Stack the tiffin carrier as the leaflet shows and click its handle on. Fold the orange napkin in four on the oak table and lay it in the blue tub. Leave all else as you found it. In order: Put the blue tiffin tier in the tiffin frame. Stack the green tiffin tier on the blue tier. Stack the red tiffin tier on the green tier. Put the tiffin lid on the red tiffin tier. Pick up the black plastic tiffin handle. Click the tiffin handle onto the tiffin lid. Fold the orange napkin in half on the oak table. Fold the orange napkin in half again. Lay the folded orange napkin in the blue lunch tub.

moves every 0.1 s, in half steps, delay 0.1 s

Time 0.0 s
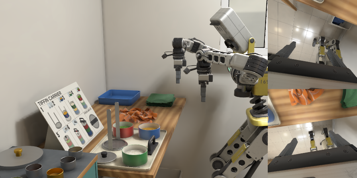C514 R563602722500600500516500599110e592558787 L586610653500600500516500599110e629560596

hold
R500494500 L500494500
R500480500e500482500 L500480500e500482500
R500464500e500464500 L500464500e500464500
R500454500e500454500 L500454500e500454500
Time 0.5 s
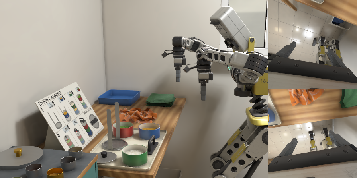C514 R563599722500600500516500599110e592557787 L585607653500600500516500599110e629559596

R500452500e501454498 L500452500e502454501
R500456500e501458498 L500456500e502456501
R500466500e499464502 L500466500e498464499
R500482500e498476501 L500484500e497478497
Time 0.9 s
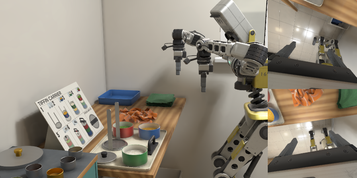C514 R563589722500600500516500599110e592547787 L585597653500600500516500599110e630549596

hold
R500502500
L500498500
hold
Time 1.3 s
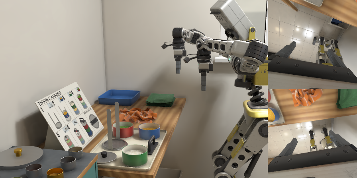C514 R563588722500600500516500599110e592544787 L586596653500600500516500599110e629546596

hold
hold
L499502498
L497504495502504501500e506508495
L496504493504506501500e508512494
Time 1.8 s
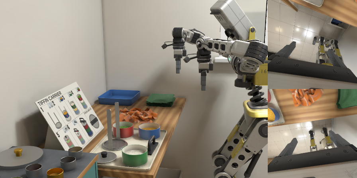C514 R563588722500600500516500599110e592544787 L585596653500600500516500599110e629546596

L496506493506506500500e509518492
L496510493506508500500e507524492
L495514490506512502500e507530490
L492516491508516502500e507532490
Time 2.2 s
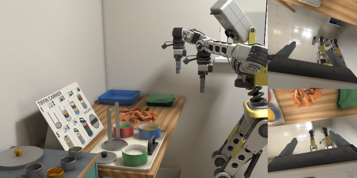C514 R563588722500600500516500599110e592544787 L584598651500600504522496598110e631550594

L492518493510518501500e505534491
L490520497510520501500e500538492
L489524501510524503500e498542491
L488526505510528503500e492546493
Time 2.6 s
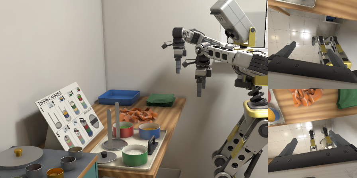C514 R563588722500600500516500599110e592544787 L582602650500599512536489593110e632558592

L486526511510532503500e485544496
L485528514507534504500e475542499
L486528521507538504500e472540502
L484526525505542506500e467538505
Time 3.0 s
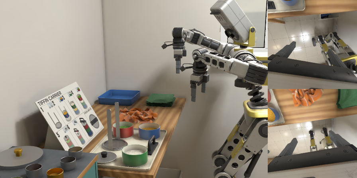C514 R563588722500600500516500599110e592544787 L579608653501598518558485580110e629567592

Re502496501 L484526527503542505500e462532508
L485524529502544507500e460522509
L482520532500548508500e452518515
L483520530496546507500e452510515
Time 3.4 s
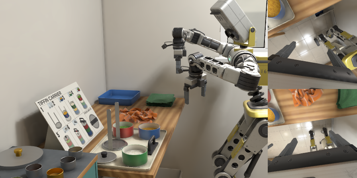C514 R563588722500600500516500599110e592544787 L576613659503598520581486557110e621574593

L486518527494544507500e456502516
L487514523494542507500e460498517
L486512519491540508500e464494515
L485510514490538507500e464486517
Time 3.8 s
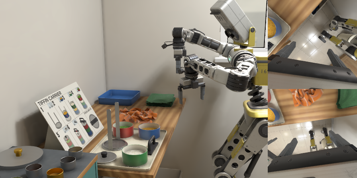C514 R563588722500600500516500599110e592544787 L573617664504599514596492528110e611576597

L486508511490534505500e468488518
L489506509490530505500e473486513
L490504505490524505500e478484512
Re501498502 L491502504491520504500e482484511
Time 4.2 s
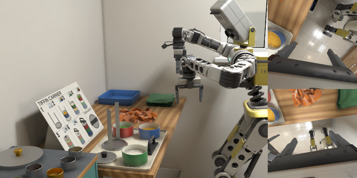C514 R563588722500600500516500599110e592544787 L570618667502600506600498504110e604573601

L493504502493516502500e487490509
L496502501495512503500
hold
L498500499498502501500
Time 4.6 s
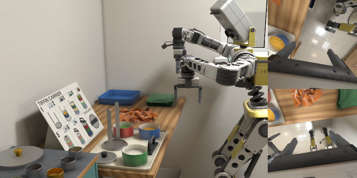C514 R563588722500600500516500599110e592543787 L569619667500600501600500493110e601571603

hold
hold
hold
B500500502
B500500509
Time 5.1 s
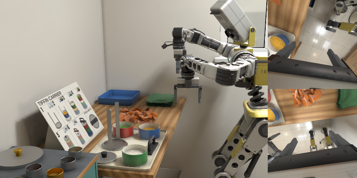C514 R563588722500600500516500599110e592543787 L568619667500600500600500492110e601571603

B500500521
R501500498 L501500498 B500500534
B500500546
L503500499 B500500556
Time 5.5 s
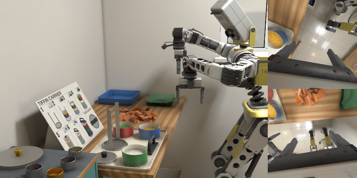C514 R563588716500600500510500600110e588543783 L571619661500600500600500498110e608571599

R501500498 B500500564
L501500498 B500500570
B500500574
B500500576
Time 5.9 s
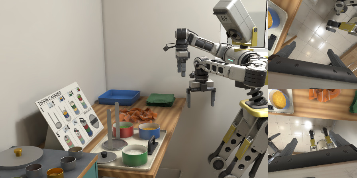C514 R565588697500600500491500600110e577543767 L584619645500600500599500517110e631571591

B500500576
B500500573
B500500569
B500500562
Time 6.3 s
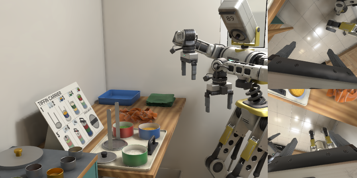C514 R572588675500600500469500595110e568543747 L602619629500600500592500539110e661571587

B500500553
B500500543
L498500501 B500500532
R498500501 B500500520
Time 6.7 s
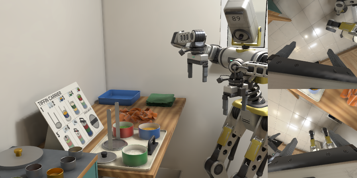C514 R580588661500600500453500589110e565543730 L618619620500600500584500554110e682571588

L498500501 B501500508
L498500501 B509500501
B522500499
B536500499
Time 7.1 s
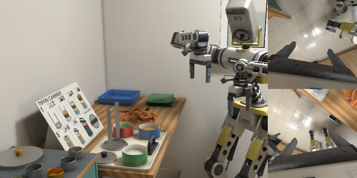C514 R582587658500600500450500587110e563543726 L621619618500600500582501557110e686571588

L496502498 B547500499
B555500500
B560500500
B560500500
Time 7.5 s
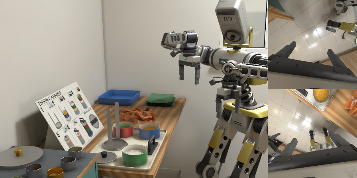C514 R565588648500600500450500587110e547543717 L604619609500600500583500556110e669571579

B556500500
B548500500
B538500500
B525500500
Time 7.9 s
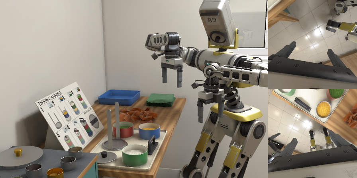C514 R543588636500600500451500587110e526543705 L582619596500600500583500556110e647571567

B511500499
B501500494
B498500483
B499500469
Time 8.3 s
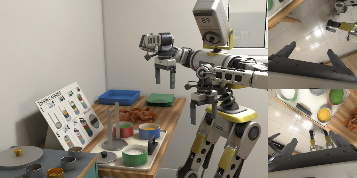C514 R537588633500600500451500587110e520543702 L576619593500600500583500556110e641571563

R496500501 L496500501 B500500456
R497500502 B500500445
B501500436
L500500500500502500500 B501500430
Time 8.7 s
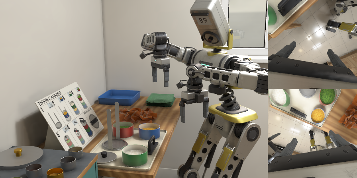C514 R531588644500600500462500593110e522543715 L564619600500600500589500545110e625571562

R499500501 B500500427
B500500426
R502500501 B500500427
B500500431
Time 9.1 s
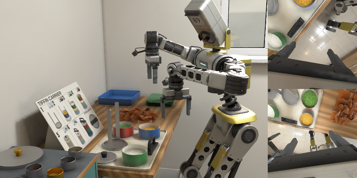C514 R522588665500600500483500599110e529543736 L545619614500600500597500524110e596571564

B500500437
B500500446
B500500457
B500500470
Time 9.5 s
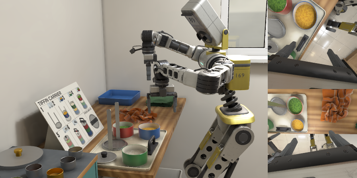C514 R519588684500600500502500600110e539543752 L531619630500600500600500505110e572571570

R501500498 B500500483
R500500496 L501500498500498500500
hold
hold
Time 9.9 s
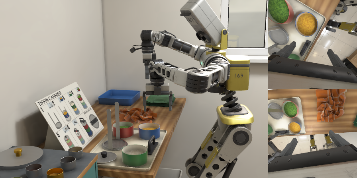C514 R518588690500600500509500600110e543543757 L528619635500600500600500499110e564571574

hold
hold
R512508526500510500460 L503522514500508500460
R523516552500522500460 L508546531500516500460
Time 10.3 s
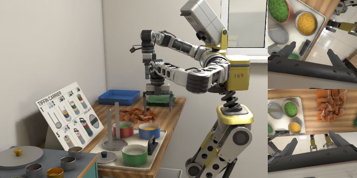C514 R519588690500600500509500600110e543543756 L528619635500600500600500499107e565571573

R529522571500530500460 L510562542500522500460
R531524576500534500462 L510566542500524500460
R534526579500536500500 L509558538500522500474
R536526582501536498500 L508546531502518501500
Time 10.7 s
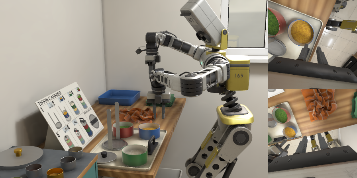C514 R525593705499600500532500595036e546545771 L530633644500600500599500483026e559575577

R536526582501536498500e538508581 L504526518
R534526579500536500500e545508579 L502510507
R534526579500534500500e548514576 L500500500500500500500
R534526581501534498500e554516573 L500500500
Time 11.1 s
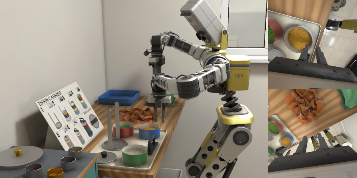C514 R533599722499600499556501583036e554547789 L531638647500600500597500477026e556578580

R534524581501536498500
R534524581500536500500
R536526582500534500500
R536526580503534499500
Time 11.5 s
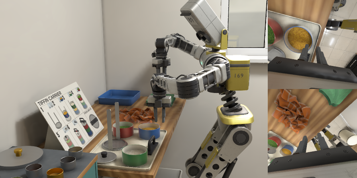C514 R540604740500600499576501565036e567551805 L531638647500600500597500477026e556578580

R534526579503534499500
R531524576500534500500
R529520566500530500500
R525516554501524498500
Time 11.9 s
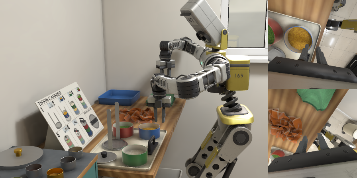C514 R547610757500600499590501544036e584559817 L531638647500600500597500477026e556578580

R514510531
R503504510502504501500
hold
hold
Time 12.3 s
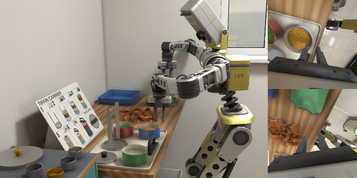C514 R550611763500600500593500536036e593563820 L531638647500600500597500477026e556578580

hold
hold
L500526500
L500552500
R500500500 L500556500
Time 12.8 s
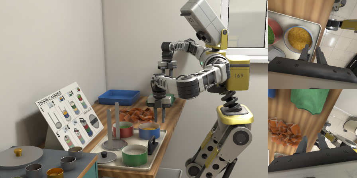C514 R550611762500600500593500536036e592563820 L531639647500600500597500477026e556579580

L500544500
L500524500
hold
hold
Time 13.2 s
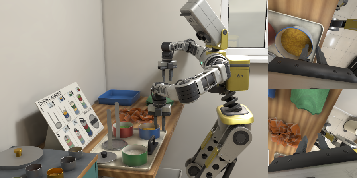C514 R550611762500600500593500536036e592563820 L531649647500600500597500477026e556582580

L500500500500500500474
hold
hold
hold
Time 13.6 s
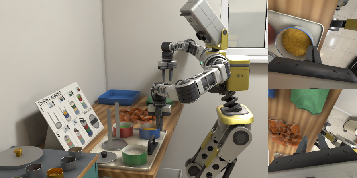C514 R550611762500600500593500536036e592563820 L531649647500600500597500477003e556582580

L500496500
L500478500
L500456500e499474497
L499434502
L499416502
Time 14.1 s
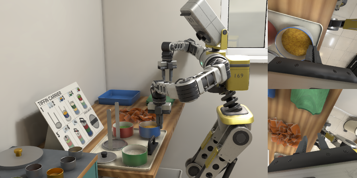C514 R550611762500600500593500536036e592563820 L531645647501600500597500477003e556580580

L498406499
L496400499
L493398495
L488398493
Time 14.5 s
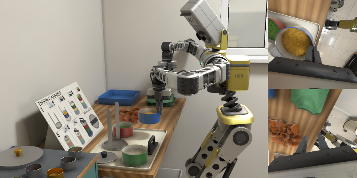C514 R550611762500600500593500536036e592563820 L530625647500600500597500477003e556573579

L479402488
L468406482
L453418472e498468506
L439432462e498472506
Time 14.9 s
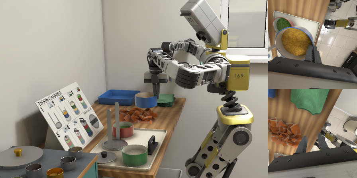C514 R550611762500600500593500536036e592563820 L526604644501600500597500477003e555566580

L427454456
L418474450
L415492447
L415502447
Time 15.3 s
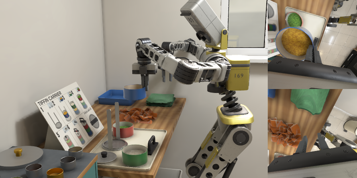C514 R550611762500600500593500536036e592563820 L511593635501600501597499477003e554562582

L419506448
L427506456
L441508465
L457508473
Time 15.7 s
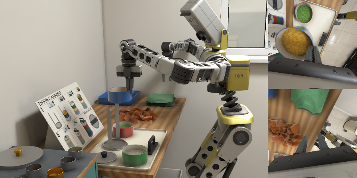C514 R550611762500600500593500536036e592563820 L494594624501600501597499477003e550563586

L474504484
hold
L497500501
hold
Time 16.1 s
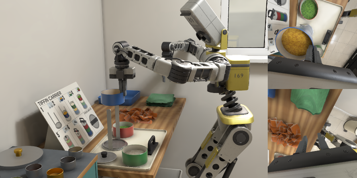C514 R550611762500600500593500536036e592563820 L488595620501600500597499477003e548563588

hold
L500498500
L500500500
L500512500
L501526498e507504492
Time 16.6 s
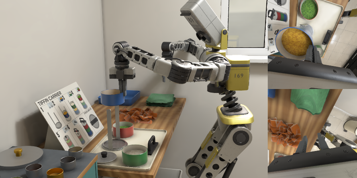C514 R550611762500600500593500536036e592563820 L488595620501600500597500477003e548563588

L501542498
L500554500
L500570500
L500580500
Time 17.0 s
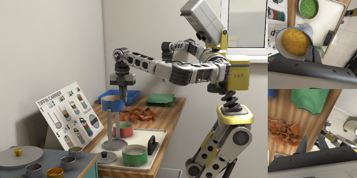C514 R550611762500600500593500536036e592563820 L488604620500600500597500477003e549566586

L500584500
L500586500
L500586500
L500582500e500524500
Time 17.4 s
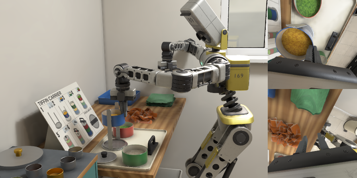C514 R550611762500600500593500536036e592563820 L488623620501600500597499477003e550573585

L500574500e499520502
L499566502e502518501
L500552500
L500538500
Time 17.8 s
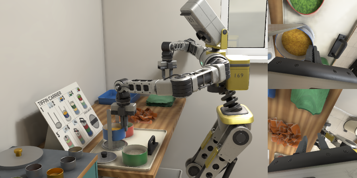C514 R550611762500600500593500536036e592563820 L488640620500600500597500477003e550578585

L500526500
L500520500499500502519
L500510500
hold
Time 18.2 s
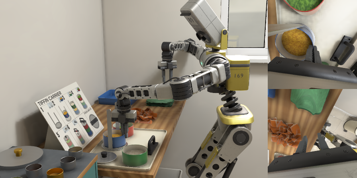C514 R550611762500600500593500536036e592563820 L488647620500600500597500477005e550581585

hold
hold
hold
L506470500
L515440495500500500504
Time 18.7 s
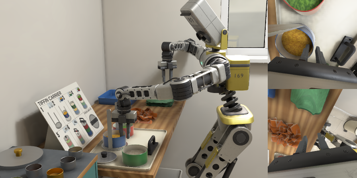C514 R550611762500600500593500536036e592563820 L488647620500600500597500477022e550581585

L539430481
L561442463
L564466437
L556490414
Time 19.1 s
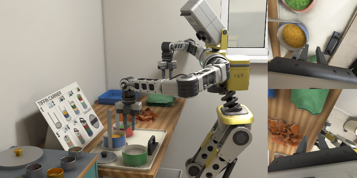C514 R550611763500600500593500536036e592563820 L495634616499600500597501477026e557576578

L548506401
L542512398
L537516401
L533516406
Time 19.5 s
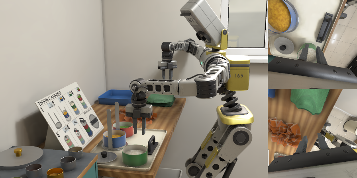C514 R550611762500600500593500536036e592563820 L507634596500600500597500477026e574575569

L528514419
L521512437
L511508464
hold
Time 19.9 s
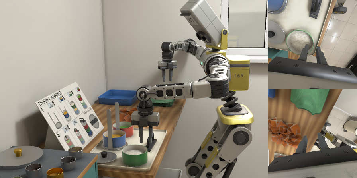C514 R550611762500600500593500536036e592563820 L513637578500600500597500477026e583574566

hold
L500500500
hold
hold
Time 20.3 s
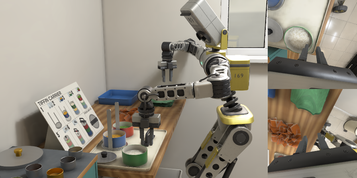C514 R550611762500600500593500536036e592563820 L513638577500600500597500477026e584574566

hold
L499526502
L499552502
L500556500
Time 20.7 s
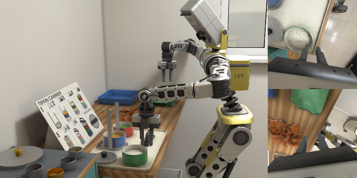C514 R550611763500600500593500536036e592563820 L513640577500600500597500477026e584574566

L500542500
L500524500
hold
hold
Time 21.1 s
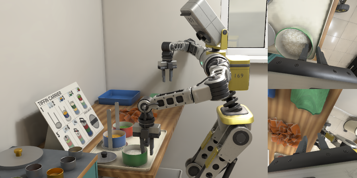C514 R550611762500600500593500536036e592563820 L513649577500600500597500477026e582576566

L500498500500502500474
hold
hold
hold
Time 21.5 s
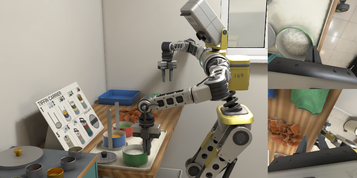C514 R550611762500600500593500536036e592563820 L513649577500600500597500476003e582576566

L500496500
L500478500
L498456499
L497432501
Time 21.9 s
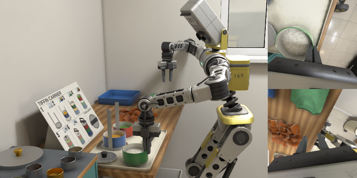C514 R550611762500600500593500536036e592563820 L513646576500600500597499476003e582576566

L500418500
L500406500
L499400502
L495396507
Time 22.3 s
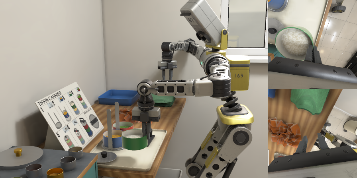C514 R550611762500600500593500536036e592563820 L513628577500600500597500476003e584574566

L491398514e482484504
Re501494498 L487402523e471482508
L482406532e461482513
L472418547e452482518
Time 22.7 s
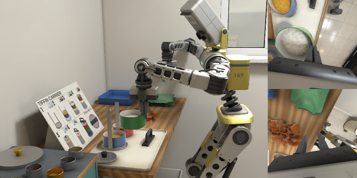C514 R550611762500600500593500536036e592562820 L511607580500600500597500476003e580570567

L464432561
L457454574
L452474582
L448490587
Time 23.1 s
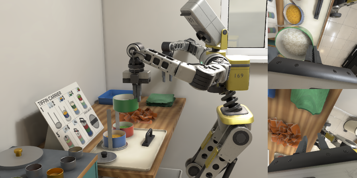C514 R550611762500600500593500536036e593562820 L503594594500600500597499476003e568566572

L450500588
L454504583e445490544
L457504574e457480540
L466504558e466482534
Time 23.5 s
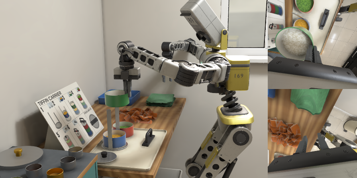C514 R550611762500600500593500536036e593562820 L492594612501600500597499476003e554564581

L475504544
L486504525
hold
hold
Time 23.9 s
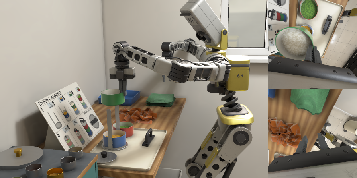C514 R550611762500600500593500536036e593562820 L488595620500600500597499476003e548562588

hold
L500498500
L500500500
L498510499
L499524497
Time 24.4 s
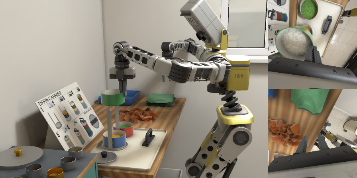C514 R550611762500600500593500536036e593562820 L488596620500600500597500476003e548562588

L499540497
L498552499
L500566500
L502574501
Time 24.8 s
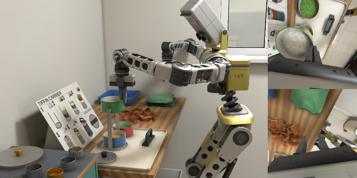C514 R550611762500600500593500536036e593562820 L487606620500600500597500476003e549566586

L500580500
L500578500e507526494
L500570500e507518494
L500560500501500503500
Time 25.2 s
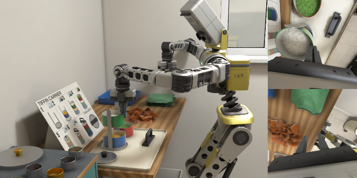C514 R550611762500600500593500536036e593562820 L487623620500600500597499476003e550572585

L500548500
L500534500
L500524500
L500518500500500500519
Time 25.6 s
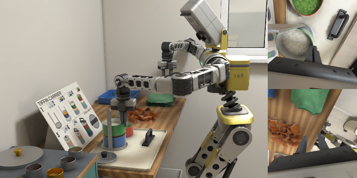C514 R550611762500600500593500536036e593562820 L487633620500600500597500476003e550576584

L500510500
hold
hold
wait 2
L507470498
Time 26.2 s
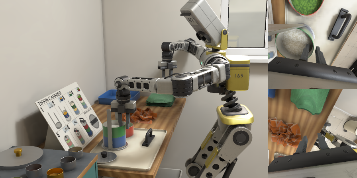C514 R550611762500600500593500536036e593562820 L487635620500600500597500476022e550577584

L518442498500500500504
L541438505
L559452518
L546474554
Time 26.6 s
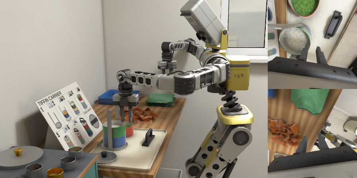C514 R550611763500600500593500536036e593562820 L492626620500600500597500476026e553574582

L519494591e466492528
L501512611
L495520609
L494536596
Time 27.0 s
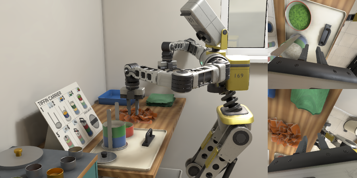C514 R550611763500600500593500536036e593562820 L498623637500600500597500476026e549572586

L493552581
L497560554
L498556529
L498534510
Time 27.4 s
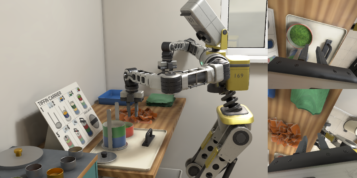C514 R550611763500600500593500536036e593562820 L497633654500600500597500476026e540577597

L499512502
L500502500
hold
hold
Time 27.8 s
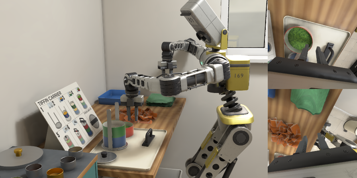C514 R550611762500600500593500536036e593562820 L496638655500600500597500476026e540580598

L500526500e499504502
L500552500
L500556500
L500542500
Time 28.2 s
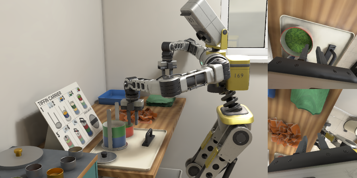C514 R550611762500600500593500536036e593562820 L496645655500600500597500476026e540581598

L500522500
L500508500
hold
L500500500500500500474
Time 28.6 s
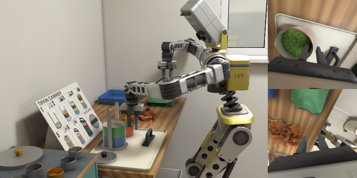C514 R550611762500600500593500536036e593562820 L496649655500600500597500476026e540584599

hold
hold
hold
L500496500
L500476500
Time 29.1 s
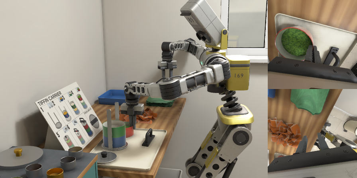C514 R550611762500600500593500536036e593562820 L496649655500600500597500476003e540584599

L500452500
L499426502
L500410500
L498398499e496452499
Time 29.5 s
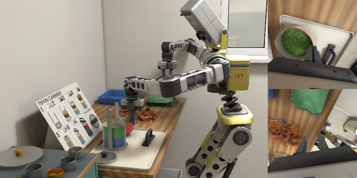C514 R550611762500600500593500536036e593562820 L497640655500600500597500476003e540580598

L500392500
L500390500
L499390502
L499392502
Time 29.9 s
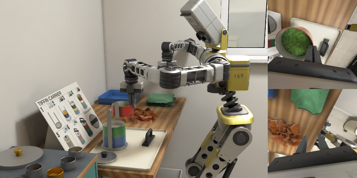C514 R550611762500600500593500536036e593562820 L497617655500600500597500476003e539570598

L498396495
L490416464e511450493
L482442434e525456473
L478474411e533482459
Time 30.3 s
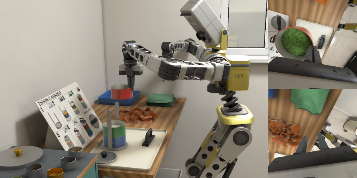C514 R550611763500600500593500536036e593562820 L496596653500600500597500476003e540561599

L475496401e531504458
L475506401e529508462
L476506410
L482506429
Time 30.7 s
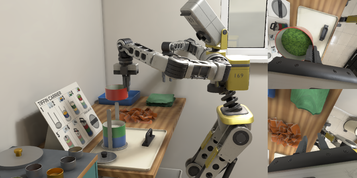C514 R550611762500600500593500536036e593562820 L491594632501600501597499476003e546559591

L487506448
L492504471
L497502490
hold
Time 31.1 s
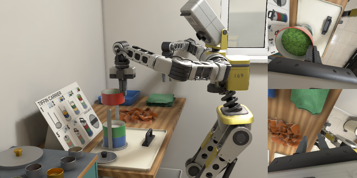C514 R550611762500600500593500536036e593562820 L488595620501600500597500476003e548561587

hold
hold
L500508500
L499522497
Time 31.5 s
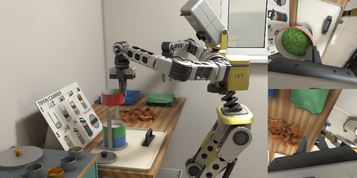C514 R550611762500600500593500536036e593562820 L488596620500600500597500476003e548561587

L499536497
L500546500
L499558502
L500564500
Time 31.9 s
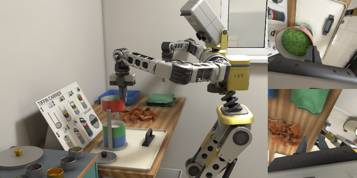C514 R550611762500600500593500536036e593562820 L488605620500600500597500476003e549564586

L500560500e505516493
L500552500
L500540500
L500530500
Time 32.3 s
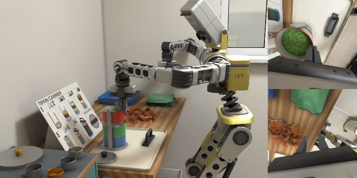C514 R550611762500600500593500536036e593562820 L488617620500600500597500476003e550568585

L502522501
L502518501499500502519
L500510500
hold
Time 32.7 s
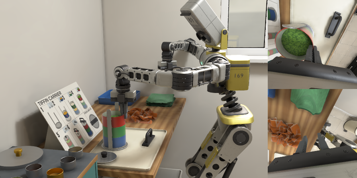C514 R550611762500600500593500536036e593562820 L488622620500600500597500476018e550570584

hold
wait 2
L505470498
L512444496500504500500
L526442493497518503500
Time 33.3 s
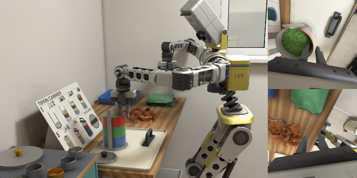C514 R550611762500600500593500536036e593562820 L488620620500600500597500476022e551570584

L537458488493530506500
L530470483493536508500
L514478480493538506528
L497482473493538506500
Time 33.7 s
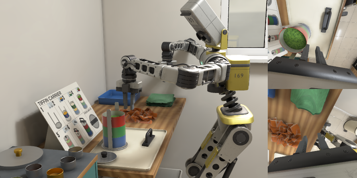C514 R550611762500600500593500536036e593562820 L494610617495600497591503458022e556567580

L484482468495536507500
L469482458495536509500e505486498
L458482452493536508500e497488503
L448482451493536508500e493492506
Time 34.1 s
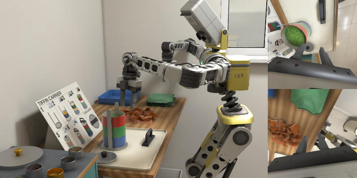C514 R550611762500600500593500536036e593562820 L491606610489599494575505435050e558566578

L445486452493536508500e488496508
L452492458493536508500
L461500468493538508500
L466506472493538508500
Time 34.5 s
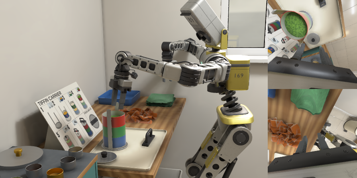C514 R550611762500600500593500536036e593562820 L480603600482598493555505417050e556565579

L469510475493536508500
L470518478493536508500
L472524479495536509500
L474536479495532509500
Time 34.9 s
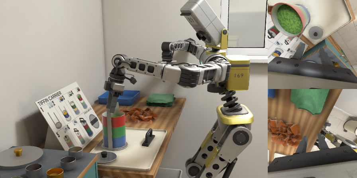C514 R550611762500600500593500536036e593562820 L473605595474597494530502405050e556566580

L474552479495526507500
L475576480497514503500
L478596483
L487604489e493530506
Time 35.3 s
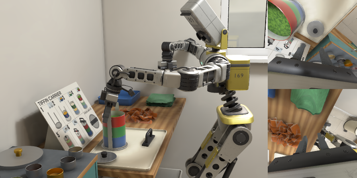C514 R550611762500600500593500536036e593562820 L467617590470595497511500401050e555571580

L494600493e496524505
L499584497e496526505
L500564500
L500536500
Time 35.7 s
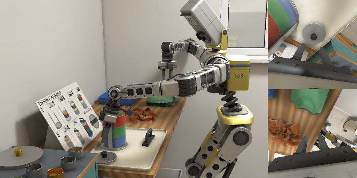C514 R550611762500600500593500536036e593563820 L466638588470595496511500401050e553577582

L500512500
hold
L500500500
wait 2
L500526500
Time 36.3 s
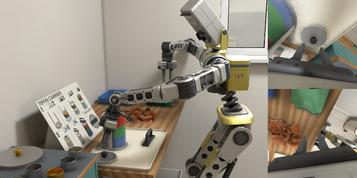C514 R550611762500600500593500536036e593562820 L466643588469595496511500401050e553579582

L500552500
L501556498
L500542500
L500522500
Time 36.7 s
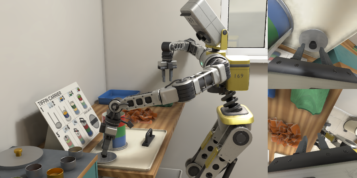C514 R550611762500600500593500536036e593562820 L466651588470595496511500401050e552582583

hold
hold
L500500500500500500460
L500500500500500500460
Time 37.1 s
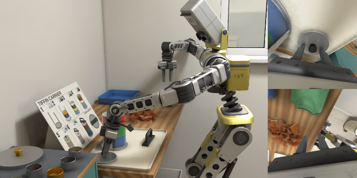C514 R550611762500600500593500536036e593562820 L466654588469595496511500401050e552584584

L500500500500500500461
hold
L500496500
L500478500
L500452500
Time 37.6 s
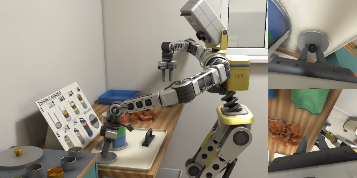C514 R550611762500600500593500536036e593562820 L466653588470595496511500401026e552584584

L500428500
L500412500
L500400500e508458490
L500394500
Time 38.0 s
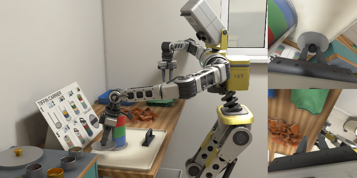C514 R550611762500600500593500536036e593562820 L466637588469595496511500401026e554579582

L500392500
L499392502
L500392504
L503396510
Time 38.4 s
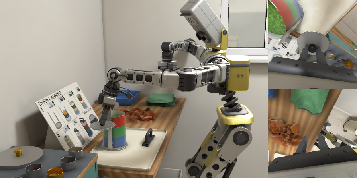C514 R550611762500600500593500536036e593562820 L466614588469595497511500401026e554570581

L508410535
L515428563e495468509
L520464584e498478506
L524498596
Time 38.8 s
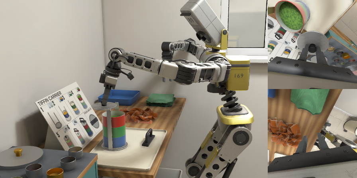C514 R550611762500600500593500536036e593562820 L468596598469595496511500401026e552563583

L524518596
L520520589
L518518573
L514514554
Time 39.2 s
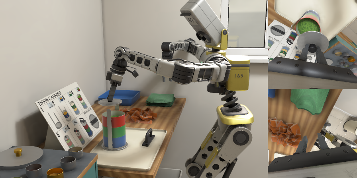C514 R550611762500600500593500536036e593562820 L473599618469595496511500401026e551563585

L508506531
hold
hold
L500500500
hold
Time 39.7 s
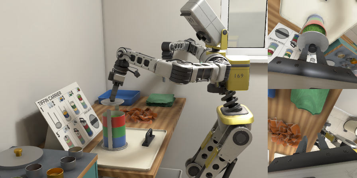C514 R550611762500600500593500536036e593562820 L474600623469595497511500401026e549564586

L500500500
L500502500
L498512499
L499526497
L499540497
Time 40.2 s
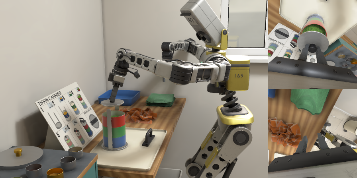C514 R550611762500600500593500536036e593562820 L474602623469595497511500401026e549564586

L498548499
L500546500e504510495
L502536501
L502526501
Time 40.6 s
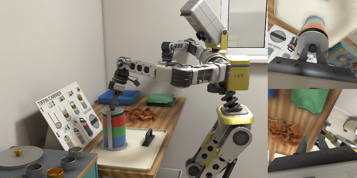C514 R550611762500600500593500536036e593562820 L474612623469595496511500401026e550567585

L500522500500500500518
hold
L500504500
hold
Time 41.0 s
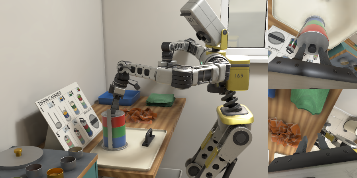C514 R550611762500600500593500536036e593562820 L474615623469595496511500401044e550568585

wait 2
L504484501503486497500
L510470502505472493500
L518470504505466491500
L528480506507466492492
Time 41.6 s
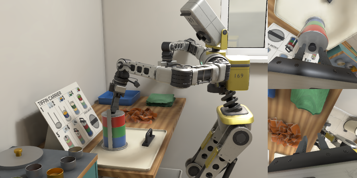C514 R550611762500600500593500536036e593562820 L475612623472596495521501402044e549567585

L540492508507466494500
L549502512505466493500
L558514517505466491500
L566524518507466492500
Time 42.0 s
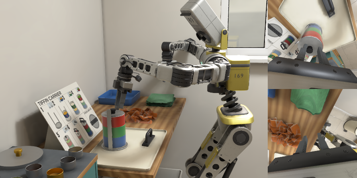C514 R550611762500600500593500536036e593562820 L483610625478597493546504411036e550567584

L572532518507464492500e523508479
L576538520507464492500e522508481
L573544521505466491500e519510484
L568548519506466489500
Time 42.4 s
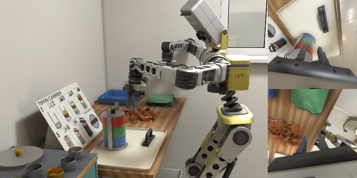C514 R550611762500600500593500536036e593562820 L498616629485599494567505426036e555568580

L558548517508466490500
L548548514507466492500
L538548512505466491500
L531550509505466491500
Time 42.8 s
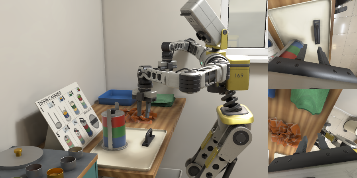C514 R550611762500600500593500536036e593562820 L511627633493600496584504446036e558572578

L521548508507466492500
L511542504507468494500
L504526501503480497500
L502512501
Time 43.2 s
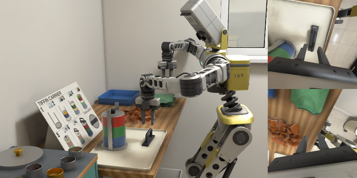C514 R550611762500600500593500536036e593562820 L516637635499600499595501469036e559576577

hold
hold
hold
L500526500
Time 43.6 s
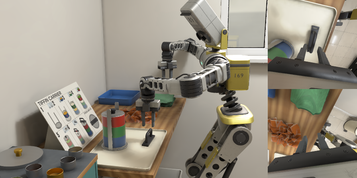C514 R550611762500600500593500536036e593562820 L516639635500600500596500472036e559576577

L500550500
L502554501
L500542500
L500524500
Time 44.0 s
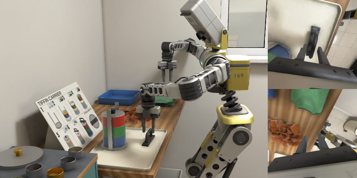C514 R550611762500600500593500536036e593562820 L516648635500600500596500471036e558579578

hold
hold
L500500500500500500464
hold
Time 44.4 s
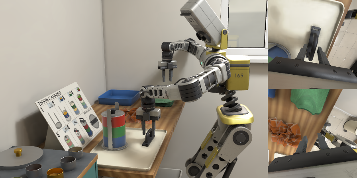C514 R550611762500600500593500536036e593562820 L516650635500600500596500471036e558580578

hold
hold
L500496500
L498476499
L496452499e501478496
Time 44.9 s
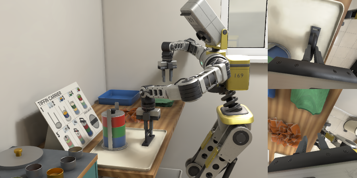C514 R550611762500600500593500536036e593562820 L516649635500600500596500471012e558580578

L489430494e501472496
L482414491e501472496
L471406485501498498500e496468500
L460404481501496498500
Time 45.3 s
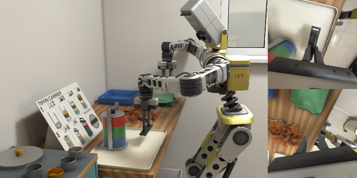C514 R550611762500600500593500536036e593562820 L513633633500600500596500472012e559575577

L449406477500496500500
L444412473
L438418471500496500500
L437422470
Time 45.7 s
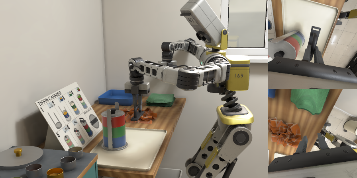C514 R550611762500600500593500536036e593562820 L502613628500600500597500474012e556569580

L440430471
L448440474499498502500
L459456478
L470472484e487480517
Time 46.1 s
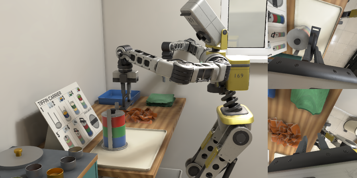C514 R550611762500600500593500536036e593562820 L490599622500600501597500476012e550563585

L482486491
hold
hold
L500500500
hold
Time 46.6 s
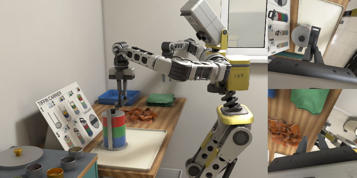C514 R550611762500600500593500536036e593562820 L487596620500600500597500476012e548561588

hold
L474500507499500497500
L448502515
L443502515499500497500
L455502511498498499500
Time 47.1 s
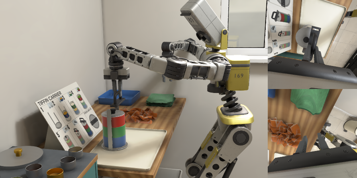C514 R550611763500600500593500536036e593562820 L480596622502600500597498476012e544560593

L474506505
L489512502
L497516501
L500518500
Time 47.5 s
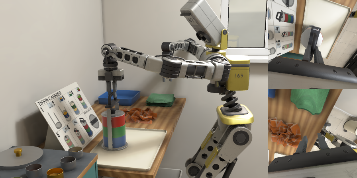C514 R550611762500600500593500536036e593562820 L475598623502600499597498477012e539560599

L500518500
L500516500
L500518500
L500518500
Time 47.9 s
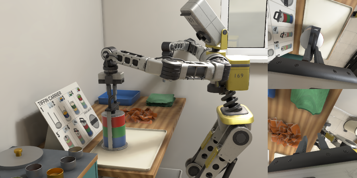C514 R550611762500600500593500536036e593562820 L475602623502600499597498477012e539562599

hold
hold
L500518500
L500528500
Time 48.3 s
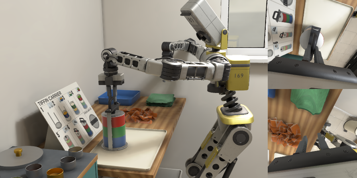C514 R550611763500600500593500536036e593562820 L475603623502600499597498477012e539563598

L500536500
L501544498
L501546498
L501542498
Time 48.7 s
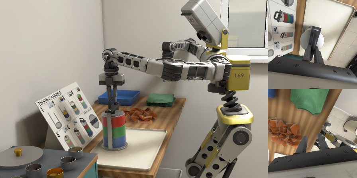C514 R550611763499600500593500536036e593562820 L475603624499600500597501477013e540563598

L501528498
L501512498
L501498498e501490503
L501486498
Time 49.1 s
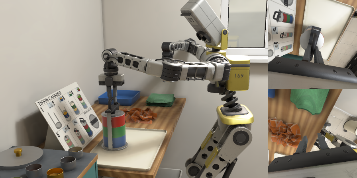C514 R550611763500600500593500536036e593562820 L475603624501600499597499477012e540563598

L501484498
L502484501
hold
hold
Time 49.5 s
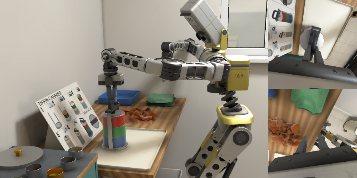C514 R550611762500600500593500536036e593562820 L475603623502600499597498477012e540562598

hold
hold
L501496503
L502502501500500500527
L502502501
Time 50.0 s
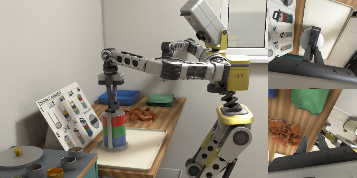C514 R550611762500600500593500536036e593562820 L475603623502600499597498477012e540562598

hold
hold
R498502499500502500500 L501500498
R490512498500516500500 L500470500500488500500
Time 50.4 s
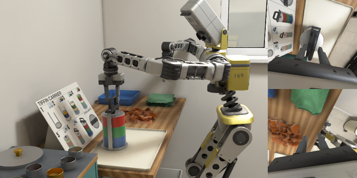C514 R550611762500600500593500536036e593562820 L475603623502600499597498477039e540562598

R480522497500530500500 L502444505500476500500
R476526495500536500500 L515446527500468500500
R476528495500538500500 L530466550500464500500
R478528496500538500500 L535484560498462499500
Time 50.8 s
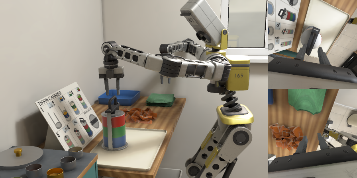C514 R546615762500600500598500518036e589563819 L476594626502600500600498492039e539559600

R476526495500536500500 L537498561498460499497e503494499
R476526495500536500500 L536512563500460500500
R476528495499538502500 L535520560502460501500
R476528495499538502500 L536530563502460501500
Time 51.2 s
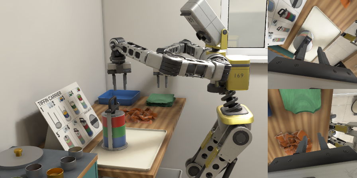C514 R541621761501600500600499490036e585563818 L484593639501600499598499521036e540558599

R476526495500536500500 L539540566500462500500
R476526495500536500500e481498493 L543550574500462500500
R476528495499538502500 L545558579501462498500
R476526495499538502500 L545562579501464498500e485516522
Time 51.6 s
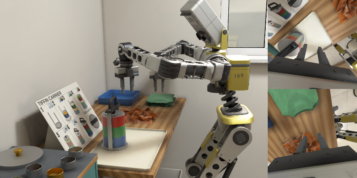C514 R536627760501600500593500463036e580564816 L492601654500600500588500548036e538561601

R476526495500536500500 L546564577500466500500
R476526495500536500500 L545564574500464500500
R476528495500536500500 L542564571500462500500
R476528495500538500500 L541562569502462501500
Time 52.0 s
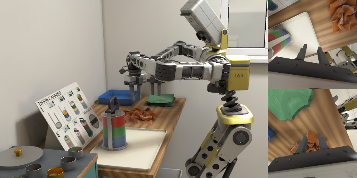C514 R531633759500600500579500438036e576565814 L502615671501600500572500569036e534566607

R476528495500538500500 L539562568502462501500
R476526495499536502500 L539562568500462500500
R475526497499536502500 L539560568500460500500e485524552
R476528495500538500500 L539558566500460500500e487522553
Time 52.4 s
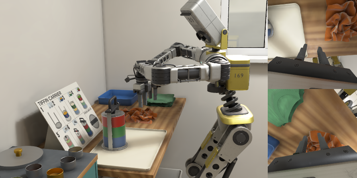C514 R526639758500600500559500419036e571568811 L511629685501600500550500587036e531572616

R479526494500534500500e480504486 L538558563500462500500
R486514497500522500500e486496491 L532552557500466500500
L527540547502474501500e497530542
L516524525502486501500
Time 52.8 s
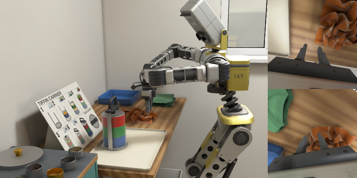C514 R521644757500600500538500407036e567569809 L519641699500600499524500597036e528577629

L504508508
R500500500 L499500502500498500500
hold
hold
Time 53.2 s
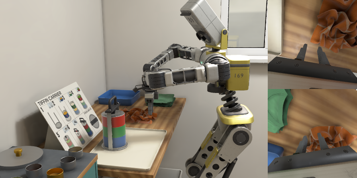C514 R521644757500600500537500407036e567569809 L521644703500600500517500599036e528580632

E498500
E482502
E453504
E419507
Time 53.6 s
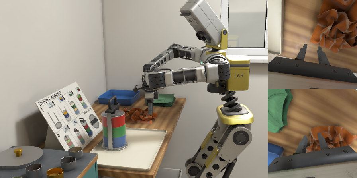C514 R521644757500600500538500407036e567569809 L521644703500600500517500599036e528580632

E391510
E377511
E379511
E399509
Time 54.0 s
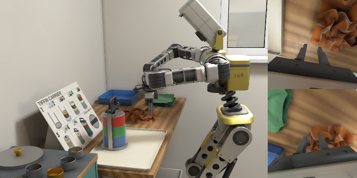C514 R521644757500600500538500407036e567569809 L521644703500600500517500599036e528580632

E432506
hold
hold
hold
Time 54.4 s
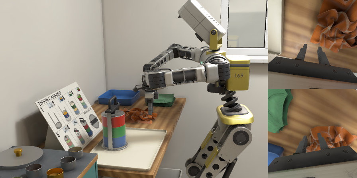C514 R521644757500600500538500407036e567569809 L521644703500600500517500599036e528580632

hold
hold
hold
R501522502500496500500 L497522499
R503544501500494500500 L496544500500498500500
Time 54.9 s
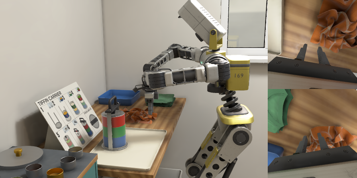C514 R521644757500600500538500407036e567569809 L521644703500600500517500599036e528580632

R503556501500496500500 L498556501
R500552500 L498554501
R500544500500498500500 L501544502
R501532502 L500532500501498502500
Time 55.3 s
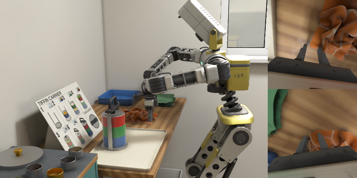C514 R522656757500600500540500409036e566574808 L520656703500600500516500599036e529586633

R500518500 L500518500
R500506500 L500506500500500500500
L500502500
R500500500500500500464 L500502500500500500464
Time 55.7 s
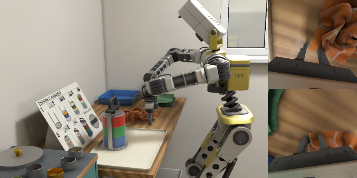C514 R522659757500600500541500409036e565576807 L520659703500600500515500599036e529588633

hold
hold
hold
R500496500 L501498497
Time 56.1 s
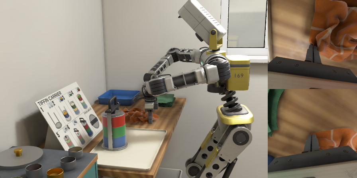C514 R522659757500600500541500409002e565576807 L520659703500600501515500599002e529588633

R507474501499504498500 L506476493498500496500
R515448504500510496500 L509446487497502495500e494464487
R524424504501514493500 L514422483498502492500
R530408504502516490500e522460514 L519408478498502490500
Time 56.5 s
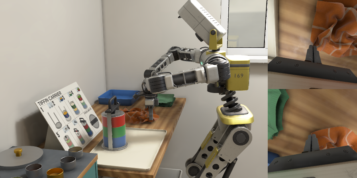C514 R524651758502600500537499407002e567573809 L522651701502600500516500599002e529585631

R537402503501518488500e524454513 L523402474498502490500
R543400502501520488500e526460512 L527400472498504490500
R547402500501520488500 L531400472498504490500
R550404499501520488500 L533402471497502488500
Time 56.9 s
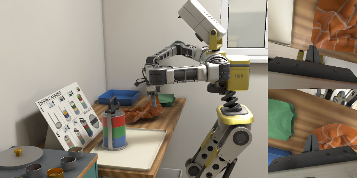C514 R532630758509600500523498403002e573565812 L527630696509600498518500598002e528575625

R556406496501520488500 L537406470497502488500
R561408494501520488500 L541410470497502488500
R566412491501520488500 L546412470498502490500
R568414490500520487500 L550414470497504488500
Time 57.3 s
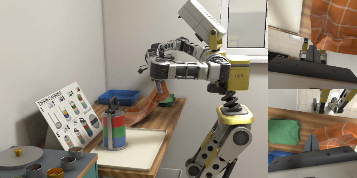C514 R545610757517599499509497400002e579559815 L535610689517598497519500598002e530566620

R572418489500522487500e529470504 L554418468497504488500e515442480
R576420487500522487500 L555422470497502488500e520434477
R581424484501520488500 L558426469498502490500e521446479
R581428484501520488500 L561430470498504490500
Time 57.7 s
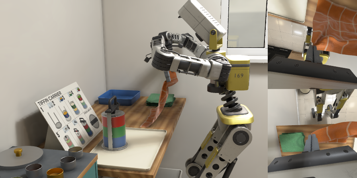C514 R561592755525597496493498400002e585553816 L547592682525597494521500598002e533554615

R579432485501518488500 L559434470497502488500
R575438485499518489500 L555440472498502490500
R562450487500514491500 L546450476498502492500
R546462490500510491500 L534462482499502494500
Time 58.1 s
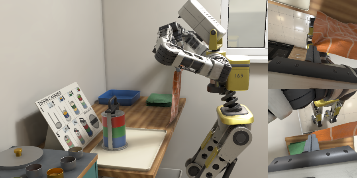C514 R577578752531595493480499402002e591549817 L560578676531595493523500597002e537547612

R524480495499506494500 L517480490
R508494498 L505494497499500498500
hold
R498500501
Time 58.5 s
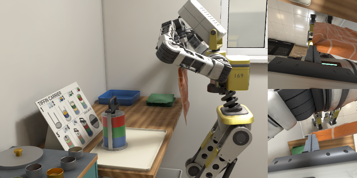C514 R582574751533594492476500403002e593547817 L563574675533594492524500597002e538544610

hold
hold
hold
hold
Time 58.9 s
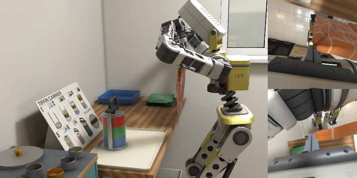C514 R582574751533594492476500403002e593547817 L563574675533594492524500597002e538544611

hold
hold
hold
hold
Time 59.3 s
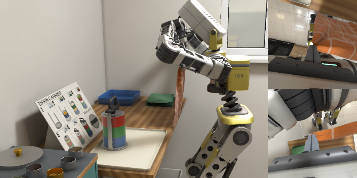C514 R582574751533594492477500403002e593547817 L563574675533594492524500597002e538545611

hold
hold
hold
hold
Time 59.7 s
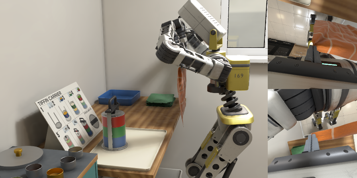C514 R582574751533594492477500403002e593547817 L563574675533594492524500597002e538545611

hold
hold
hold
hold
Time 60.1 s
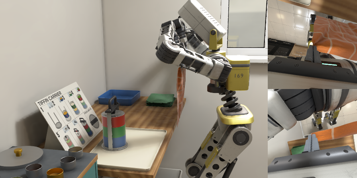C514 R582574751533594492477500403002e593547817 L563574675533594492524500597002e538545611

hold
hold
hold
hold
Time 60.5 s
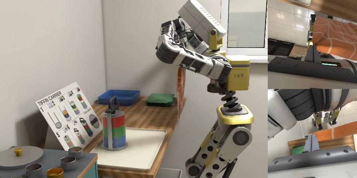C514 R582574751533594492477500403002e593547817 L563574675533594492524500597002e538545611

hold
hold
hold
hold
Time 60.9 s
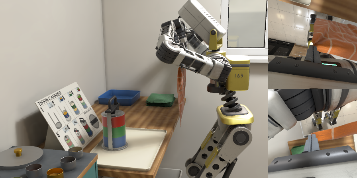C514 R582574751533594492477500403002e593547817 L563574675533594492524500597002e538545611

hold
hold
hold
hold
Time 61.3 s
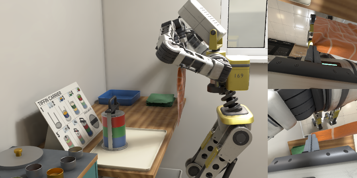C514 R582574751533594492477500403002e593547817 L563574675533594492524500597002e538545611

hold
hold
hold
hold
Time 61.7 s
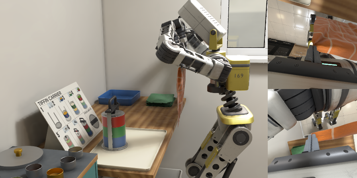C514 R582574751533594492477500403002e593547817 L563574675533594492524500597002e538545611

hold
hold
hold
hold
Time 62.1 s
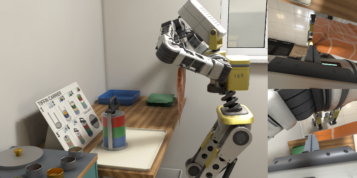C514 R582574751533594492477500403002e593547817 L563574675533594492524500597002e538545611

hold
R495526503501500502500 L494526501
R485552505502500504500 L484552503500500504500
R467568509503502505500 L466568507501500506500
R449570513502502510500e498522505 L450570512502500510500
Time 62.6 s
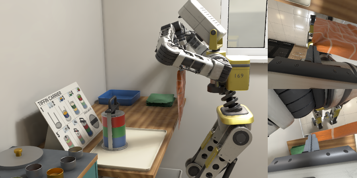C514 R580580751532594492477500403002e593550817 L562580675532594492523500597002e537547610

R429558518503500516500e492516502 L429558518504500514500
R413540523505500520500e486508498 L413540521505500520500
R405524524506500522500e480502494 L403524523504502522500
R401514524506500522500e476496491 L401514524506502522500
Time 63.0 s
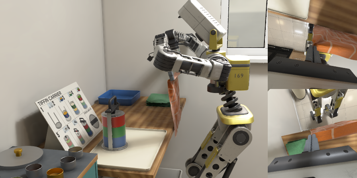C514 R566592755523597494476500403002e591553818 L547592678523597495523500597002e535554611

R399508525505500520500 L401510524505500520500
R399510525505500520500 L399510525505500520500
R399516525505500520500 L399516525505500520500e493500523
R402524526505500520500 L403524523505500520500
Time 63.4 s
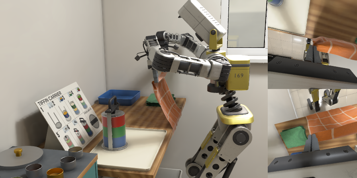C514 R545595760509600497476500403002e585553816 L526595684509600498524500597002e533555615

R407534523506500517500 L407534523504500518500
R412544523504500514500e470506487 L412544523504500514500
R417554521503500512500e473508488 L419554520502500510500
R425562519503502512500 L424560517502500510500
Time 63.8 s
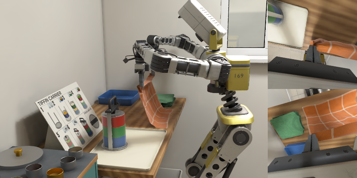C514 R525602765498600501477500403002e579555814 L506602688498600501524500597002e531558621

R431568517502502510500 L431568517502500510500
R435572517502500510500 L437574516502500510500
R443576515 L444576513
R452574511 L450574512e493532532
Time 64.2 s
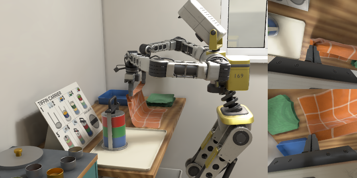C514 R510616768491600502476500403002e572559811 L492616692492600502524500597002e529566626

R463566511 L462566509
R473552508 L475552507
R486530504 L486530504501500502500
R494510501
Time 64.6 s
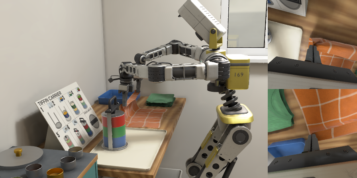C514 R502630770490600502476500403002e567563808 L484631694491600502524500597002e528572632

hold
L500500500
hold
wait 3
R519500502501500502500 L522500501499500503500
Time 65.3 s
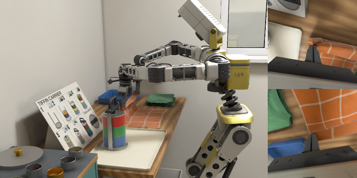C514 R502632770490599503476500403002e567564808 L483632694490599503524500597002e528573632

R540502501500498504500 L547502500500498504500
R555506501501498506500 L565506498501498506500
R564510501502498508500 L575510496503498505500
R572518498503498505500 L581518493503498505500
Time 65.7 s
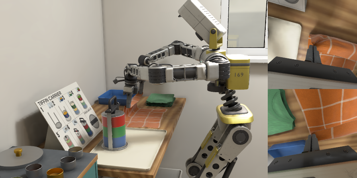C514 R509632771487599503477500403002e573564812 L491632694487599503523500597002e528573627

R575524496503498505500 L583524493501498506500e506504471
R575532491502498504500 L579532490500498504500
R576540489500498504500 L576538487500498504500
R571548487 L572546484502498504500
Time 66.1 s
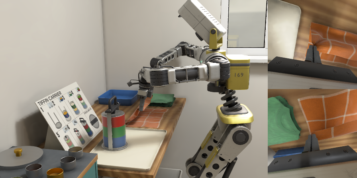C514 R525637770482598504479500402002e584567818 L509637693482598504521500598002e530575620

R567552487501500502500e527512510 L568552486
R559554488501500502500 L558556486
R549552491 L548554489498500501500
R536546492 L536546492
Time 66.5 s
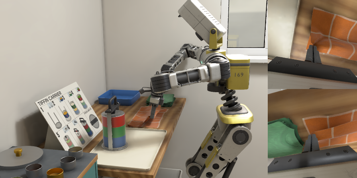C514 R539648767479598504480500402002e590571820 L523648690480598505521500598002e531581616

R524536495 L524534495500500500500
R514520498 L514520498
hold
hold
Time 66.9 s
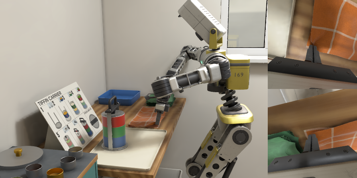C514 R545656766480598504480500402002e591574820 L529656689480598504520500598002e532586616

hold
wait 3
R500500500500500500520 L499500498500500500520
hold
L500500500
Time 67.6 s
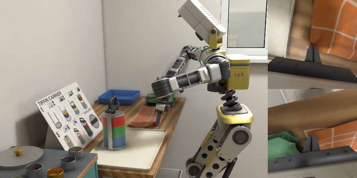C514 R545656766480598504480500402017e591574820 L529656689480598504520500598010e532586616

hold
R498490501 L500486500e496484502
R498468501 L500456496
R489450505501500497520 L500432480499500498500
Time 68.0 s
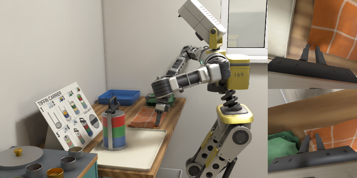C514 R545655766480598504480500402022e591574821 L529655688480598504520500598022e532585616

R473448508498502492500 L500424453497500495500
R458462513497502484500 L500430429498502490500
R445482519497502479500 L501442411497502488500
R443498520494502478500 L503452402497502488500
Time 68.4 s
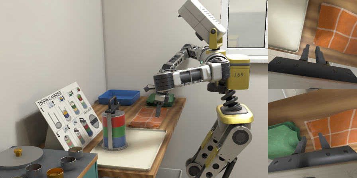C514 R540645768486599503479500402042e590570820 L529640679483599504521500598022e535576606

R448504517495502480500e454490482 L504454399496502486500
R463504511497502488500e465492486 L502454400496502486500
R480500505500502496500e483494492 L501456402497502488500
L503460411497502488500
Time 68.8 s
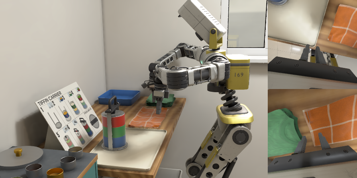C514 R529645771499600500477500403042e581569817 L530629658493600502522500597022e548570586

R501500502500500500500 L503468426498502490500
L501476449497502493500
L500490476
hold
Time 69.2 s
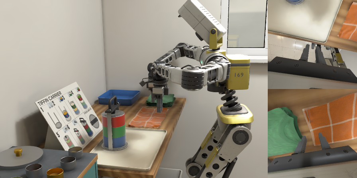C514 R529645771500600500477500403042e580568817 L531622642500600500524500597022e561568576

hold
hold
R501522497 L500500500
R501542497
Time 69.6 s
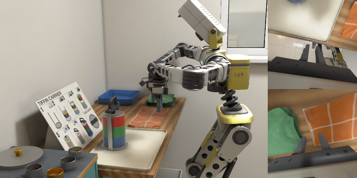C514 R529645771500600500477500403042e580568817 L530622641500600500524500597022e561568576

R502550499
R502548499
R501540497
R502530499
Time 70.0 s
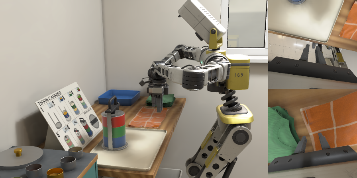C514 R529655771500600500477500403042e578572816 L530622641500600500524500597022e561568576

R500516500
hold
hold
R500502500500500500460
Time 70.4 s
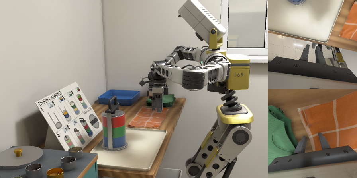C514 R529659771500600500477500403042e577573815 L530622641500600500524500597022e561568576

R500502500500500500460
R500502500500500500490
R500502500500500500495
R500498500
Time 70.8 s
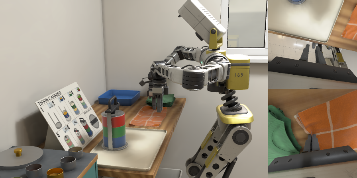C514 R529659771500600500477500403010e577573815 L530622641500600500524500597022e561568576

R498486496
R498470490
R496456486
R497450484
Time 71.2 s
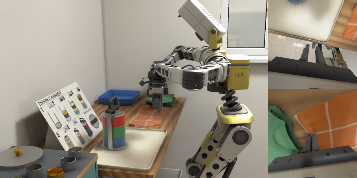C514 R529656770500600500477500403003e577572815 L530622641500600500524500597022e561568576

R497448484e497476497
R497454484
R498472490
hold
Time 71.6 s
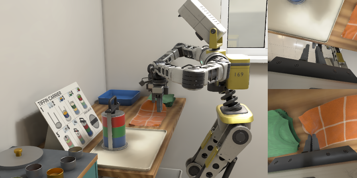C514 R528645766500600500477500403003e577568815 L530622641500600500524500597022e561568576

hold
hold
hold
hold
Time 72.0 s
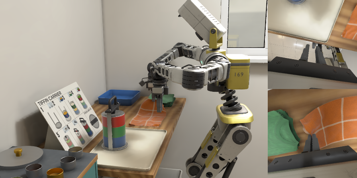C514 R528644766500600500477500403003e577568815 L530622641500600500524500597022e561568576

hold
hold
R495482480
R490464459
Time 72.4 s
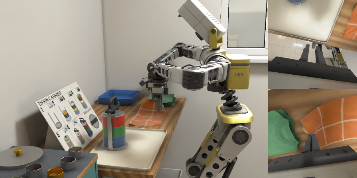C514 R528644766500600500477500403003e577568815 L530622641500600500524500597022e561568576

R484452437
R481450425502502499500
R478452413504502498500
R476462405506500499500e423472430
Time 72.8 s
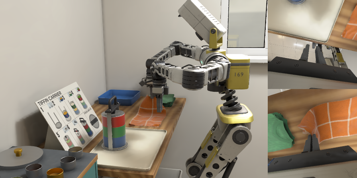C514 R525635754500600500477500403003e568564809 L530622641500600499524500597022e561568576

R476474401508500498500e421474415
R476486401510500498500e426482407
R476502401514500496500e429492394
R476518401516500497500
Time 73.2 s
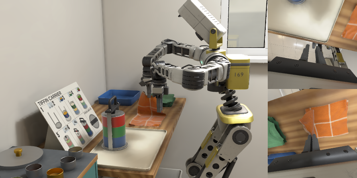C514 R520629733502600507476507403003e551559792 L530622641500600499524501597022e561568576

R476534405518500496500
R478546411518500496500
R479558417516500497500
R483566424511500499500
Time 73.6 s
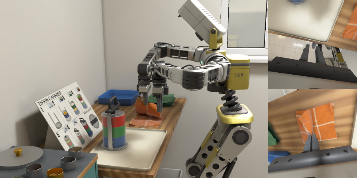C514 R515635712506598520476521405003e539562765 L530622641500600499524501597022e561568576

R485570439504500500500
R486568451
R490558465
R495544474500498500527
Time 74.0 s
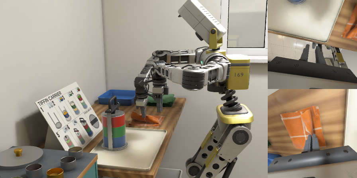C514 R511650698507597525476526406003e537573746 L530622641500600499524501597022e561568576

R496522486
R498506496
hold
R500496500
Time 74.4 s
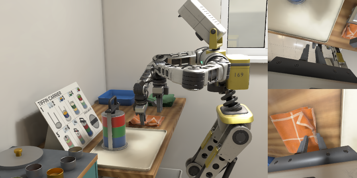C514 R510655695507597525477526406030e537577741 L530622641500600500524500597022e561568576

R499470498
R501442502499500503530
R505436524496500511500
R512450554493498519500
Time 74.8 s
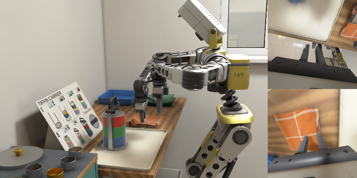C514 R510649695506597525477525406035e537573743 L530622641500600500524500597022e561568576

R517474580490498527500
R522496596487496530500
R526506598486496531500
R526504594487496528500
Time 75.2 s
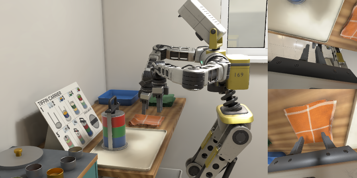C514 R514643710487598518475514404060e539564766 L530622641500600500524500597022e561568576

R524504579489496525500
R518502562491498519500e540492572
R512502534496498511500
hold
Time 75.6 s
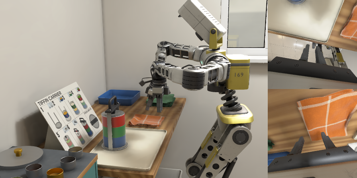C514 R518644728468594508476500403060e548561787 L530622641500600500524500597022e561568576

R500502500
hold
R500504500
R501522497
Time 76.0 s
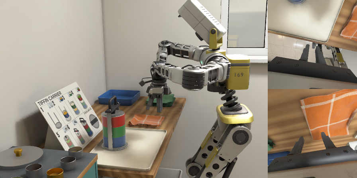C514 R519644729467594508476500403060e549561789 L530622641500600500524500597022e561568576

R499542494
R497552495
R498550496
R499542498
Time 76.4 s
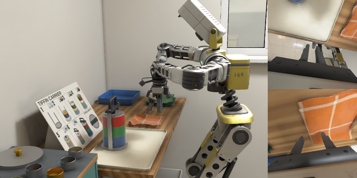C514 R519651728467594508476500403060e547566787 L530622641500600500524500597022e561568576

R499532498
R500518500
R500506500
hold
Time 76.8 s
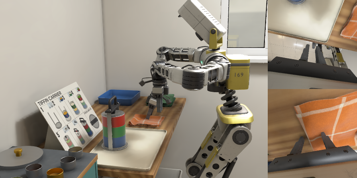C514 R518658728467594508476500403060e546571786 L530622641500600500524500597022e561568576

R500502500500500500460
R501502502500500500460
R501502502500502500460
R501502502502502499490
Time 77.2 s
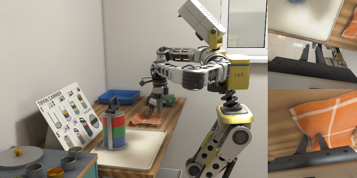C514 R518658728466594508477499403021e547571786 L530622641500600500524500597022e561568576

R501502502501500497494
R501502502499500498494e499494498
R501502502500500500494
hold
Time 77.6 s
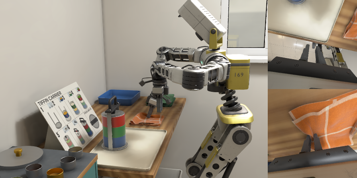C514 R518658728467594508476499403012e546570786 L530622641500600500524500597022e561568576

R503502501502500499495
hold
R500500500
R500482500
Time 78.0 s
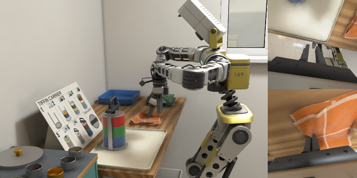C514 R518658728466594508476500403003e546570785 L530622641500600500524500597022e561568576

R501460502
R501434502
R501418502e516448519
R502406508e522438519
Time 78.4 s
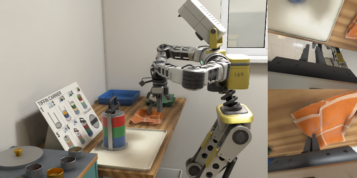C514 R519650728467594508476500403003e547565787 L530622641500600500524500597022e561568576

R503402516
R506404522
R507410525
R506424523
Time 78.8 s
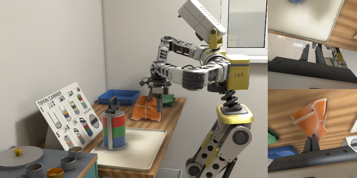C514 R519629731467594508476500403003e554553793 L530622641500600500524500597022e561568576

R505442520
R501468513e516482510
Re505490502
hold
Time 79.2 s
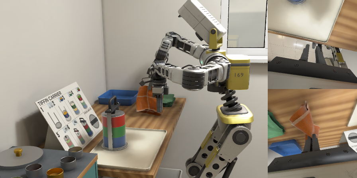C514 R520616735467594508476500403003e560548798 L530621641500600500524500597022e561568576

hold
hold
hold
hold
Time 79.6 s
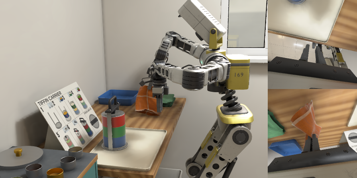C514 R520616735467594508476500403003e560547797 L530622641500600500524500597022e561568576

hold
hold
hold
hold
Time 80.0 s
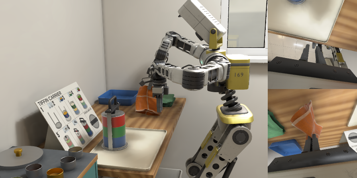C514 R520616735467594508476500403003e560547797 L530622641500600500524500597022e561568576

hold
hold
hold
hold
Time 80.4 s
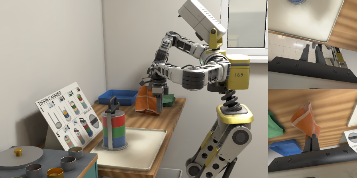C514 R520616735467594508476500403003e560547797 L530622641500600500524500597022e561568576

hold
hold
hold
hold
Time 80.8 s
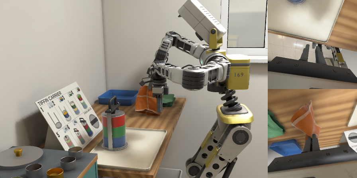C514 R520616735467594508476500403003e560547797 L530622641500600500524500597022e561568576

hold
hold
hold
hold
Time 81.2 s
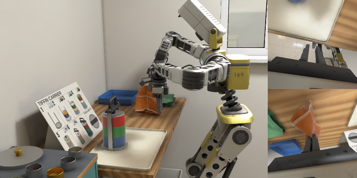C514 R520616735467594508476500403003e560547797 L530622641500600500524500597022e561568576

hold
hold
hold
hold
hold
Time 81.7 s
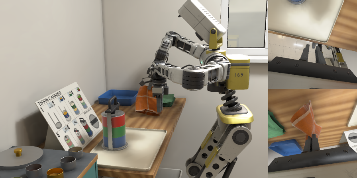C514 R520616735467594508476500403003e560547797 L530622641500600500524500597022e561568576

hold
R474504514501490497500
R445508530502478495500
R427512543504470494500
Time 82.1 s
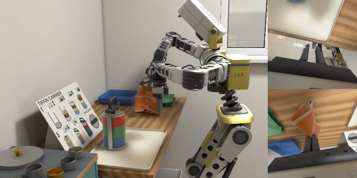C514 R516617737468594507481501402003e560548798 L530622641500600500524500597022e561568576

R420512546504466494500
R417512549504466494500e497516503
R417512549505466496500e492514497
R415512550504468500500e489518494
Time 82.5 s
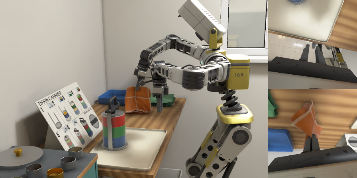C514 R499620748471596502505504400003e561552800 L530622641500600500524500597022e561568576

R416514552503474503500e489520494
R418514556501480511500
R419514558499486518500
R418514560501490522500
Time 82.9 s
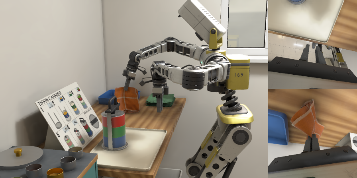C514 R481623759467594498523506403003e558557799 L530622641500600500524500597022e561568576

R420514559501490522500
R423514562499488521500
R429516566499492521500
R447516571500504520500
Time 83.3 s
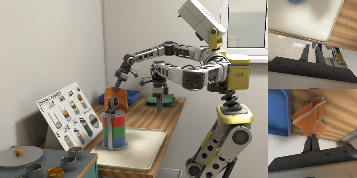C514 R464626773454589495529509405003e557563799 L530622641500600500524500597022e561568576

R468514574501518517500
R491512577502528514500
R507512576502534514500
R515514579500536515500e528498527
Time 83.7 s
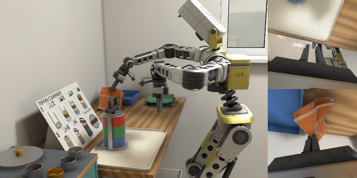C514 R459629789444583504513513402003e558568801 L530622641500600500524500597022e561568576

R521520583501536513500e526496523
R523530587502530508500
R525536588502522504500
R526542589500518500500
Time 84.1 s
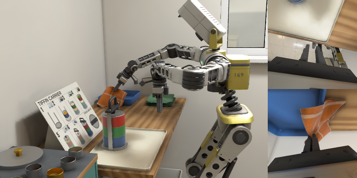C514 R463634807440578518488514402003e563568806 L530622641500600500524500597022e561568576

R523544588500518500500
R522548585500516500500
R523550584500512500500
R521550578
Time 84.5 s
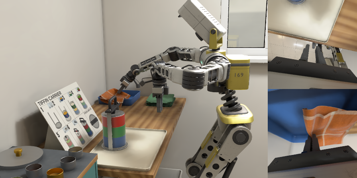C514 R468644826443578525476514404003e566574808 L530622641500600500524500597022e561568576

R519546569
R513536551
R508526536500500500527
R504514518
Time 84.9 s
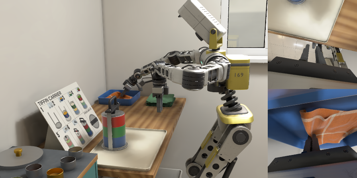C514 R472653840443578526475514404009e567581808 L530622641500600500524500597022e561568576

hold
R500500500
R500496500
R505474497
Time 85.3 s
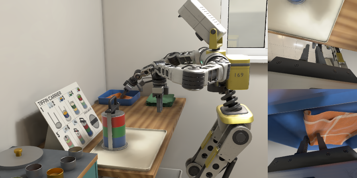C514 R472655841443578526475514404030e567583807 L530622641500600500524500597022e561568576

R513450494
R516432482
R514426465496500500500e534450526
R513432443490500502500e535458523
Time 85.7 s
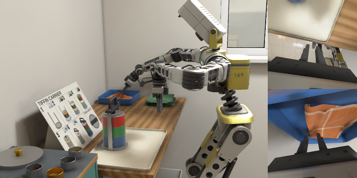C514 R475643838443578526475513404030e572576812 L530622641500600500524500597022e561568576

R511444429488500503500e532468516
R509454423488500503500e523476511
R507460424488500503500
R505466434490500502500
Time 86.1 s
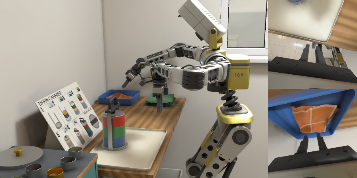C514 R477631823441578519475505403030e578568816 L530622641500600500524500597022e561568576

R503474450492500502500
R503486472
R500496491
R499500498
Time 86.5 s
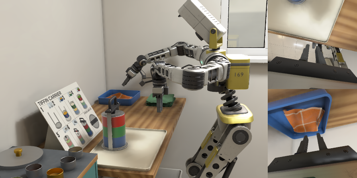C514 R478627814440579516474500403030e580567816 L530622641500600500524500597022e561568576

hold
hold
hold
hold
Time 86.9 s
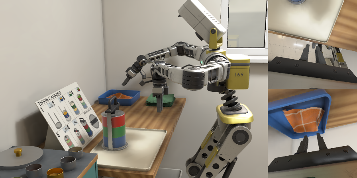C514 R478626814440579516475500403030e580567816 L530622641500600500524500597022e561568576

hold
hold
hold
hold
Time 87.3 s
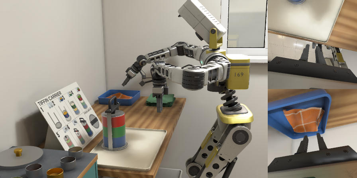C514 R478627814440579516475500403030e580567816 L530622641500600500524500597022e561568576

done
